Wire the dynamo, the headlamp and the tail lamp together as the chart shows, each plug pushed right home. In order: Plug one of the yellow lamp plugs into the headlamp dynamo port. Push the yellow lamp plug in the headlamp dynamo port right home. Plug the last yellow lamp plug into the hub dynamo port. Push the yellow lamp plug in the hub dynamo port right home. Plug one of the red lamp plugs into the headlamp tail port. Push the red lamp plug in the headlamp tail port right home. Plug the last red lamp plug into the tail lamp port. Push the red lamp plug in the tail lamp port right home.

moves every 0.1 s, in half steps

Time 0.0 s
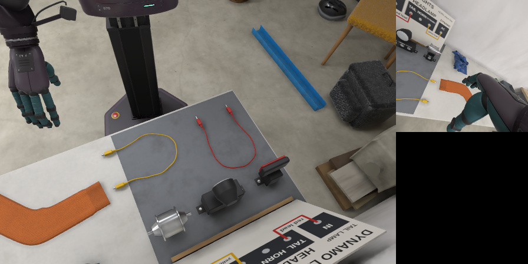C560 R420640342500600500517500401096t515488623i521606624m504606625r487607622l472604602e443517410

R499498503
Rm500498500
Ri498500500m500481499r500489501l500498501
Ri496500500m500456485r500458494l502476507
Ri495500500m502444462r502436467l506446496
Rm502458456r503448447l507438468
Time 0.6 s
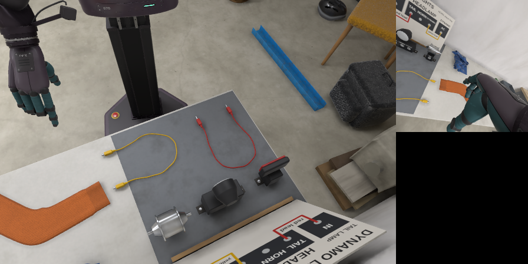C560 R421640342500600500517500401076t515488623i517605624m505553601r488551604l476564606e443516410

Ri498500500m502481468r502475456l504461454
Rl502488462
Rm500498493
Rm500500495r500501495l501500494
R498504501r500500498l500500498
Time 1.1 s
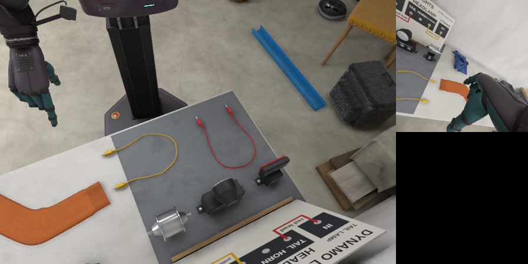C560 R421640342500600500517500401071t515488623i516605624m506543575r490540569l479539560e443516410

R498514501r500500498e499514498
R498528501r500500498e500528500
R499544503r500500498e500544500
R499558503e499554496
R499564503r500501499e499560491
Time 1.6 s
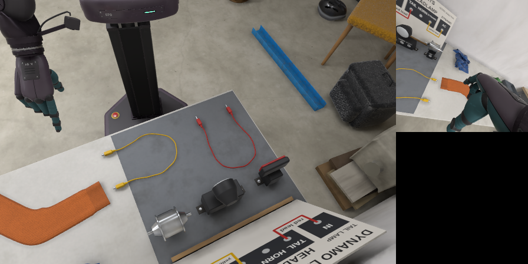C560 R420647342500600500517500401072t515488623i516605624m506544574r490539567l478539560e443522409

R499564503e498560494
R499562503e499560496
R499560503e499560498
R499558503e500560500
R499556503e501558502
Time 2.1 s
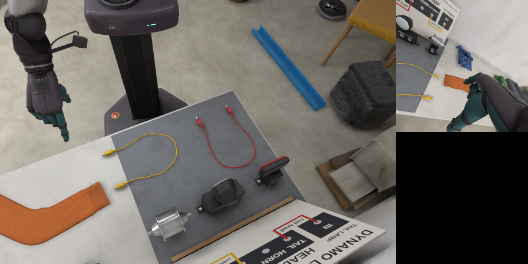C560 R420660342500600500517500401072t515488623i516605624m506544574r490540566l478539560e442534408

R499554503e501558502
R501556502e500558500
R500556500e500558500
R498556501e500558500
R498556501e500558500
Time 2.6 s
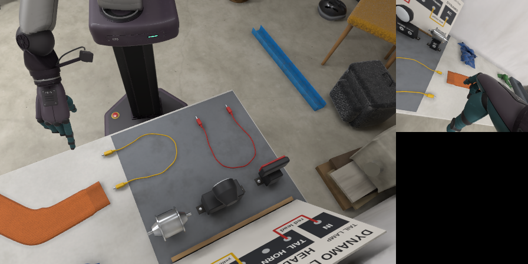C560 R420671342500600500517500401072t515488623i516605624m506544574r490540566l478539560e443545408

R499550503e502556506
R499540503e502548513
R499524503e501532512
hold
hold
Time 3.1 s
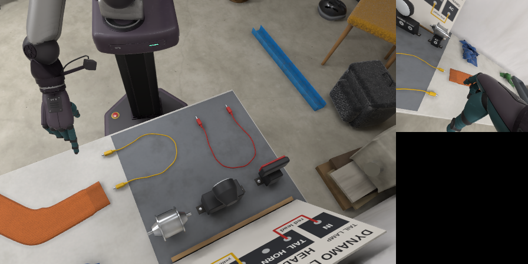C560 R421677342500600500517500401072t515488623i516605624m506544574r490540566l478539560e443554410

hold
R508506494500506500500t500503501i500497501
R518510488499516498500t500512501i499489501
R530514480499534496500i499489501
R536516475498550494500t500512500i500487497
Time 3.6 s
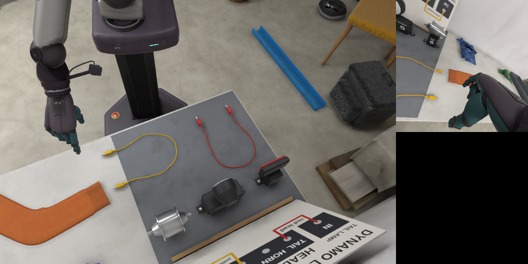C560 R423679340501600500507500400055t515499624i515594625m506544574r490540566l478539560e444554409

R541518475500568493500t500509496i500488489e560510486
R542520476499580491500t500511490i501486483e596518478
R542522476499588491500t501512483i501489486e633530475
R542522476497594492500t500509486i501490493
R539518476494596492500t500511491i501490498
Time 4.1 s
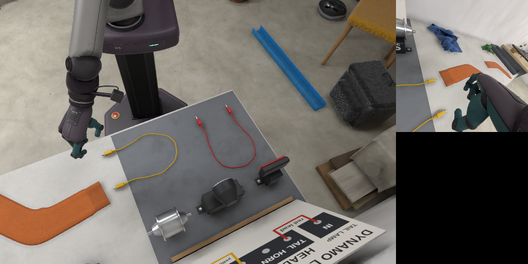C560 R432683335507600497453501412028t516515608i516574608m506544574r490540566l478539560e461558405

R539516476493598493500t501511497i501494500
R537514477490598492500t502510499i501495500
R537516477489598495500t500500499i500498499
R536518478489598495500t500503498i501492496m500500498r500500498l501500498e618582495
R536520478489598498500t500499500i500498500m501500500r500500501l501500500e599584489
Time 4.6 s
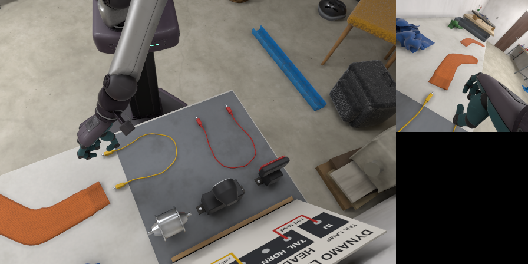C560 R438686330506599488411500454016t517524606i517567607m506544574r490540566l479539559e490572404

R536520478489598498500t501502500m500500501r500500501e580584482
R536522478490598500500i500501501m500500501r500500501l500500501e567586474
R536522478488598501500t500508498i501492497m500500498r500500498l500500499
R536524478488596501500t500502500i500500501m500500501r500500499l499500500
R536526478489596502500t500504499i500497499m500500499l500500499
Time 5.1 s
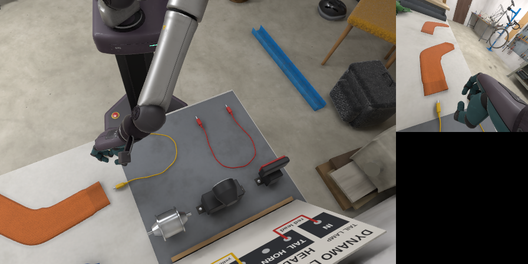C560 R446691324494597478403500526009t517529605i518563607m506543574r490540565l478539559e504589399

R535528476491596504500t500498501i499505501m500500501r500500501l500500501
R536532475493598505500i500503500
R537538472493596505500t500498501m500500501
R532540473493588505500i500501501
R528542474495578506500
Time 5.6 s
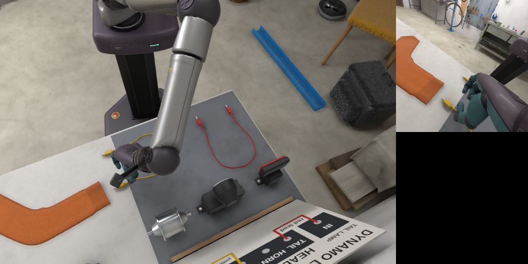C560 R453698319477596482438500579012t517528606i518567608m506543574r490540566l478539560e504607386

R517540479496560505500
R510538483497544502500
R503530491498526501500
R499522496
hold
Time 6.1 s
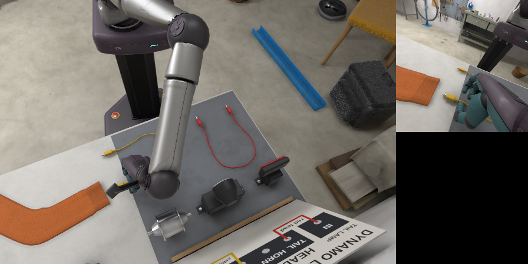C560 R455704317471595487460500592012t517528606i518567608m506543574r490540566l478539560e498618377

hold
hold
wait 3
R495498503
hold
hold
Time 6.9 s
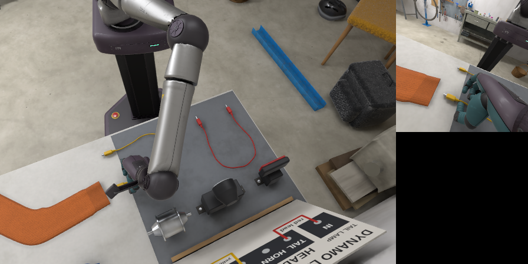C560 R455705317471595488460500592012t517528606i518567608m506543574r490540566l478539560e498618376

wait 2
R496500501
R492502498499498498500
R489504498499496498500
R486504497
R486504497500494500500
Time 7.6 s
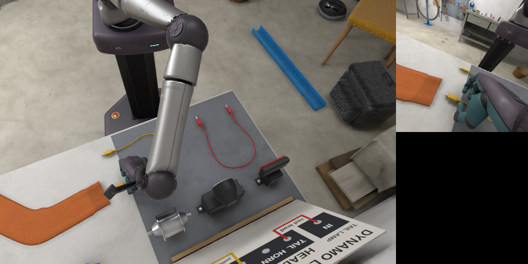C560 R453705316472595487459500591012t517528606i518567608m506543574r490540566l478539560e497618376

R486506497
R486508497500496500500
R486508497500496500500
R486508497
R489510498
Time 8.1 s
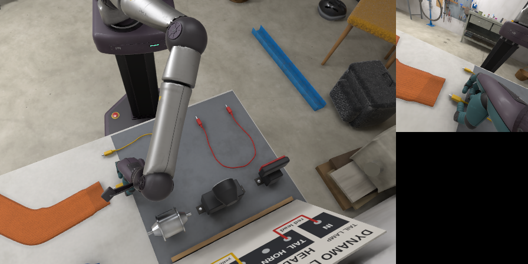C560 R451707315472595486456500590012t517528606i518567608m506543574r490540566l478539560e497619375

R489510498500498500500
R490512500
R492512498
R493512500
R494512499
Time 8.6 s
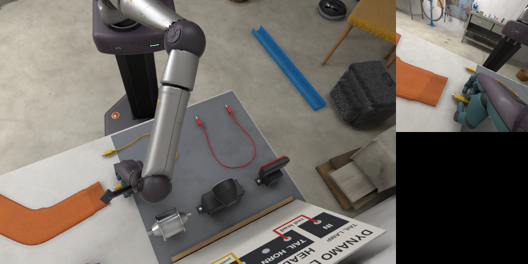C560 R450710315472595486455500589012t517528606i518567608m506543574r490540566l478539560e496621375

R496514501
R497514502
R498514501
R498514501
R498498501
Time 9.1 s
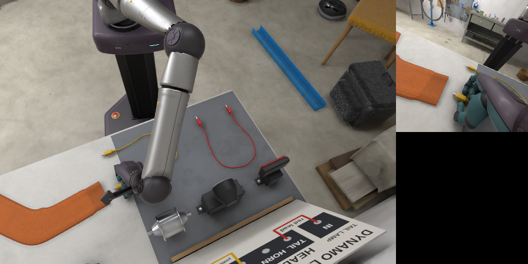C560 R449711315472595486455500589012t518528606i518566607m506543574r490540566l478539560e496622374

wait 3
Rt499499501i499500500
hold
Rt500505500i500495500
hold
Ri501495500
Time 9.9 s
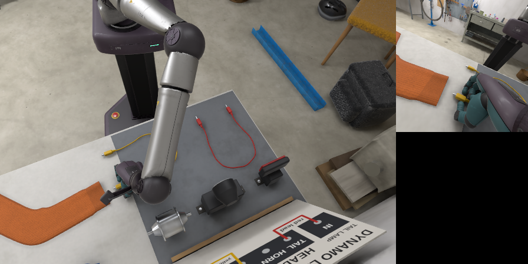C560 R449711314472595486455500589007t517531606i518563608m506543574r490540566l478539560e496622374

Ri501495500
Ri501495500
Rt500501500i500495500
Rt500502500i500495500
Rt500501499i500498499
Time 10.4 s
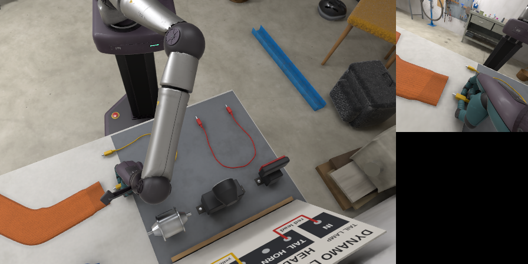C560 R449711315472595486455500589002t517533606i518558608m506543574r490540566l478539560e496622374

R498498501t501507496i502493495m500500498r500500498l501500498
Rt502514492i503487491m500500497r500500497
Rt502516491i503486490m500500497l501500497
Ri503484490m500500497r500500497l501500497
R497494502t502517491m500500497r500500497
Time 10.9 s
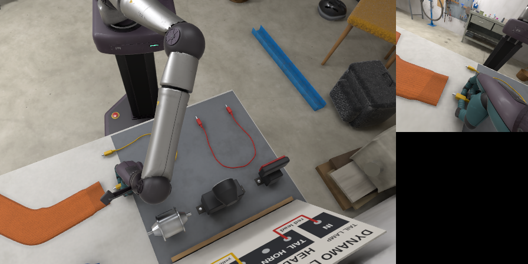C560 R449711314472595486455500589001t518534606i519557608m506544571r490540563l479539557e496622374

R498488501m500500497l501500498
R501476502499496498500m500500497r500500497l500500498
R506462505499492498500
R517450508500482500500m500500497r500501497l500500498
R536444514500468500500
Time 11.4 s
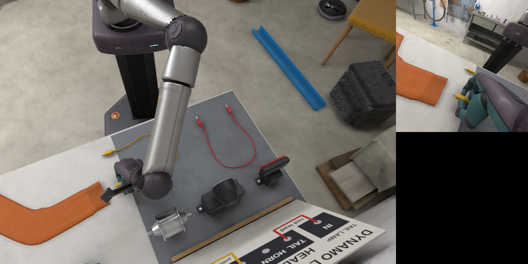C560 R450706315473595485452501588001t518534606i519557608m507544567r490540559l479539554e497618376

R558444518500452500500m500500497r500501498l500501498
R577454525500436500500
R590466529500424500500
R593478531500416500500m500501499r499501499l500501499
R593486531500414500500
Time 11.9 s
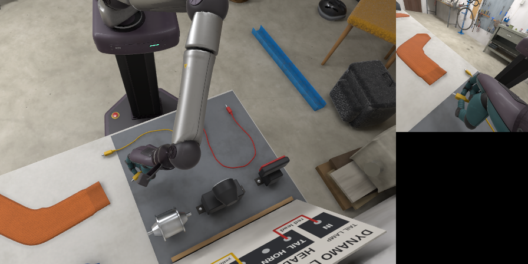C560 R465698319482595475420501560001t518534606i518557608m507544564r490541557l478540552e510607393

R591490527500412500500
R591496527500412500500m500501499r500502499l500501499
R592498525500412500500
R593504524500412500500
R598508520498414501500
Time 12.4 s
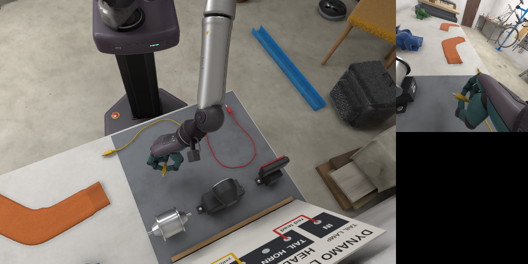C560 R484697323500595469400501504002t518534606i518557608m507545562r490543556l478542551e517598413

R601514516498420501500
R595522508498430501500
R583528497500446500500
R562530484500464500500
R545526477
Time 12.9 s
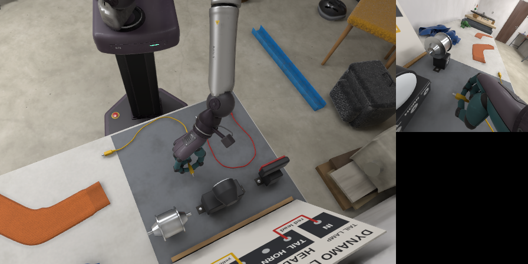C560 R503702324512595472408500460002t518534606i518557608m507545562r490543556l478542550e520597420

R528516476499492498500
R515508480
hold
R501500494
hold
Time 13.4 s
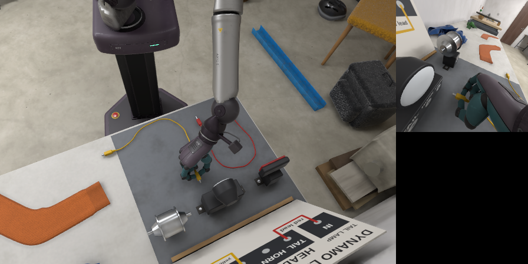C560 R507704320514595472410500457002t518534606i518557608m507545562r490543556l478542550e520600418

hold
hold
R501500494500498500500
R504500488
R509500477
R511500473
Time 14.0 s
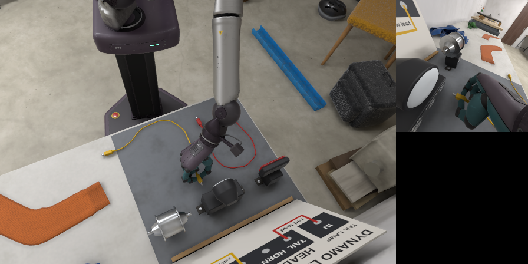C560 R508705318514595472410500456002t518534606i518557608m507545562r490543556l478542550e520601416

R510500472
R509500474
R509498477
R509496482
R506496484
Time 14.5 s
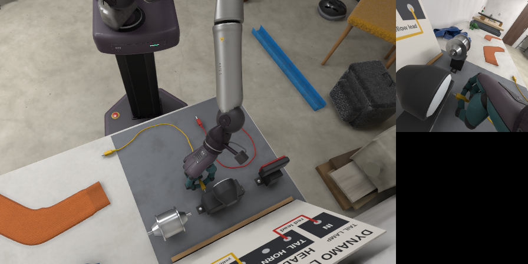C560 R510705313514595472410500456002t518534606i518557608m507545562r490543556l478542550e520603413

R505498487
R505498487
R507498488
R507496488
R507496488
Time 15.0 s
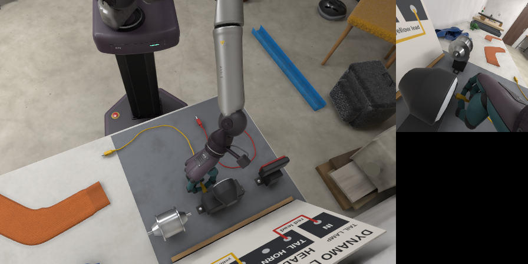C560 R511705311514595473410500456002t517534606i518557608m507545562r490543556l478542550e520605411

R505496489
Rt502516491i504483488
hold
hold
hold
R504496499500502500500t502508496i502491495
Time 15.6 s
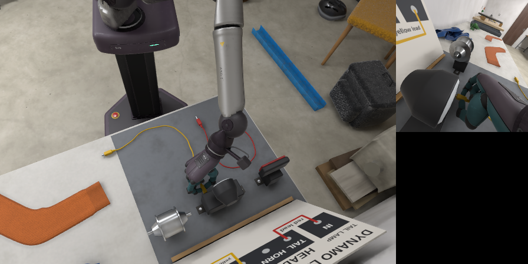C560 R511705310514595472410500457001t516535606i518557608m507545562r490543556l478542550e519605410

R503496501500506500500t501500500i500499500
R502498503500510500500t500498500i500502500
R501500504499510498500t500496500i499504500
R499504506500512500500
R497508507500514500500t500498500
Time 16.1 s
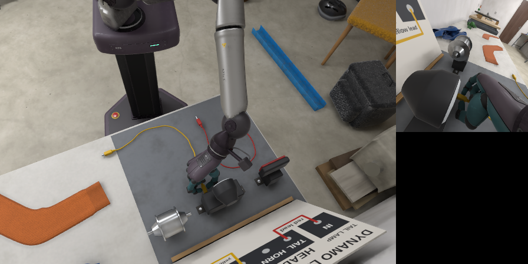C560 R512705310512595472408500462007t516531606i518561609m507545562r490543556l478542550e520606410

R497506507t501501500i500502499m500499504r500498504l501499503
Rm500498507r500499503l500499503
Rm500499508r500498507l501498506
Rm500499507r500500504l500499503
Rt501500500m500500505r500500504
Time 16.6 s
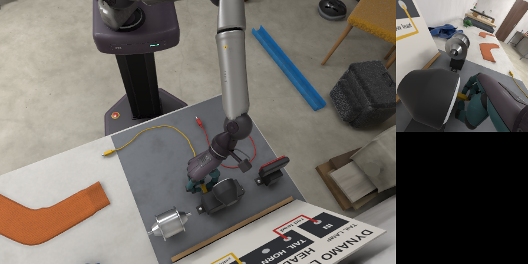C560 R512706311511595471406500466006t517532606i518563608m507544571r490541562l478540556e520608410

Ri500499500m500500502r500500502l500500502
Rt501505500i501495500m500500502r500499504l501499504
hold
Ri501495500r500499502
Rt500498500i500499500
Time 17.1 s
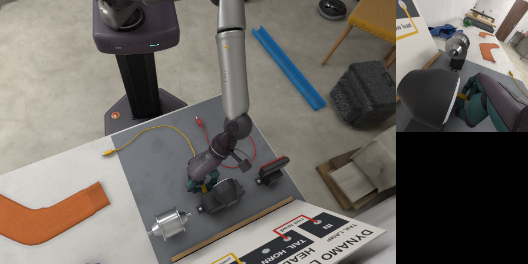C560 R512706311511595471406500466001t518535607i519559608m507543574r490540566l479539560e520608410

Rt501505496i501492495m500500499r500500498l500501499
Rt502514491i503486490m500500497r500500497l501500497
Rt503520488i504482487
R501498497500502500500i504483489m500500497r500500497l501500497
R503496493500504500500t502519489i504483490m500500497r500500497l501500497
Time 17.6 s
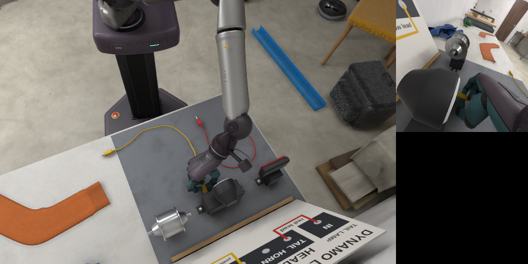C560 R512706311511595471406500466000t518536605i519557606m507543571r490540563l479539557e520608410

R507494488m500500497
R510494486499504498500m500500497r500500497l500500498
R512494482i504482489m500500497l500500498
R514496481
R515496480m500500497r500501497l500501498
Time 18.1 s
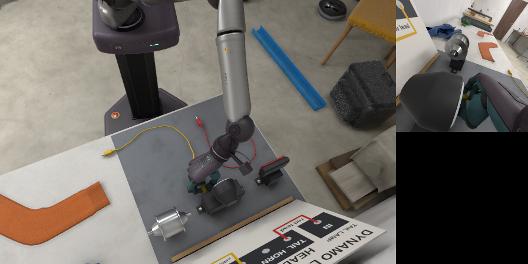C560 R512706309510595471405500469000t515538604i518557607m507543566r490540559l479539553e520609408

hold
R505496494
R502496499500496500500i504481487m500501498r499501499l500501499
R498498504500494500500
R496500508500494500500
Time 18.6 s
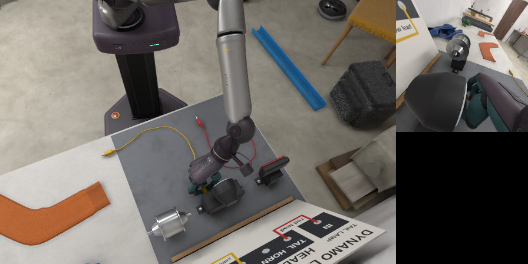C560 R513706309510595471405500469000t515538604i519557607m507544563r490541557l478541551e520609408

R496500508500494500500t506517490m500501499r500502499l500501499
hold
hold
R498498504
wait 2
R498496504t502509496i502490495
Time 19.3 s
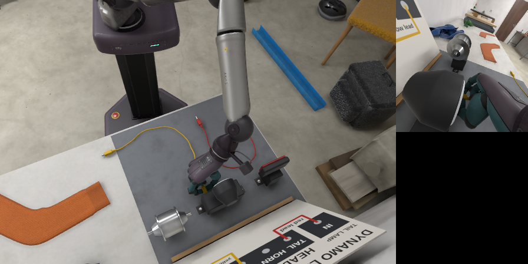C560 R513706309511595471406500466000t517537604i519557607m507545562r490543556l478542550e520608409

R497492507t499500500i500499500
R494488509t500498500i499502500
R492482513t500496501i499503499
R487470521t500493500i499507499m500499503r500499502l500499501
R485460527t500491501i499508499m500499506r500497504l501498505
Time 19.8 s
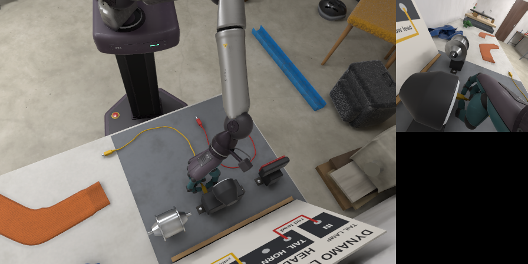C560 R512704311511595471406500466005t517533606i519562608m507545563r490543556l478542551e520606411

R472450541500506500500t500495501i498506500m500500507r500499505l500499504
R456444552500516500500i499502500m500500506r500499503l501498504
R429448563500532500500m500500506r500501504l500499504
R407458566500548500500i500499500l501499504
R393472563500564500500r500501503l500500504
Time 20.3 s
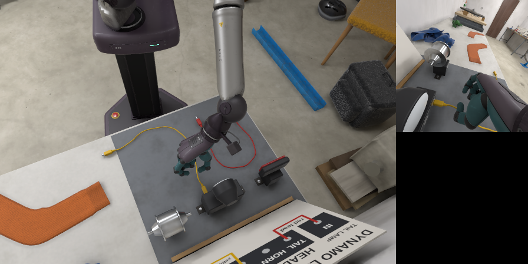C560 R502694321507595470402501479013t517527607i517567607m507544573r490542563l478539557e519597418

R387482558500574500500r500500502l501500502
R385490554500580500500m499499501
R384496550501582502500r500499501
R386500546501584502500
R387504543501586502500r500499501
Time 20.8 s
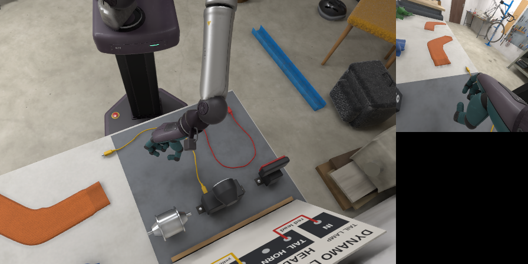C560 R479692331491595470405500531012t517528607i517566607m506543574r490541565l479539560e517596414

R387508543500586500500
R386512542502584499500
R381518542502580499500
R382526539502576499500
R389534537500566500500
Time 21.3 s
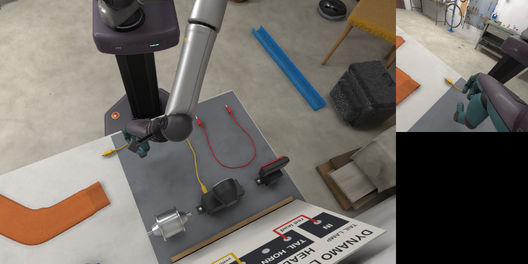C560 R456695339477595480436500577012t517528607i517566607m506543574r490541566l479539560e512600400

R404540529500554500500
R427542521500538500500
R446540513500526500500
R468530507
R482522502
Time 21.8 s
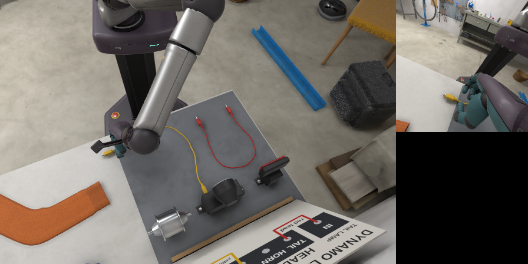C560 R442703343472595487459500591012t517528607i517566607m506543574r490541566l479539560e506605389

hold
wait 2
R497500502
hold
hold
R493502500500496500500
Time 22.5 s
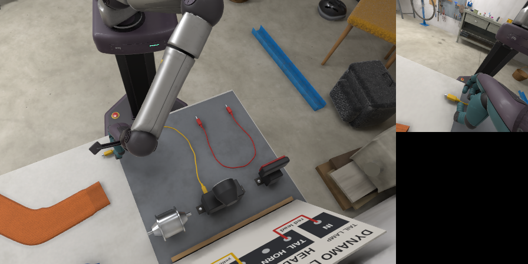C560 R441705343472595487460500592012t517528607i517566607m506543574r490541566l479539560e506606388

R487506499500494500500
R482512498500490500500
R479516497502488499500
R478520496500488500500
R479522495
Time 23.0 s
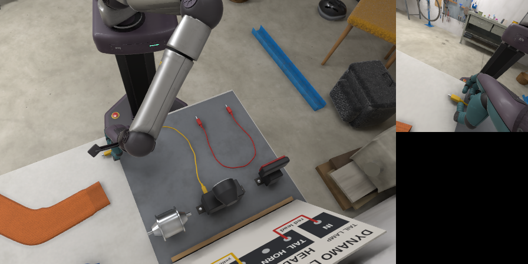C560 R438707343473595486455500589012t517528607i517566607m506543574r490541566l479539560e505608387

R485522496500494500500
R489520498
R493516500
R496510501
hold
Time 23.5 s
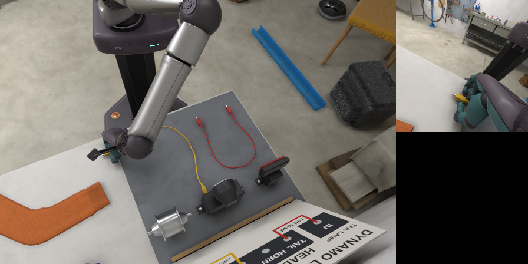C560 R436711342473595486452500588012t517528607i517566607m506543574r490541566l479539560e505610385

hold
R498500501
hold
hold
Rt500505500i500495500
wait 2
Ri501495500
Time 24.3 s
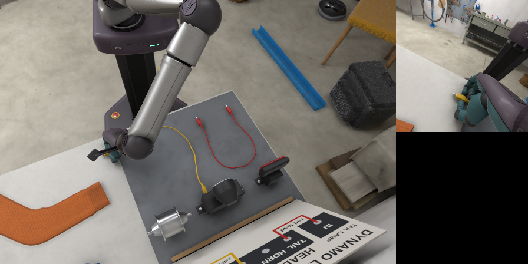C560 R436711342473595486452500588005t518532607i518562608m506543574r490541566l479539560e505611385

Rt500501500i501495500
Rt500497500i501495500
Rt500496500i500495500
Ri500495500
Ri500495500
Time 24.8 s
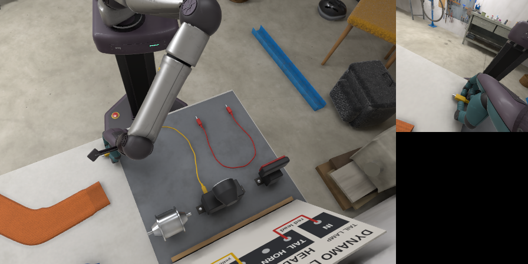C560 R436711342473595486452500588004t517530606i519556608m506543574r490541566l479539560e505611385

Rt500501500i500499500
Rt500507497i501495496m500501499r500500499l500500499
Rt501514494i502489492m501500497r500500497l500500497
Rt502517491i504485489
Rt502515492i503484489m500500497r500500497
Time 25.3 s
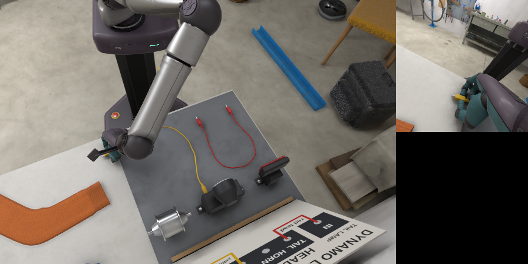C560 R436711342473595486452500588001t518533606i520555608m507543572r490541563l479539557e505611385

Rt501516491i502482488m500500497r500500497l501501497
Rm500500497
R498494501m500500497r500500497
R498488501m500500497r500500497l500500498
R500474500500498500500
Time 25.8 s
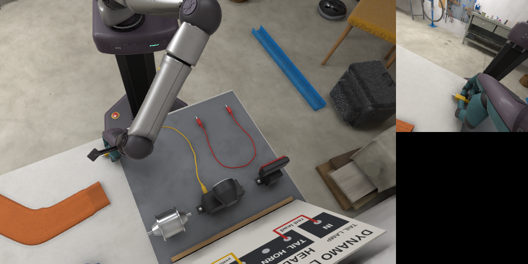C560 R437711342473595486452500588001t518533607i519555609m506543567r490541559l479540554e505610385

R503460498500492500500m500500497r500501497l500500498
R513448491500480500500
R528442484500464500500
R544444472500448500500m500501498r499501499l500501499
R560456464500434500500
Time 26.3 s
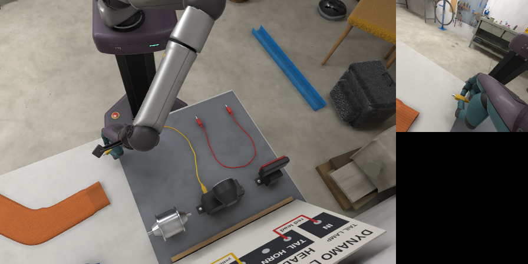C560 R440701339476595482439500579001t518533607i519555609m506543564r490541557l479540552e507603392

R567468457498424501500
R571480454498418501500
R571490452498416501500
R569496453500414500500
R570502450500414500500
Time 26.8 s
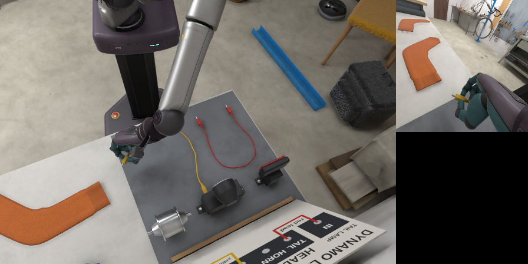C560 R455697330489595471407500536001t518533607i519555609m506544563r490542556l478541551e513598404

R568506451500414500500
R568512447499414498500
R566520441499416498500
R561526437499422498500
R554528434499434498500
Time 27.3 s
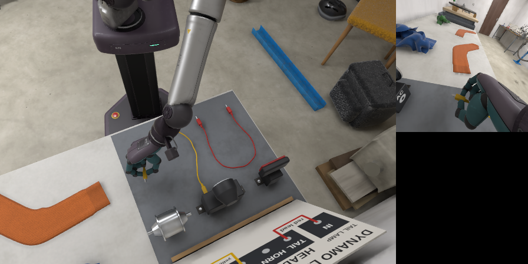C560 R469700318506595470402500479001t518533607i519556609m506544563r490542556l478541551e513595407

R547526437499450498500
R534520443497468499500
R525514454
R515508465
R510504479500498500500
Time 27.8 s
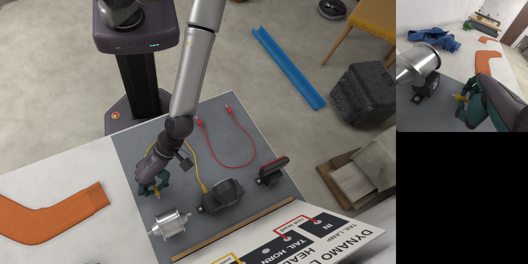C560 R476704308513595472410500457001t518533607i519556609m506544563r490542556l478541551e511598401

R504500488
hold
R499498498
hold
hold
R501496494499502498500
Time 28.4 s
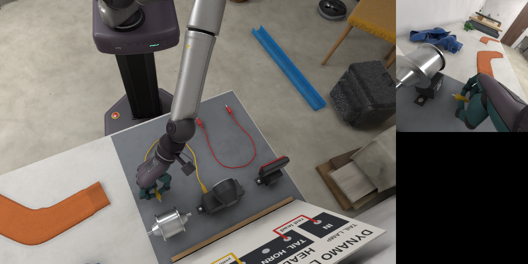C560 R477705306513595472410500457001t518533607i519556609m506544563r490542556l478541551e511599400

R503494486499504498500
R506494477
R508494473500504500500
R510496472
R509496474
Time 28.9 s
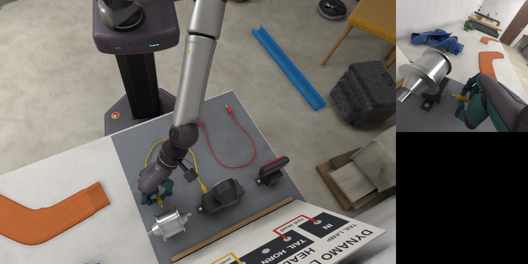C560 R479704301513595472409500459001t518533607i519556609m506544563r490542556l478541551e510600398

R509498477
R509498482
R507498486
R505496487
R504496488
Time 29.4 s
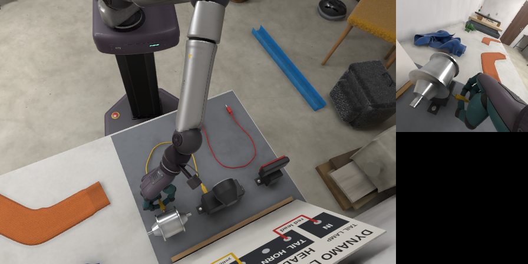C560 R481704297513595472409500459001t518533607i519556609m506544563r490542556l478541551e510602396

R505496487
R507498488
R507496488e493502490
R508496490
hold
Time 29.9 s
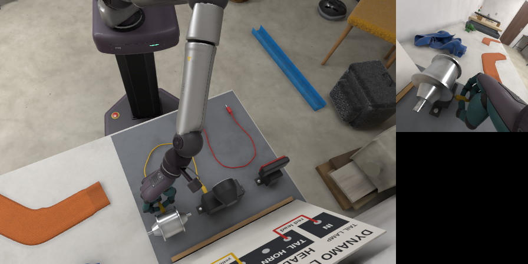C560 R481704296512595472408500460001t516534607i519556609m506544563r490542556l478541551e509603394

hold
hold
Rt504515491m500501500r500501499l500501500
hold
hold
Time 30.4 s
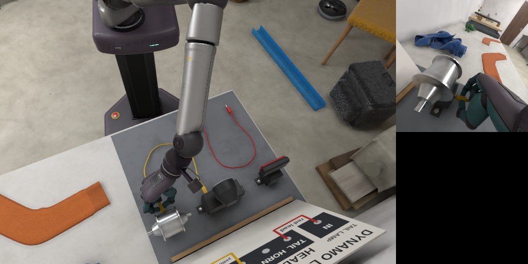C560 R481704296512595472408500460001t515534606i519556609m506545563r490543556l478542551e509603394

hold
R504498499499502498500t504512494i503484489
R506500501499504498500t502505498i501493497
R505500504499506498500t500499500i500501500
R505502504500508500500t500496501i500503500
R502508506500508500500t500495501i500505500
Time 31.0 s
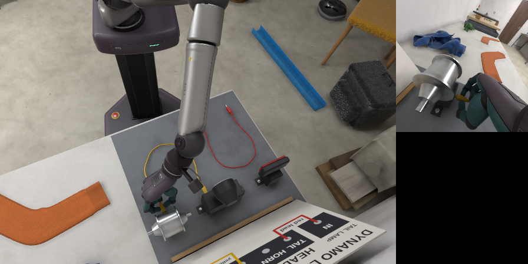C560 R482704296512595471407500462003t515533607i519558610m506545563r490543556l478542551e509603394

R500514507500510500500
R497512507t500500499i499503499m500500501r500500501
Rt501502499i499503499m500499505r500499502l500500503
Ri500501499m500499506r500498506l501498505
Rt502502500m500500506r500499504l500499503
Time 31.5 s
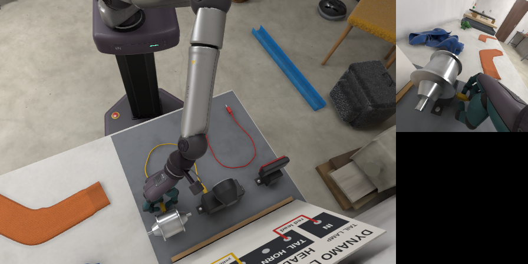C560 R482706296511595471406500466007t516531607i518563609m506544567r490542558l478541554e511606395

Ri500499499m500500506r500499506l501498505
Rm500499505r500499505
Rt500504500i500494500m500499504r500499505l501499504
Rt500504500
Ri501495500
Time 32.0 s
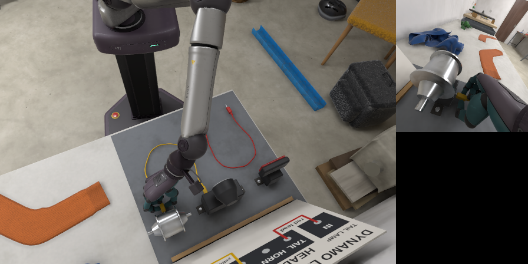C560 R482706296511595471406500467002t517534607i518559609m507543574r490540566l479539559e510606395

Rt501502498i501496498
Rt501510494i502489493m500500498r500501498l500500498
Rt503517489i504483488m500500497r500500497
Rt502519488i504482487m500500497l501500497
R501496497500502500500t503520488i505481487m500500497r500500497l501501497
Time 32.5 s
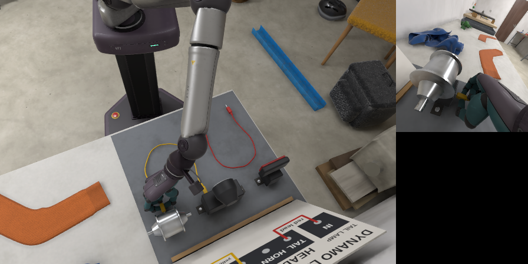C560 R482706296511595471406500467000t518536605i519556607m507543571r490540564l479539557e510606394

R504496495i504481488m500500497r500500497
R508494490500504500500m500500497l501500498
R510494486500504500500i504481487m500500497r500500497l500500498
R512494482
R513494479t504518489m500500497r500501497l500500498
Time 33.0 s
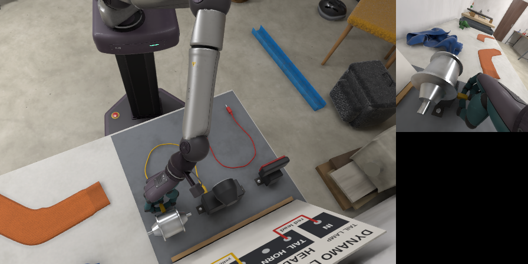C560 R482706296509595471405500469000t516537605i519557608m507543567r490540560l479540554e510607394

R513494479
Rm500500497r500501498l500501498
R507496493
R503496501499496498500
R499498506499494498500t506517491i504480486m500502499r500501499l500501499
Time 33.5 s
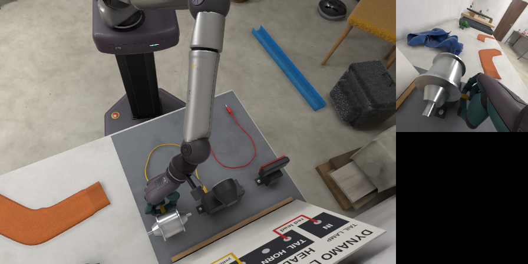C560 R483706294509595471405500470000t515537604i519557608m507543563r490541557l478541552e510608393

R496498508499492498500
R497498507
R497498507t505518490r499501499
hold
hold
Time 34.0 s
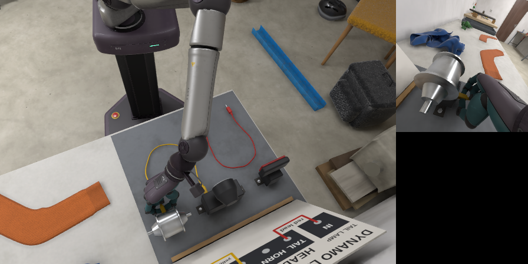C560 R483706295511595470406500466000t517537605i519557608m507545563r490542556l478542551e510606394

hold
R496496505t502509496i502489494
R496492508t499500500i500499500
R495488511t500498500i500502500
R492482513t499496500i499504499
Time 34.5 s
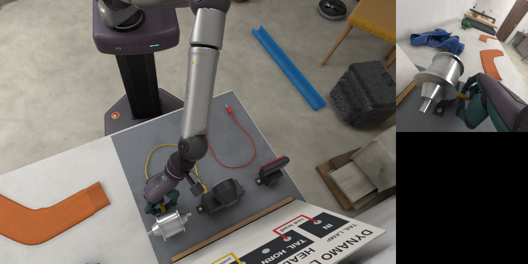C560 R483705295511595471406500466002t517535606i519558609m507545563r490543556l478542551e510605394

R489472520t500492501i499509499m500499503r500499502l500499501
R486462526t500491502i498509499m500499506r501497503l501497503
R488452542500492500500t500496500i498506499r500498506l500499504
R493446561500482500500i499501500m500500506r500499504l501499503
R511450577500460500500m500500505r500500503l500501504
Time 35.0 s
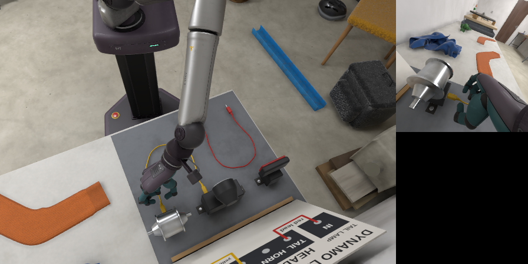C560 R481698301512595471407500463013t517527606i517568607m507544569r490540561l478540555e510597400

R529460589500442500500m500499505r500500502l501499504
R545474591500426500500i500499500r500500502l501499504
R552482588500416500500r500500502
R553490582500412500500r500500502
R555492577500410500500r500500502l500500501
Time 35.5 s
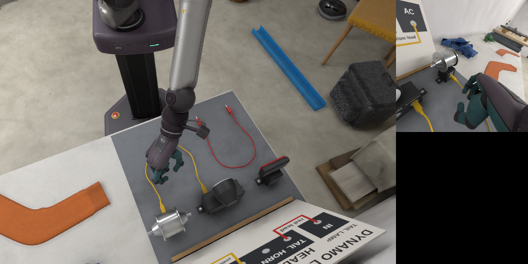C560 R489693318523595479434500425012t517528606i517566608m507543574r490540564l479539559e505581411

R554494572500408500500r500500502
R553494568500406500500e425444479
R551496564500406500500
R552498562502406499500
R552498562502406499500e422470456
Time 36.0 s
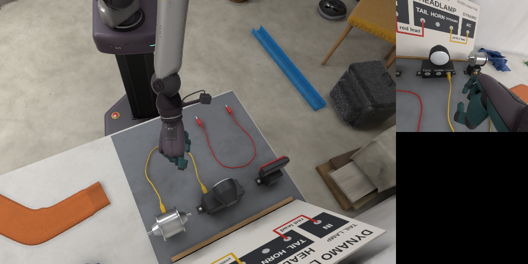C560 R499692331530595495485499401012t517528606i517566608m507543574r490540566l479539560e491570408

R551498560501406497500e429480456
R552498559501406497500e444490461
R551500557502406499500e457500462
R551502557502406499500e474506465
R549502558502406499500e489514469
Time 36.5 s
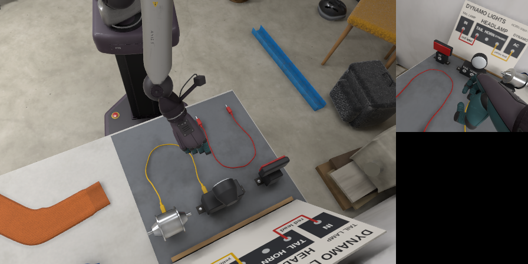C560 R511692344526595516553500415012t517528606i517566608m507543574r490540566l479539560e481568401

R549504558500406500500
R552506559500406500500
R553508561500408500500
R556508561501408502500
R558510567501408502500
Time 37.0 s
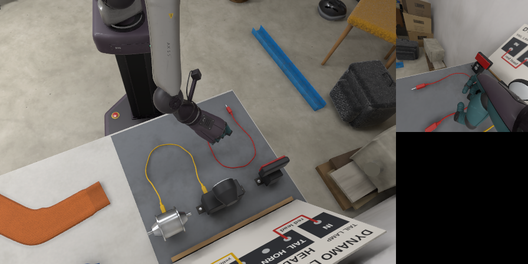C560 R522693357512595528593500463012t517528606i517566608m507543574r490540566l479539560e483572397

R560512570500408500500
R563518575502410499500
R565522577502414499500
R561528575500422500500
R553532570500434500500
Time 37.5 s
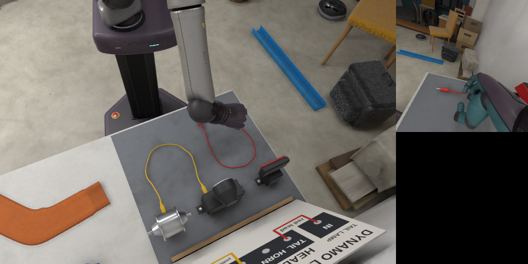C560 R534697371493595530597500523012t517528606i517566608m507543574r490540566l479539560e493579396

R538534556500452500500
R525534544500468500500
R511526527
R506518515500492500500
R500510507
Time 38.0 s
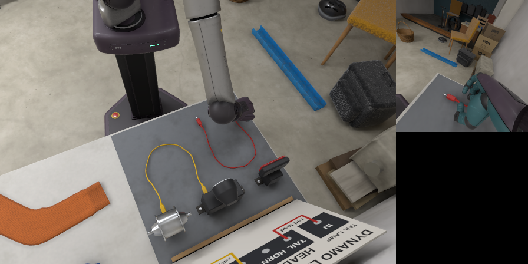C560 R539703379486595527589500545012t517528606i517566608m507543574r490540566l479539560e499585397

hold
hold
hold
R497502507
R493506512
R491510518
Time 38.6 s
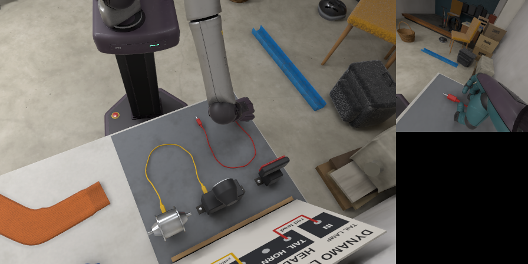C560 R539705380486595527589500545012t517528606i517566608m507543574r490540566l479539560e499586397

R489514522
R489518522
R489522520
R490522514
R494520509
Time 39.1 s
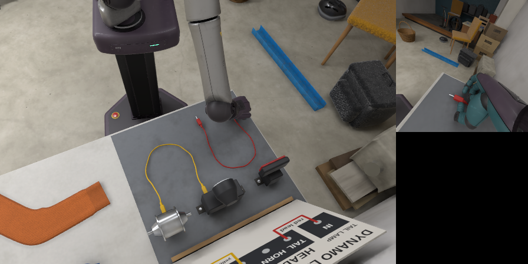C560 R537708384486595527589500545012t517528606i517566608m507543574r490540566l479539560e500586396

R496516505
hold
R497506502
R498502501
hold
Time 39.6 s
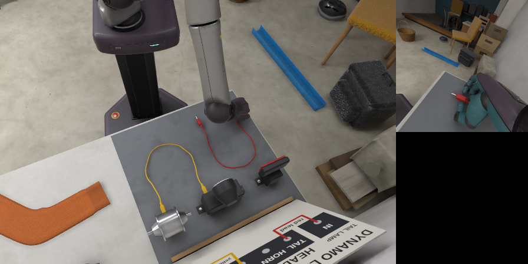C560 R537711384486595527589500545012t517528606i517566608m507543574r490540566l479539560e500588396

hold
Rt501504500i501495500
hold
hold
Rt500503500i500495500
Rt500502501
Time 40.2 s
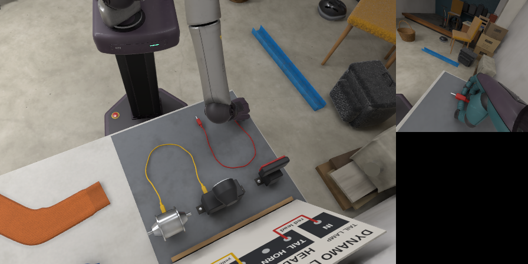C560 R537711384486595527589500545004t518532606i518560607m507543574r490540566l479539560e500588396

Rt499498501i500496501
Rt500496500i501496500
Rt500501499i500498499
Rt501510496i502492495m500500498r500501498l500500498
Rt502517493i503488492m500500497r500500497l501500497
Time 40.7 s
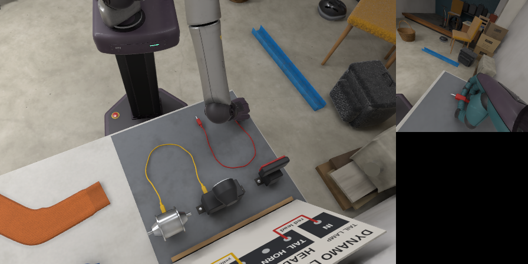C560 R537711384486595527589500545002t518533606i519556607m507543573r490540565l479539559e500588396

Rt502516492i503486491m500500497
R498498501t501517492i503485491m500500497r500500497l501501497
R498492501m500500497r500500497
R497484502t501516491i503484490m500500497l500500498
R496474501502504499500t501514492i502485490m500500497r500500497l500500498
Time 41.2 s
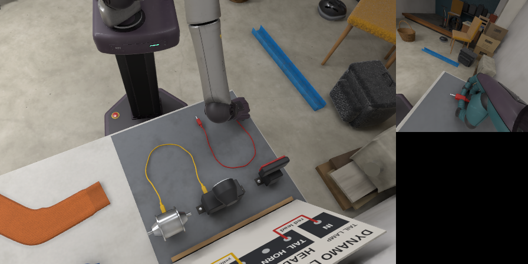C560 R537710384486595527589500545001t517534606i519557608m507543568r490540561l479539555e500587396

R495462496502514499500t501509495i501489493m500500497l500500498
R491454487500530500500t501506497i501492495m500500497r500501497l500501498
R484450477500548500500i501492495m500500497l500501498
R479452466500566500500r500501498l500501498
R472460456500580500500m500501498
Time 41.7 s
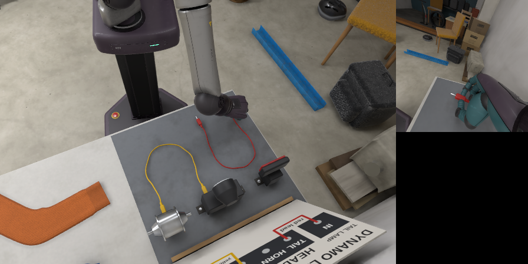C560 R535701380494595530598500520001t518534606i518557608m507543564r490541557l478541552e495580398

R471468450500590500500r499501499l500501499
R468478449500596500500t501508496i502491495m500501499
R468484449500596500500t501509495i502490494r499501499
R469490451500598500500t501511494i503488492r500502499
R470492453500596500500t501513493i503487491
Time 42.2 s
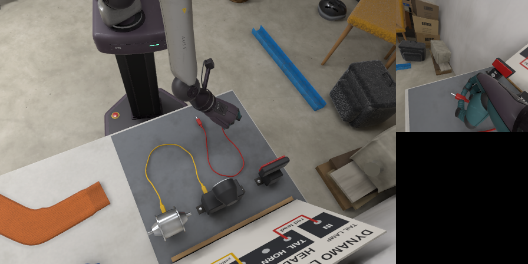C560 R531697370514595528590500456001t518534606i518557608m507545563r490543556l478542551e486571401

R470496455500598500500t501515492i503485490
R471498457498598501500t502516491i504484489e519486545
R472500459498598501500e541494560
R475500459499598503500e560502573
R475500459498598501500e575512585
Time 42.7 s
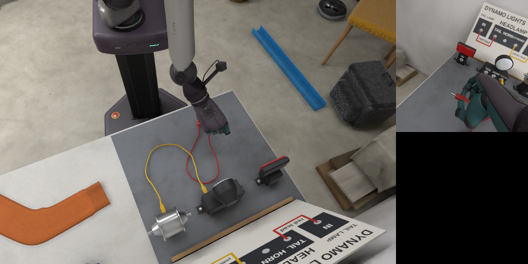C560 R526697360528595514544501410001t518534606i518557608m507545563r490543556l478542551e489568409

R476502458498598501500e587524596
R478502457498596501500e598540608
R482502456498596501500
R484504455498596501500
R487504453497598499500
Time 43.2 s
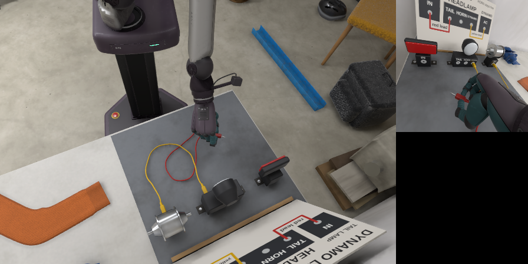C560 R521699351530595495479502402001t518534606i518557608m507545563r490543556l478542551e507575428

R491506451497598499500
R497510446497598499500
R503514444497596499500
R509518443497590502500
R512520443497580502500
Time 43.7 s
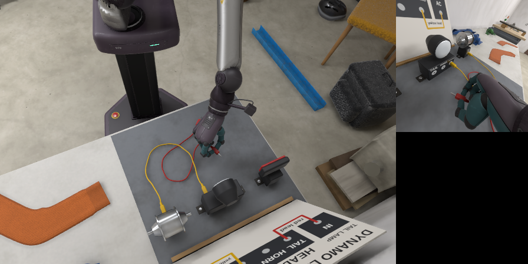C560 R521702339521595477424501435001t518534606i518556608m507545563r490543556l478542551e525601444

R514520447498564501500
R514518449500544500500
R514514457500526500500
R514508467
R509502477
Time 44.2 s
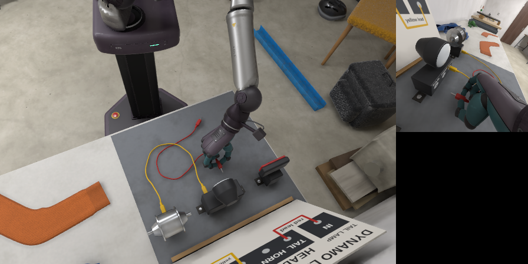C560 R524705330514595472410501457001t518534606i518557608m507545563r490543556l478542551e530617437

R505498487t500512494i503487492
Rt499507496i502492495m500501499r500500499l500501499
hold
hold
Rt500506497
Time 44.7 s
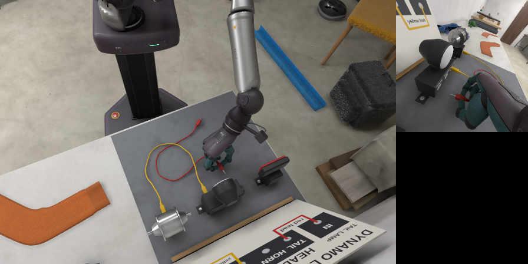C560 R524705328514595472410500457002t517534606i519557608m507546562r490543555l478542550e530617436

hold
hold
R499498496500506500500
R501498487500512500500
R505498479498516501500
R508498473498516501500
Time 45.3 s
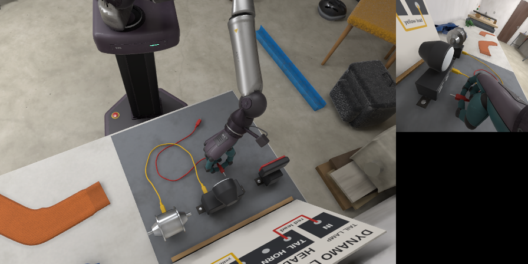C560 R525705327512595472408500461002t517534606i519557608m507546562r490543555l478542550e530619434

R511498473
R509498474
R510496479
R508496483
R507496486
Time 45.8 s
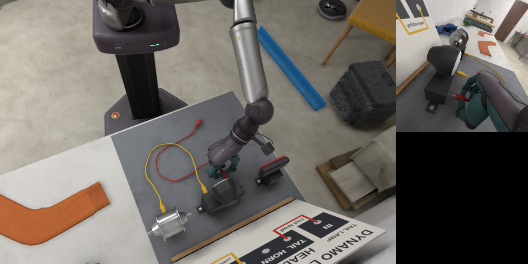C560 R527705321510595471406500466002t517534606i519557608m507546562r490543555l478542550e530622429

R505498487
R505498487
R504498488
R505496487
R507496488t502508496i501490493m500499501r500500501l501499501
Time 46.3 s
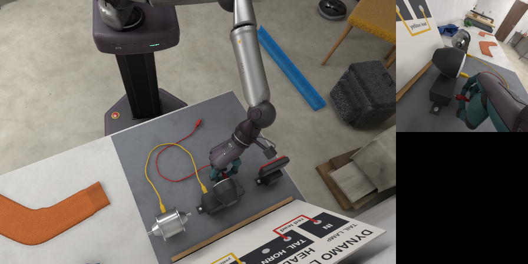C560 R528705319510595471406500466002t515534606i519557608m507546562r490543555l478542550e529623426

R505496489t503510495i501489492
Rt504511494i502487491
Rt504513493i503486490
Rt504515492i503484489
Rt504515492i502484489
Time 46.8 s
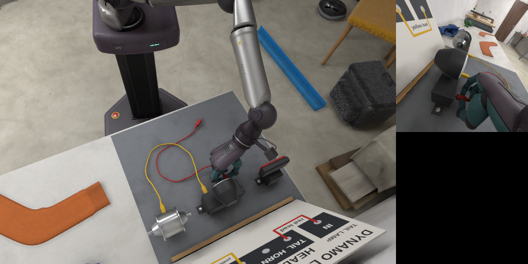C560 R528705318510595471406500466001t516535606i520557608m507545563r490543556l478542551e529623425

hold
Rt504512494i502487492
R498498501t502504498i501495497
R498498504t500499500i501501500
R499500506t500496501i501503500
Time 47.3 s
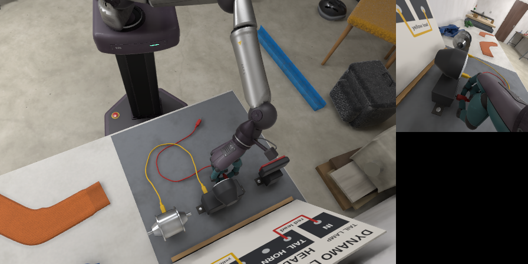C560 R529705318510595471406500466002t515534606i519558608m507545563r490543556l478542551e529623425

R499502506i501503500
R497506507t501497500
R497508507500502500500t501501499i500502500m500500501r500500501l500500501
R497506507i499502500m500499505r500497503l500500503
Rt501501500m500498507r500497504l500499503
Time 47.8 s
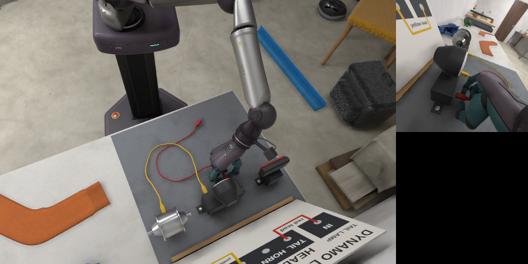C560 R529706319510595471406500466005t516532606i519562608m507544566r490541558l478541553e529624426

Ri499501500m500498508r500500505l501498505
Rm499500506r500500504l500499503
Rt501500500m499501504l500500503
Rr500500502l500500502
Rr500500502
Rt500505500i500495500m500500501r500499503l501499502
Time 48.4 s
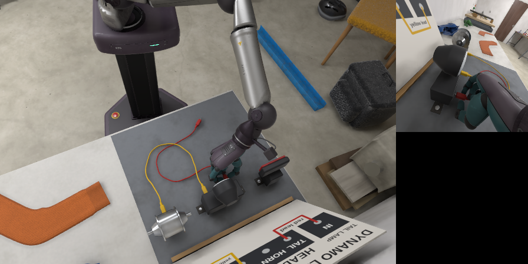C560 R529706319510595471406500466006t517532606i518562608m506543573r490541564l478540558e529624426

hold
Ri500495499
Rt500498500i500499499
Rt501506496i501492495m500500499r500501499l500500499
Rt502514491i503485490m500500497r500500497l500500497
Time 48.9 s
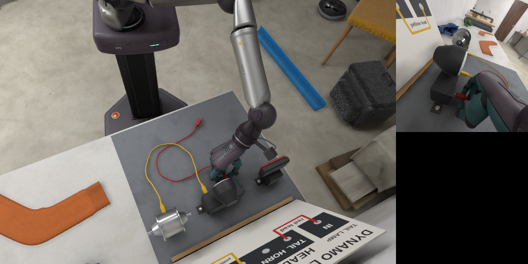C560 R529706319510595471406500466001t517535606i518559608m506543573r490540566l479539559e529624426

Rt503520488i504481487
R501498497t503518489i504483489m500500497r500500497
R504496492500502500500t503518489i503482488m500500497r500500497l501501498
R508494490500504500500m500500497l501501498
R510494486i504482489m500500497r500500497l501501498
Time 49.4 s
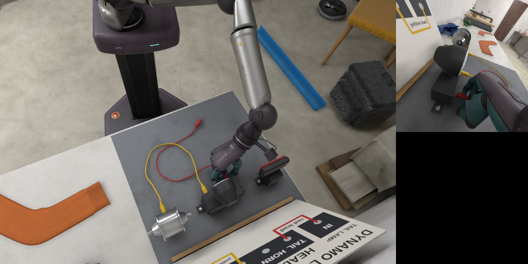C560 R529706319510595471406499467000t517537604i519557607m506543569r490540561l479540556e529625425

R510494483499504498500t504517490m500500497r500500497l500500498
R511494480
R510494479i504481487m500500497r500501498l500500498
R506496484
R502496492500496500500
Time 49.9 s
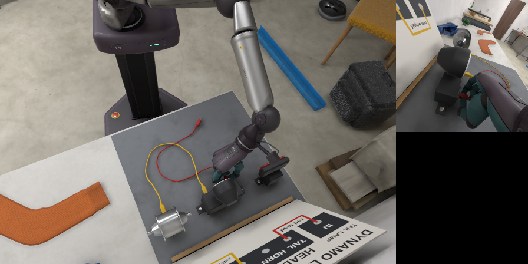C560 R530706317509595471405500470000t515538604i518558608m506543564r491541558l479540552e529626423

R499496498t505516491i504480486m500501499r499501499l500501499
R495498503500494500500
R493498507500494500500
Rm500501499r500501499l500501499
R493498505
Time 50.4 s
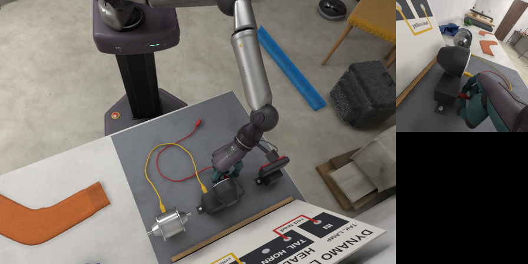C560 R530706317510595470406500467000t516538604i519558608m506544563r490542557l478541551e529625424

hold
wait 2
R493496505t502509496i502489494
R495494506t499500500i500499500
R492488510t500498500i499502500
R492482513t499496501i498504499
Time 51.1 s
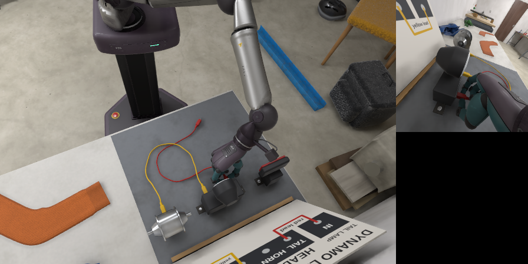C560 R529706318510595471406500466001t517536605i519559609m506545562r490542556l478542551e529624425

R489472520t500493499i499509498m500499503r500499502l500499501
R486462526500498500500t500492500i498509498m500499506r500497503l501497503
R480452538500490500500t501494501i499505500m500500507r500499506l500499504
R472446548500478500500t500498502m500500506r500499504l500499503
R467448559500456500500t500500501i500499500m500500506r500500503l500501504
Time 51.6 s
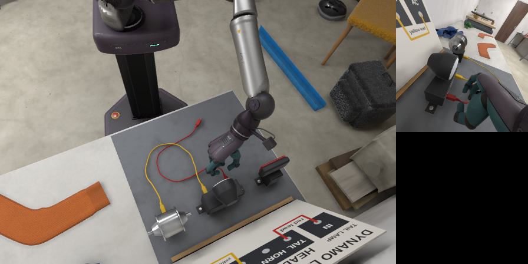C560 R526699323511595471407500462014t517527606i517568608m506544569r490540561l478540555e529616432

R463458564500436500500i500499500r500500502l501499504
R461470563500420500500i500499500r500500502l501499504
R460482561500412500500m500500501r500500502
R462488558500410500500r500500502
R462494555500408500500r500500502
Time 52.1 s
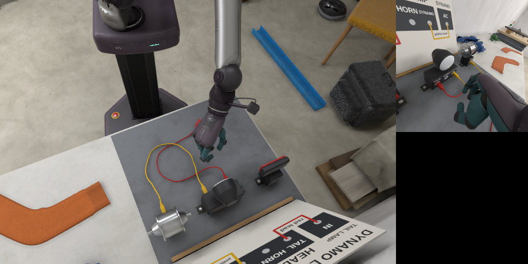C560 R520693335524595481437500422012t517528606i517567608m506544574r490540564l479539559e520591439

R467496551500408500500m500500501
R471496549500406500500
R475494549499406498500e342398368
R477494547499406498500
R478496549499406496500
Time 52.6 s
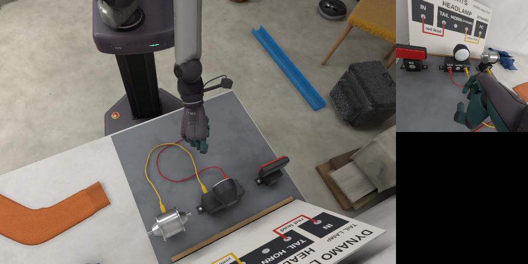C560 R514693345529596499495500400012t517528606i517567608m506544574r490540566l479539559e493567416

R478500549499406496500
R475504549501406497500e365486405
R473510550501406497500e386500418
R473516552502406499500e410512428
R473526552502408499500e436522435
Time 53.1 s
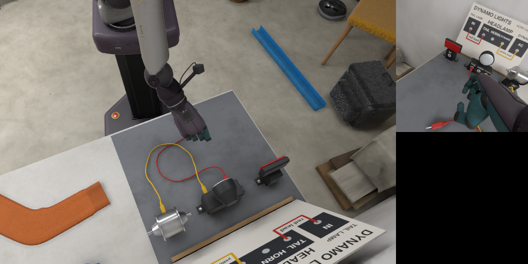C560 R510694356525595516556499417012t517528606i517567608m506544574r490540566l479539559e469564398

R474534551503418501500
R477540545503428501500
R483542536503446501500
R491540526503462501500
R494532516
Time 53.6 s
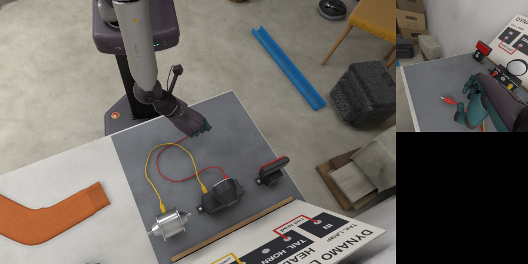C560 R506701364515595527587500451012t517528606i517567608m506544574r490540566l479539559e465570389

R497522509
hold
hold
hold
hold
R502502506
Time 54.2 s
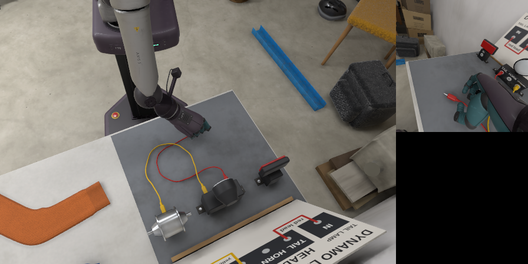C560 R506704366514595528589500455012t517528606i517567608m506544574r490540566l479539559e465572386

R502506511
R507512517
R507516522
R509520520499500498500
R508522519
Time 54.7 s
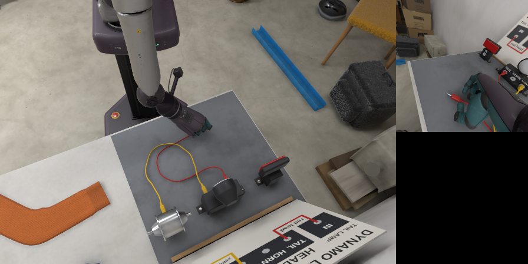C560 R507706368514595528589500455012t517528606i517567608m506544574r490540566l479539559e466574385

R506522515
R502520511
R502516506
R499510503
hold
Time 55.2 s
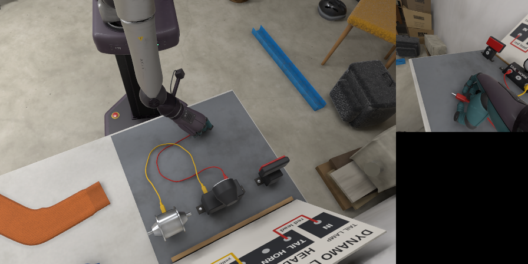C560 R508710370514595527589500454012t517528606i517567608m506544574r490540566l479539559e468577383

R498502501
hold
Rt501500501
hold
hold
Rt500505500i500495500
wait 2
Ri501495500
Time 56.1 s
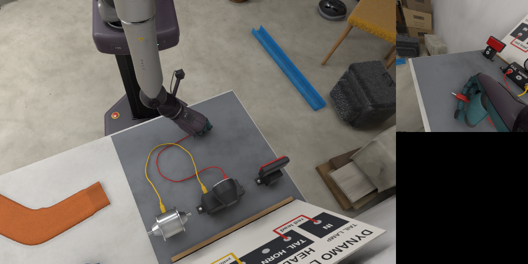C560 R508711370514595527589500454006t518532606i518562608m506544574r490540566l479539559e468577383

Ri501495500
Rt500497500
Ri500495500
Rt500501500i500498499
Rt501510497i501493496m500500497r500501498l500500498
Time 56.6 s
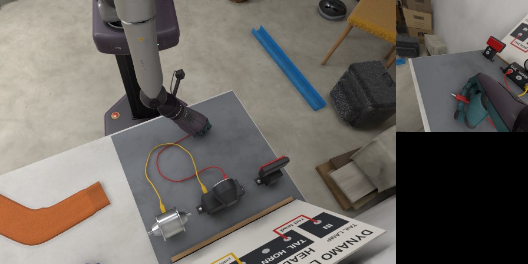C560 R509711370514595527589500454004t518530606i519556608m506544574r490540566l479539559e468577382

Rt502516493i503488492r500500497
Rt502516492i503486491m500500497l501500497
R498498501t501517492i503485491m500500497r500500497
R498494501t501517491m500500497r500500497l501501497
R498486501i503484490m500500497
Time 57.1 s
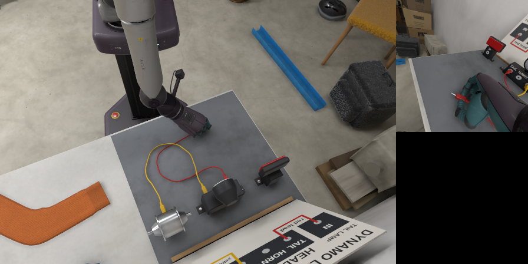C560 R508711370514595527589500454001t518534606i519557608m506544570r490540561l479539556e468577383

R501474502500506500500t501514492i503486491m500500497r500500497l500500498
R503460501500512500500t501509495i502489493m500500497l500500498
R512450497500526500500t501507496i502492495m500500497r500501497l500500498
R523444491500544500500i501492495m500500497l500501498
R540448487500562500500m500500497
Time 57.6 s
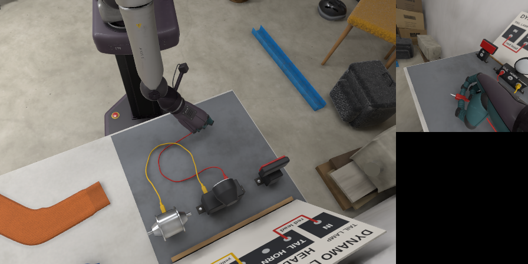C560 R510703369517595525583500444001t518534606i521556608m506544565r491541558l479540552e467570389

R550458485500576500500t501506497m500501498r499501499l500501499
R556470483500584500500t501508496i502490494l500501499
R558480482500590500500t501510495i502489493r499501499
R558488482500590500500t501512494i502487492r500501499
R556492483498590501500t501513493i502486491r500502499e638512636
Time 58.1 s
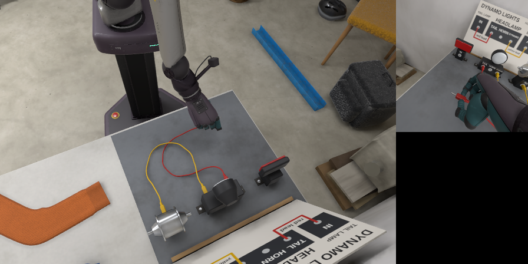C560 R522698365528595514541501409001t518534606i518557608m506545563r490542556l478541551e481565405

R555494484498586501500t502516491i504484489e643528654
R550496485498582501500
R549498486497580499500t502517491i502483489
R549500483497576499500t502517490
R553498486497574499500
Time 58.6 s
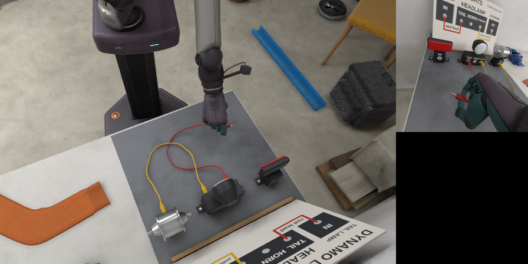C560 R531698361530596497486502401001t518534607i519556608m506545563r490543556l478541551e508575436

R559496484496572498500e617710725
R567496481496576498500e591734683
R570500474494584499500e566732615
R567510467496588501500e551712540
R563520462497588502500e540670477
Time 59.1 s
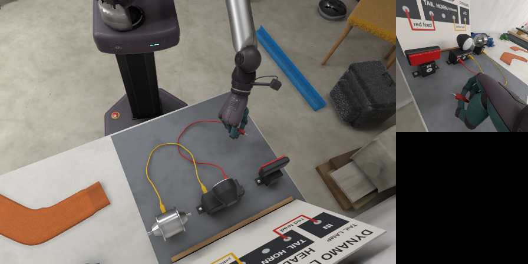C560 R543699356525595482437502422001t518534607i519556608m506545563r490543556l478541551e526616467

R553526457498580501500
R543526454498568501500
R532522451498546501500
R525516454500528500500
R517510464
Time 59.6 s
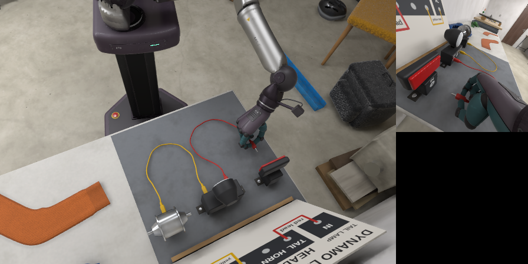C560 R552704346514595472411500455001t518534607i519556609m506545563r490543556l478541551e531634453

R511504473
Rt502515492i503485490m500500499l500501500
R503498493t501510495i502489493
Rt501508496i502491495
hold
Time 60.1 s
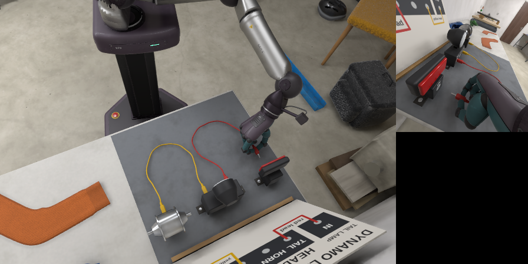C560 R554705343514595472410500457001t518534607i519556609m506545562r490543556l478542551e532635448

hold
hold
R498498501
R499498498
R502498492498496501500
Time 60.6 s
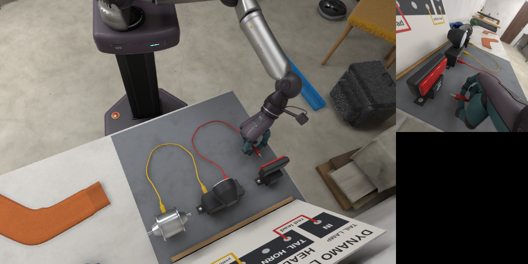C560 R554705342514595472410501457001t518534606i520556609m506545562r490543556l478542551e532635448

R503498483498494501500
R508498476
R510496472500494500500
R510498472
R509498474500498500500
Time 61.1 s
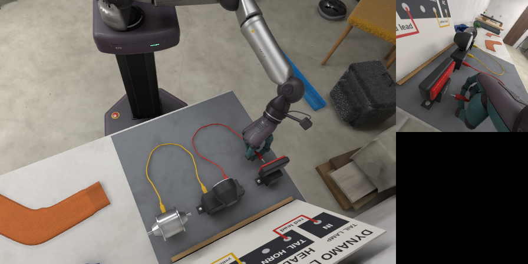C560 R556705338514595473411500454001t518534606i520556609m506545562r490543556l478542551e532635444

R508498480
R508496483
R507496486
R505496487
R505498487
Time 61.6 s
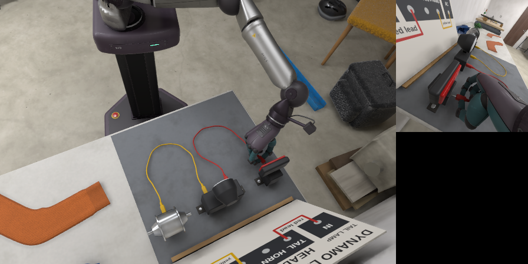C560 R557705334514595473411500454001t516534606i520556609m506545562r490543556l478542551e532636439

R507496486t503510495i500490493
R509498484t504511494i501488492
R507496486t505513493i502486491
R504496488t505515492i504485490
Rt505516491i504483489
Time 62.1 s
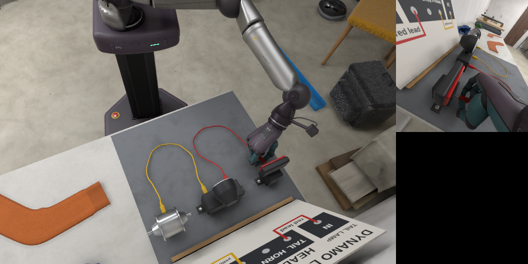C560 R559705332514595473411500454001t516534606i518557609m506545562r490543556l478542551e531637437

Rt505517490i504483488
hold
hold
hold
hold
R497496499
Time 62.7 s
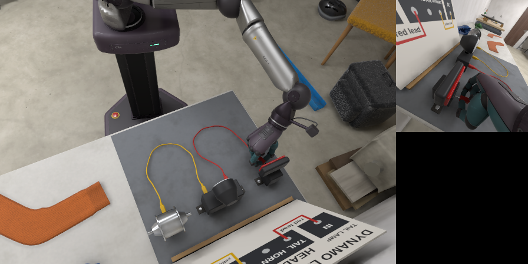C560 R559705332514595473411500454001t516534606i518557609m506545562r490543556l478542551e531637436

R495496506
R490498517e502502521
R482498527e503502532
R479500536t504513493i503486491
R478498539t502509496i502491494r500500499
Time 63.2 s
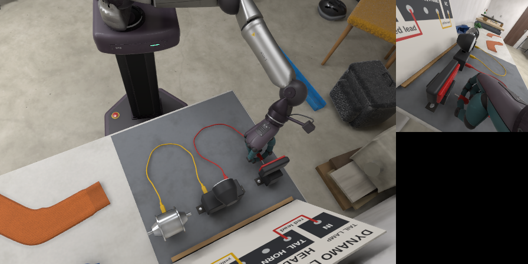C560 R556705336514595472411500454001t519534607i519556608m506545562r490543556l478542551e532636441

R482498534t501508496i502492495
R485498527
R489500520
R493500514
R494498509
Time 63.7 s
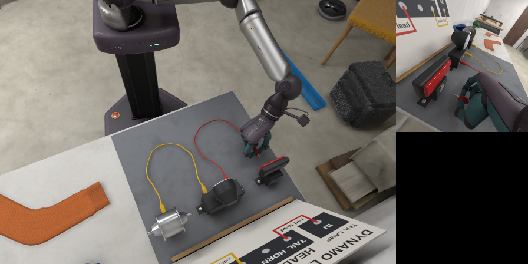C560 R554705340514595472411500454002t520534607i520556608m506545562r490543555l478542551e532635447

hold
hold
hold
R501498494500496500500
R504498488500492500500
R507498478500490500500
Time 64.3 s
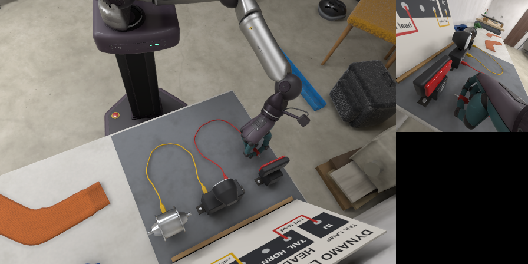C560 R555705340514595473412500452002t520534607i520556608m506545562r490543555l478542551e532635447

R509498474500490500500
R510498472
R509498474
R509498477
R506496481
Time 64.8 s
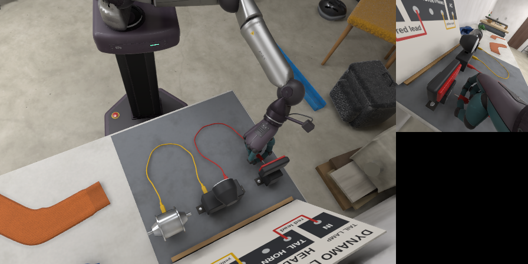C560 R557705334515595474414499449002t520534607i520556608m506545562r490543555l478542551e532635442

R507496486
R505496487
R507498488
R505498487
R505496487t501510495i501490494r500500501
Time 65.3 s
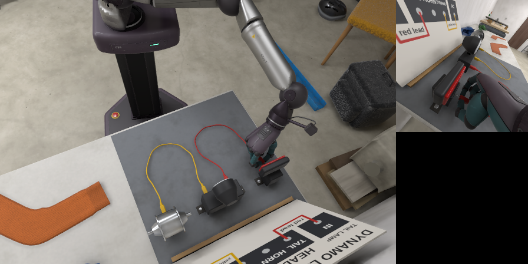C560 R558705332515595474414499449001t518534606i520556608m506545562r490543555l478542551e532636438

R507496486t502512494i502488492
Rt502513493i502486491
Rt503515492i503485490
Rt504517491i504484489
Rt504518490i504483488
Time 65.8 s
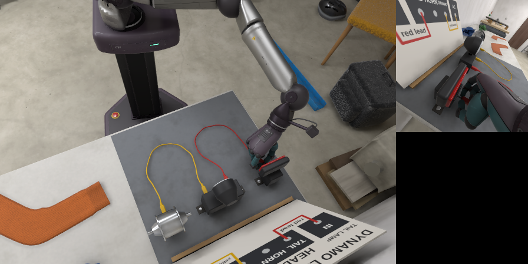C560 R559705331515595474414499449001t517534607i519556608m506545562r490543556l478542551e531636437

Ri503483488
hold
hold
hold
hold
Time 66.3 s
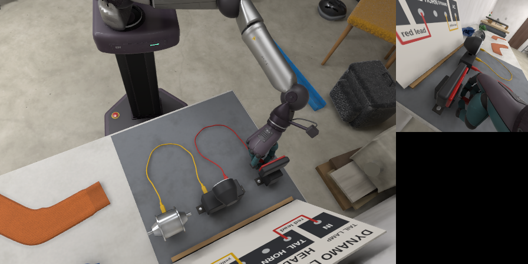C560 R559705331515595473414499449001t517534606i519556608m506545562r490543556l478542551e531636436

R498496501
R497496507
R492496517
R485498527
R480498535t503513493i503487491r500500499e500498543
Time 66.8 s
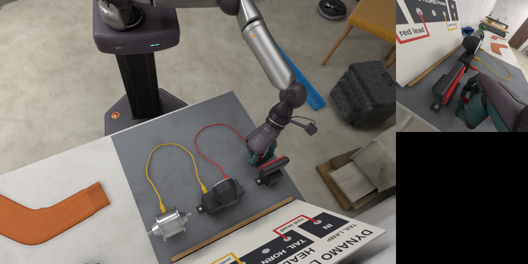C560 R558705333515595473414500449001t518534607i519556608m506545562r490543556l478542551e532636439

R480498538t502508496i501491494l500500499e502498545
R482498534i502491495e500498539
R485500527e503500529
R489498520l501500500
R492498513
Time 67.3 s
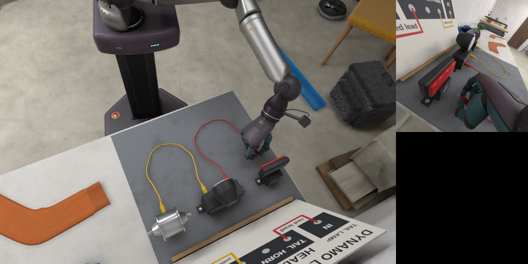C560 R555705338516595473414500449001t519534607i519556608m506545562r490543555l478542550e532635446

hold
hold
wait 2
R498492504
R495486506
R483480514
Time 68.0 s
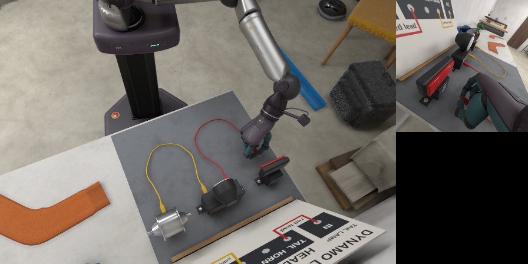C560 R555704339515595474414500449002t519534607i519556608m506545562r490543555l478542550e532634447

R469482521
R453488534
R440496543
R433504548
R433512548
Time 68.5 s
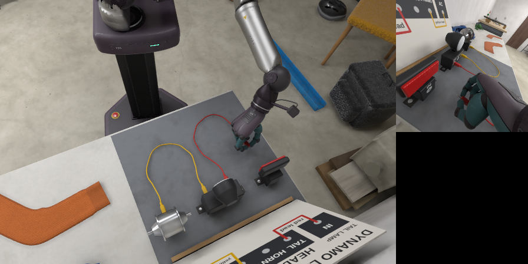C560 R546702345516595473414500448002t519534607i519556608m506545562r490543555l478542550e531630456

R447520539t500509496
R465524526t500510495i502490494
R482520512t500509496i501491495e497514514
R492516506e500516507
hold
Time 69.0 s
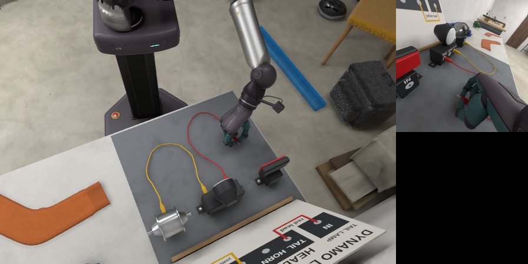C560 R540707350516595473414500448002t518534607i518556608m506545562r490543555l478542550e530631462

hold
hold
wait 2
R497500499
R497506499
R496510498
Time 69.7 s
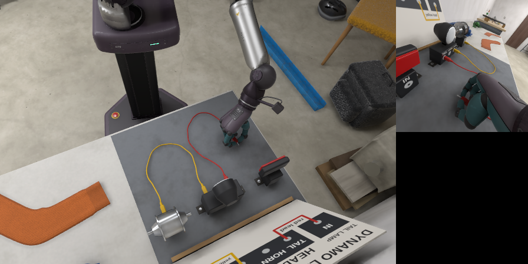C560 R539707350515595473414499449002t518534607i518556608m506545562r490543555l478542550e530632462

R497514499
R497514499
R498514501
R498514501
R497514502
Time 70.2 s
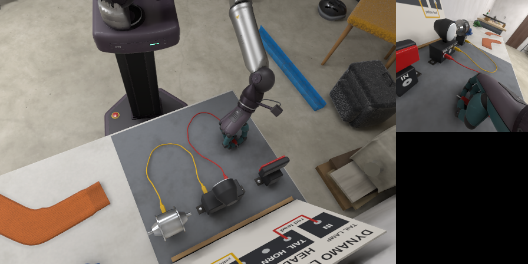C560 R539710350515595473414499449002t518534607i518556608m506545562r490543555l478542550e530633461

R497516502
R497516502
R498498501t500511495i502490494
hold
Rt500510495
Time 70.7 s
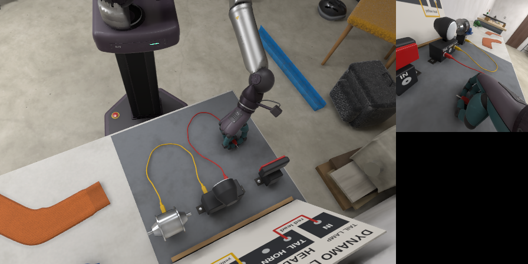C560 R539711350515595473414499449002t519534606i518556608m506545562r490543555l478542550e530634461

hold
hold
hold
R498496501t500505498i501495498
R497494502t501500500i500499500
R497492502t500498500i500502500
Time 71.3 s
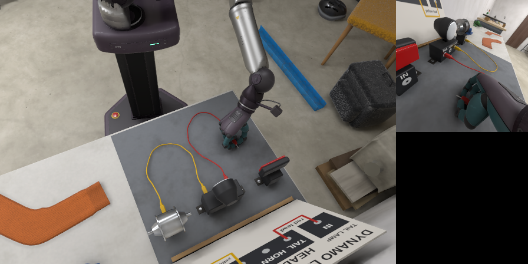C560 R539711350515595474414500449002t519534607i518556608m506545562r490543555l478542550e530633461

R497490502t500495500i499504499
R495484506t499491501i499510499m500499503r500499502l500499501
R492480510t499493501m500499506r500498506l501498505
R488474518t499499500i499506500m500500507r500499504l500498504
R486472522t499502499m500500506r500497504l501498506
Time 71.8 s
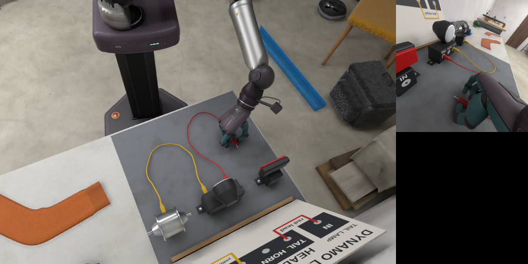C560 R539708351515595473414500448015t518525608i517566608m506544566r490541559l479541553e530631463

R485474520m500500506r500499505l500500503
R488480518l500500503
Rm500500503l500500502
Rr500500502
Ri500499500m500500501
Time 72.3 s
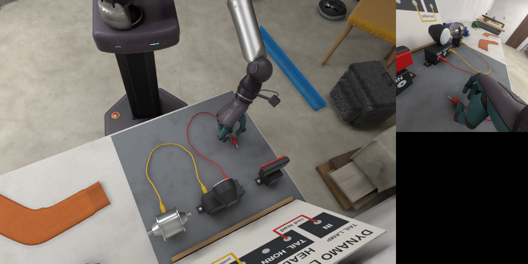C560 R537704354515595473414499449012t517528606i517566608m506544574r490540566l478540559e529628466

Rl500500501
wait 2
R498492504502502499500
R497488507501506497500
R497486514499516498500
R496490519499524498500
R497498521500524500500
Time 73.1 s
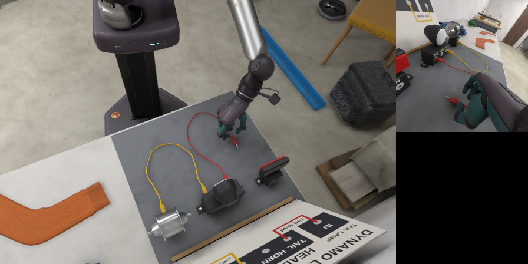C560 R536703356514595472411500454012t517528606i517566608m506544574r490540566l478540559e529628466

R498504518500518500500
R499508513
hold
R498504504
hold
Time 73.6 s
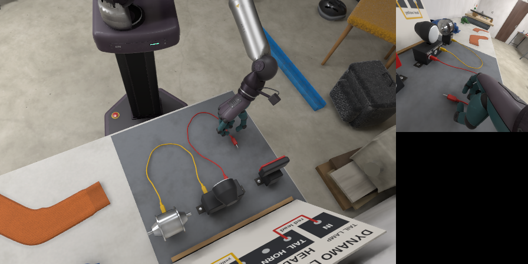C560 R536704358512595471408500461012t517528606i517566608m506544574r490540566l478540559e529629467

hold
hold
R499502496500498500500
R502506492500496500500
R503512486500492500500
R505516482500490500500
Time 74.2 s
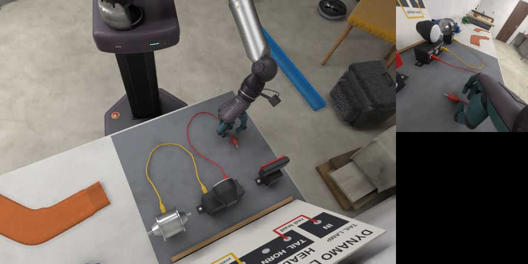C560 R537705357512595472408500460012t517528606i517566608m506544574r490540566l478540559e529630466

R505520479
R505524482500492500500
R503524486e504522488
R502522492
R501516497
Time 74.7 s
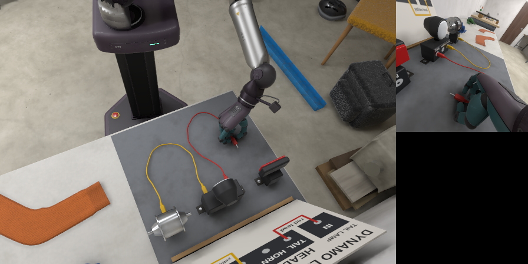C560 R538709354514595472410500455012t517528606i517566608m506544574r490540566l478540559e530633463

R499510498
R500504500
hold
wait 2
Rt500505500i500495500
hold
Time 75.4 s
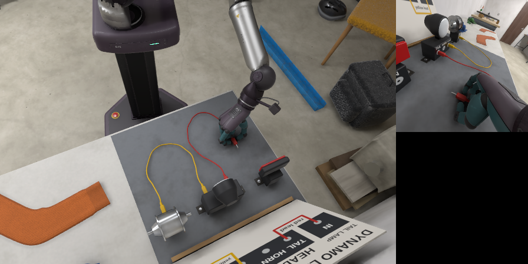C560 R538711354514595472411500455011t517528606i517565608m506544574r490540566l478540559e530634463

Ri500495500
Ri501495500
Rt500501500i501495500
Rt500501500i501495500
Rt500503500i500495500
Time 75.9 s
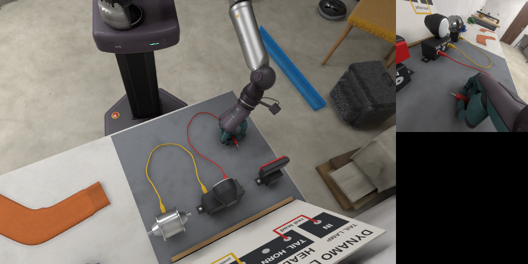C560 R538711354514595472411500455003t517533606i519558608m506544574r490540566l478540559e530634463

Rt500502499i500497498
Rt501508495i501492494m500500497r500501498l501500498
Rt502514491i503486490r500500497
Rt502515491i503486490m500500497l501500497
Rt502517491i504484490m500500497r500500497
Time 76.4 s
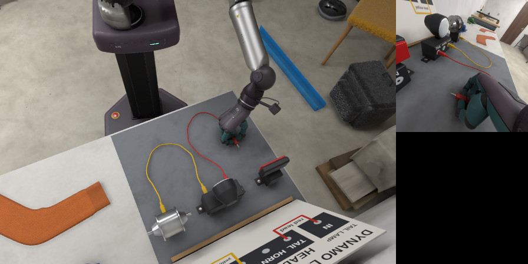C560 R538711354514595472411500455001t518534606i519557608m506544571r490540563l479540557e530634463

R498496501m500500497r500500497l500500498
R498490501m500500497l500500498
R498482501m500500497r500500497l500501498
R500468500
R508458497m500500497r500501497l500501498
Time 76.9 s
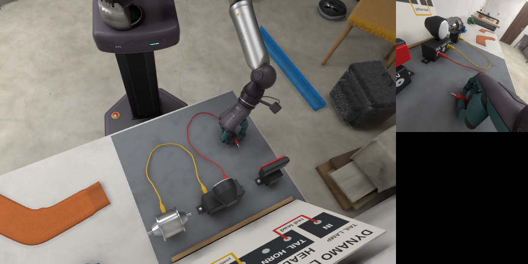C560 R538709354514595472411500455001t518534606i518557608m507544567r491540559l479540554e530633463

R529454490
R550458481500502500500m500500497l500501498
R565476471i504483489m500501498r499501499l500501498
R566496462
R554510458499502498500
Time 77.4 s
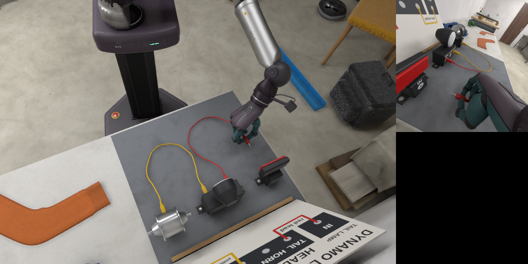C560 R548703350513595473410500456001t518534606i518557608m507545563r490542557l478542551e531631457

R538514460r500501499
R524510467e504520456
R513506477e503514469
R507502486e505512482
R503500493e500508493
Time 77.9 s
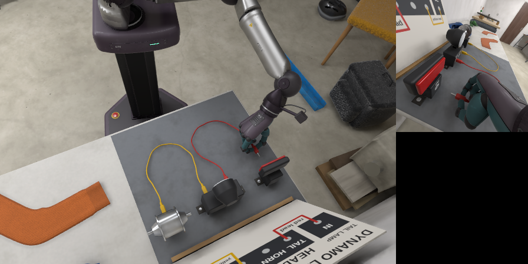C560 R553705343513595472410500457001t518534606i518557608m507545563r490542556l478542551e532634449

hold
hold
hold
hold
R500498493
R503498486
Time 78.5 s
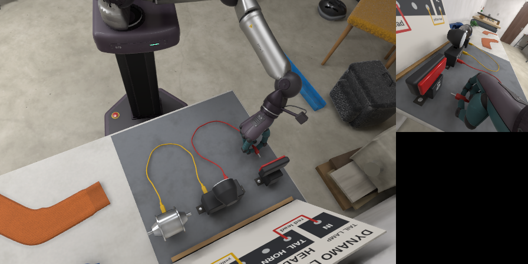C560 R554705343514595472410500457001t518534606i518557608m507545563r490542556l478542551e532635449

R506498477
R510498472500498500500
R511496470
R510496472
R509498477
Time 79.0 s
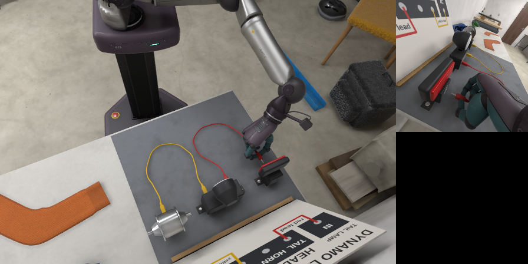C560 R556705337514595472410500456001t518534606i518557608m507545563r490542556l478542551e532636443

R509498482
R507498486
R505496487
R505496487
R507496488
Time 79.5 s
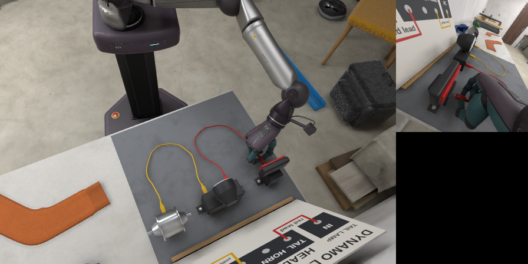C560 R557705334514595472410500456001t517534606i518557609m507545563r490542556l478542551e532636438

R505496487
R507496486
hold
hold
hold
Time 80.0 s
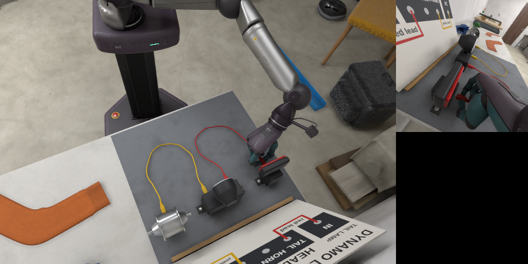C560 R558705332514595472410500456001t516534606i518557609m507545563r490542556l478542551e531637436

hold
R502496499500504500500t502509496i502491495
R501498502500506500500t500501500i500499500
R501498504500510500500t500498500i500502500
R499500506500512500500t500495500i499504500
R497504507502514499500
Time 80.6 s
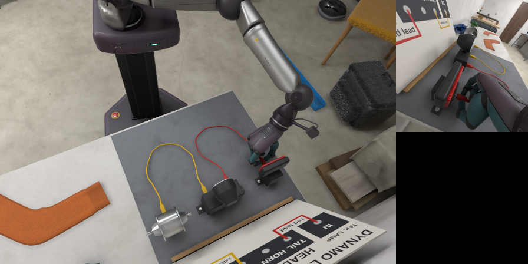C560 R559705332513595472409500459003t516533606i518558609m507545563r490542556l478542551e531637435

R497508507500514500500t500498500
Rt501502500i500502499m500499503r500499502l500499502
Rt501502500m500499507r500499504l500499503
Rm500498507l501498506
Rm500500506r500499506l500499504
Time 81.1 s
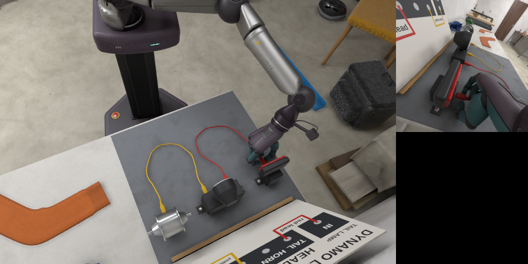C560 R559706333510595471406500466006t517532606i518562608m507543569r490541559l478540554e531638433

R497498502t501500500m500500505l500500503
Rr500499505l500500502
Rt501505500i501495500l501499503
hold
Ri500495500
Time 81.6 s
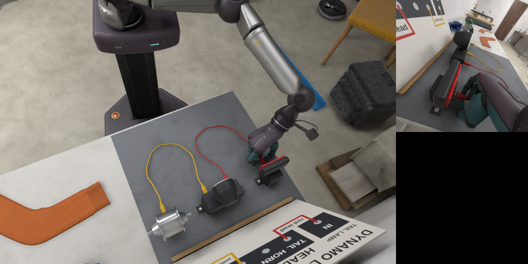C560 R558706333510595471406500466003t518534606i518560608m507543574r490540565l479539559e531638433

Rt500498499i500499499
Rt500506496i501492495m500500499r500500499l500500499
Rt502514491i503485490m500500497r500500497l500500497
R498498501t503520488i504482487m500500497l501500497
R501498497500502500500i504483489m500500497r500500497
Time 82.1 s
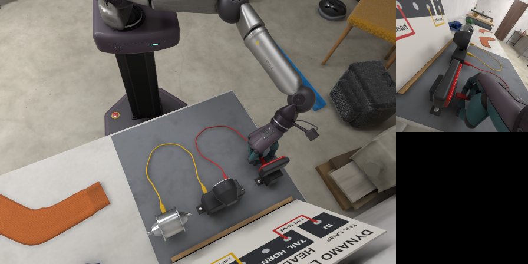C560 R558706333510595471406500466000t518536605i520557607m507543571r490540563l479539557e531638433

R505496494t502519489i503482489m500500497r500500497l501501498
R508494490500504500500m500500497l500500498
R508494487500504500500m500500497r500500497l500500498
R510494483i504481488m500500497r500500497l500500498
R511494480499502498500
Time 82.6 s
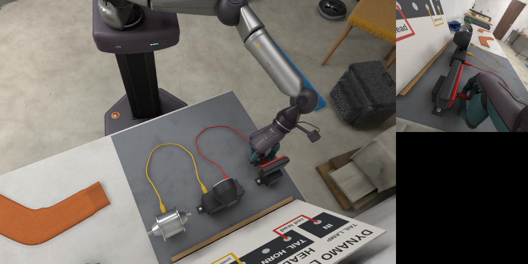C560 R559706332509595471405500468000t515538604i518558608m507543567r490540560l479539554e530639429

R509496482i505480486m500500497r500501498l500501498
R507496486t506516491
R501496494500498500500
R497496499500496500500t506516491m500501499r499501499l500501499
R493498505500494500500
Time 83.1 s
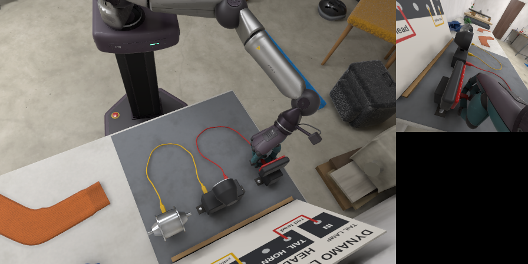C560 R560706331510595471405500469000t515538604i518558608m507544564r490541558l479541552e530639428

R491498508500494500500
Rm500501499r500501499l500501499
hold
hold
hold
R495496506t502513493i503485491r500501500
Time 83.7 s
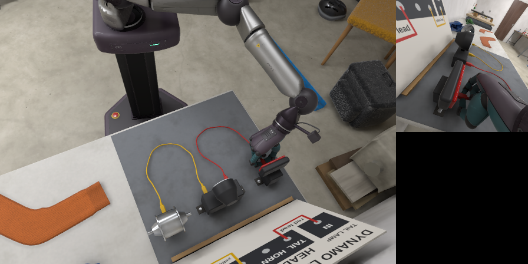C560 R559706332510595471406500466000t516538604i518557608m507545562r490542556l478542551e531638430

R493494507t501505498i501494497
R492490510t500499500i500501500r500499500
R493484514t500497501i499503499r500499500
R490476521t500496501i500505499e504492524
R486464526t499484500i498518498m500499505r500499504l500498504e505484533
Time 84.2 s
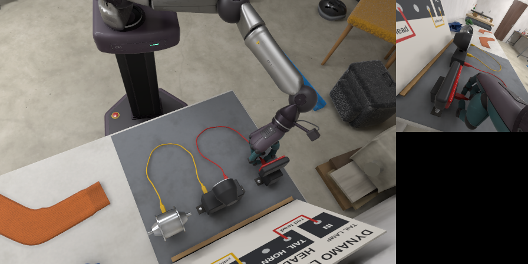C560 R558704333510595471406500466004t516534606i518561608m507545562r490542556l478542551e531637433

R482452534t497479505i496526501m500498507l500499503e505474550
R477440545t499485503i497518502m500498508r500499507l501498506e504464560
R471428556t500491502i499506502m500500506e502454574
R466418567i500498501m500500505r500500504l500500503e496448587
R463412574r500500502l500500502e494444587
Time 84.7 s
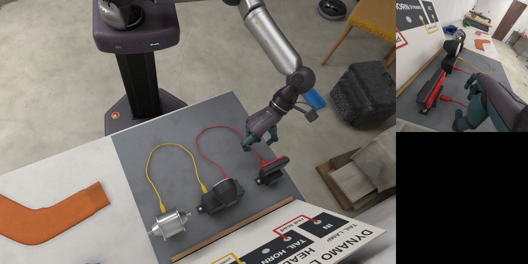C560 R554693342511595471406500466033t515514609i515581610m507543572r490540564l479540557e532629445

R460412576r500500502l500500502e488442588
R464420571e485448578
R466430564e482456573
R473442552e483466557
R478454542e486474543
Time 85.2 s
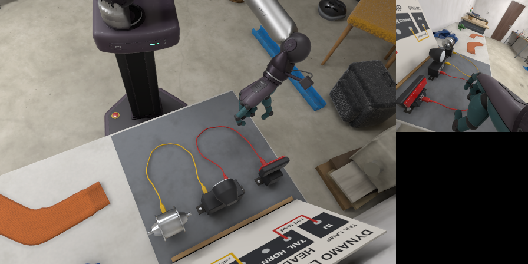C560 R548679354511595471406500466034t516513609i515580610m507543574r490540566l478540559e529619461

R483468528e490482528
R488480518e494490516
R493488512e497494509
R496494505e499500503
hold
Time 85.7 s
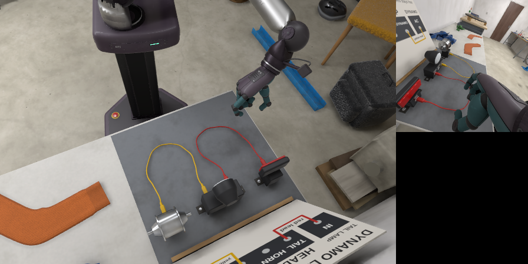C560 R546673359510595471406500466034t516513609i515580610m507543574r490540566l478540559e527616465

hold
hold
hold
hold
hold
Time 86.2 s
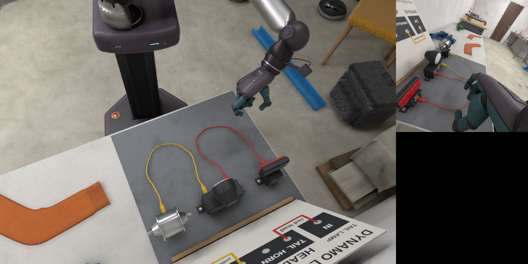C560 R546673359510595471406500466034t516513609i515580610m507543574r490540566l478540559e527617465

hold
hold
hold
hold
hold
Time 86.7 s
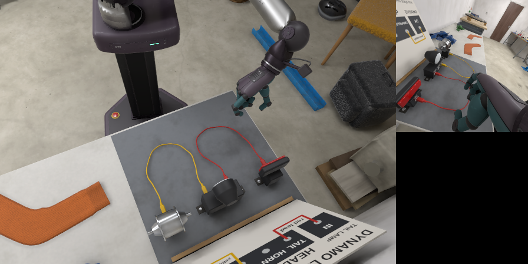C560 R546673359510595471406500466034t516513609i515580610m507543574r490540566l478540559e527617465

done
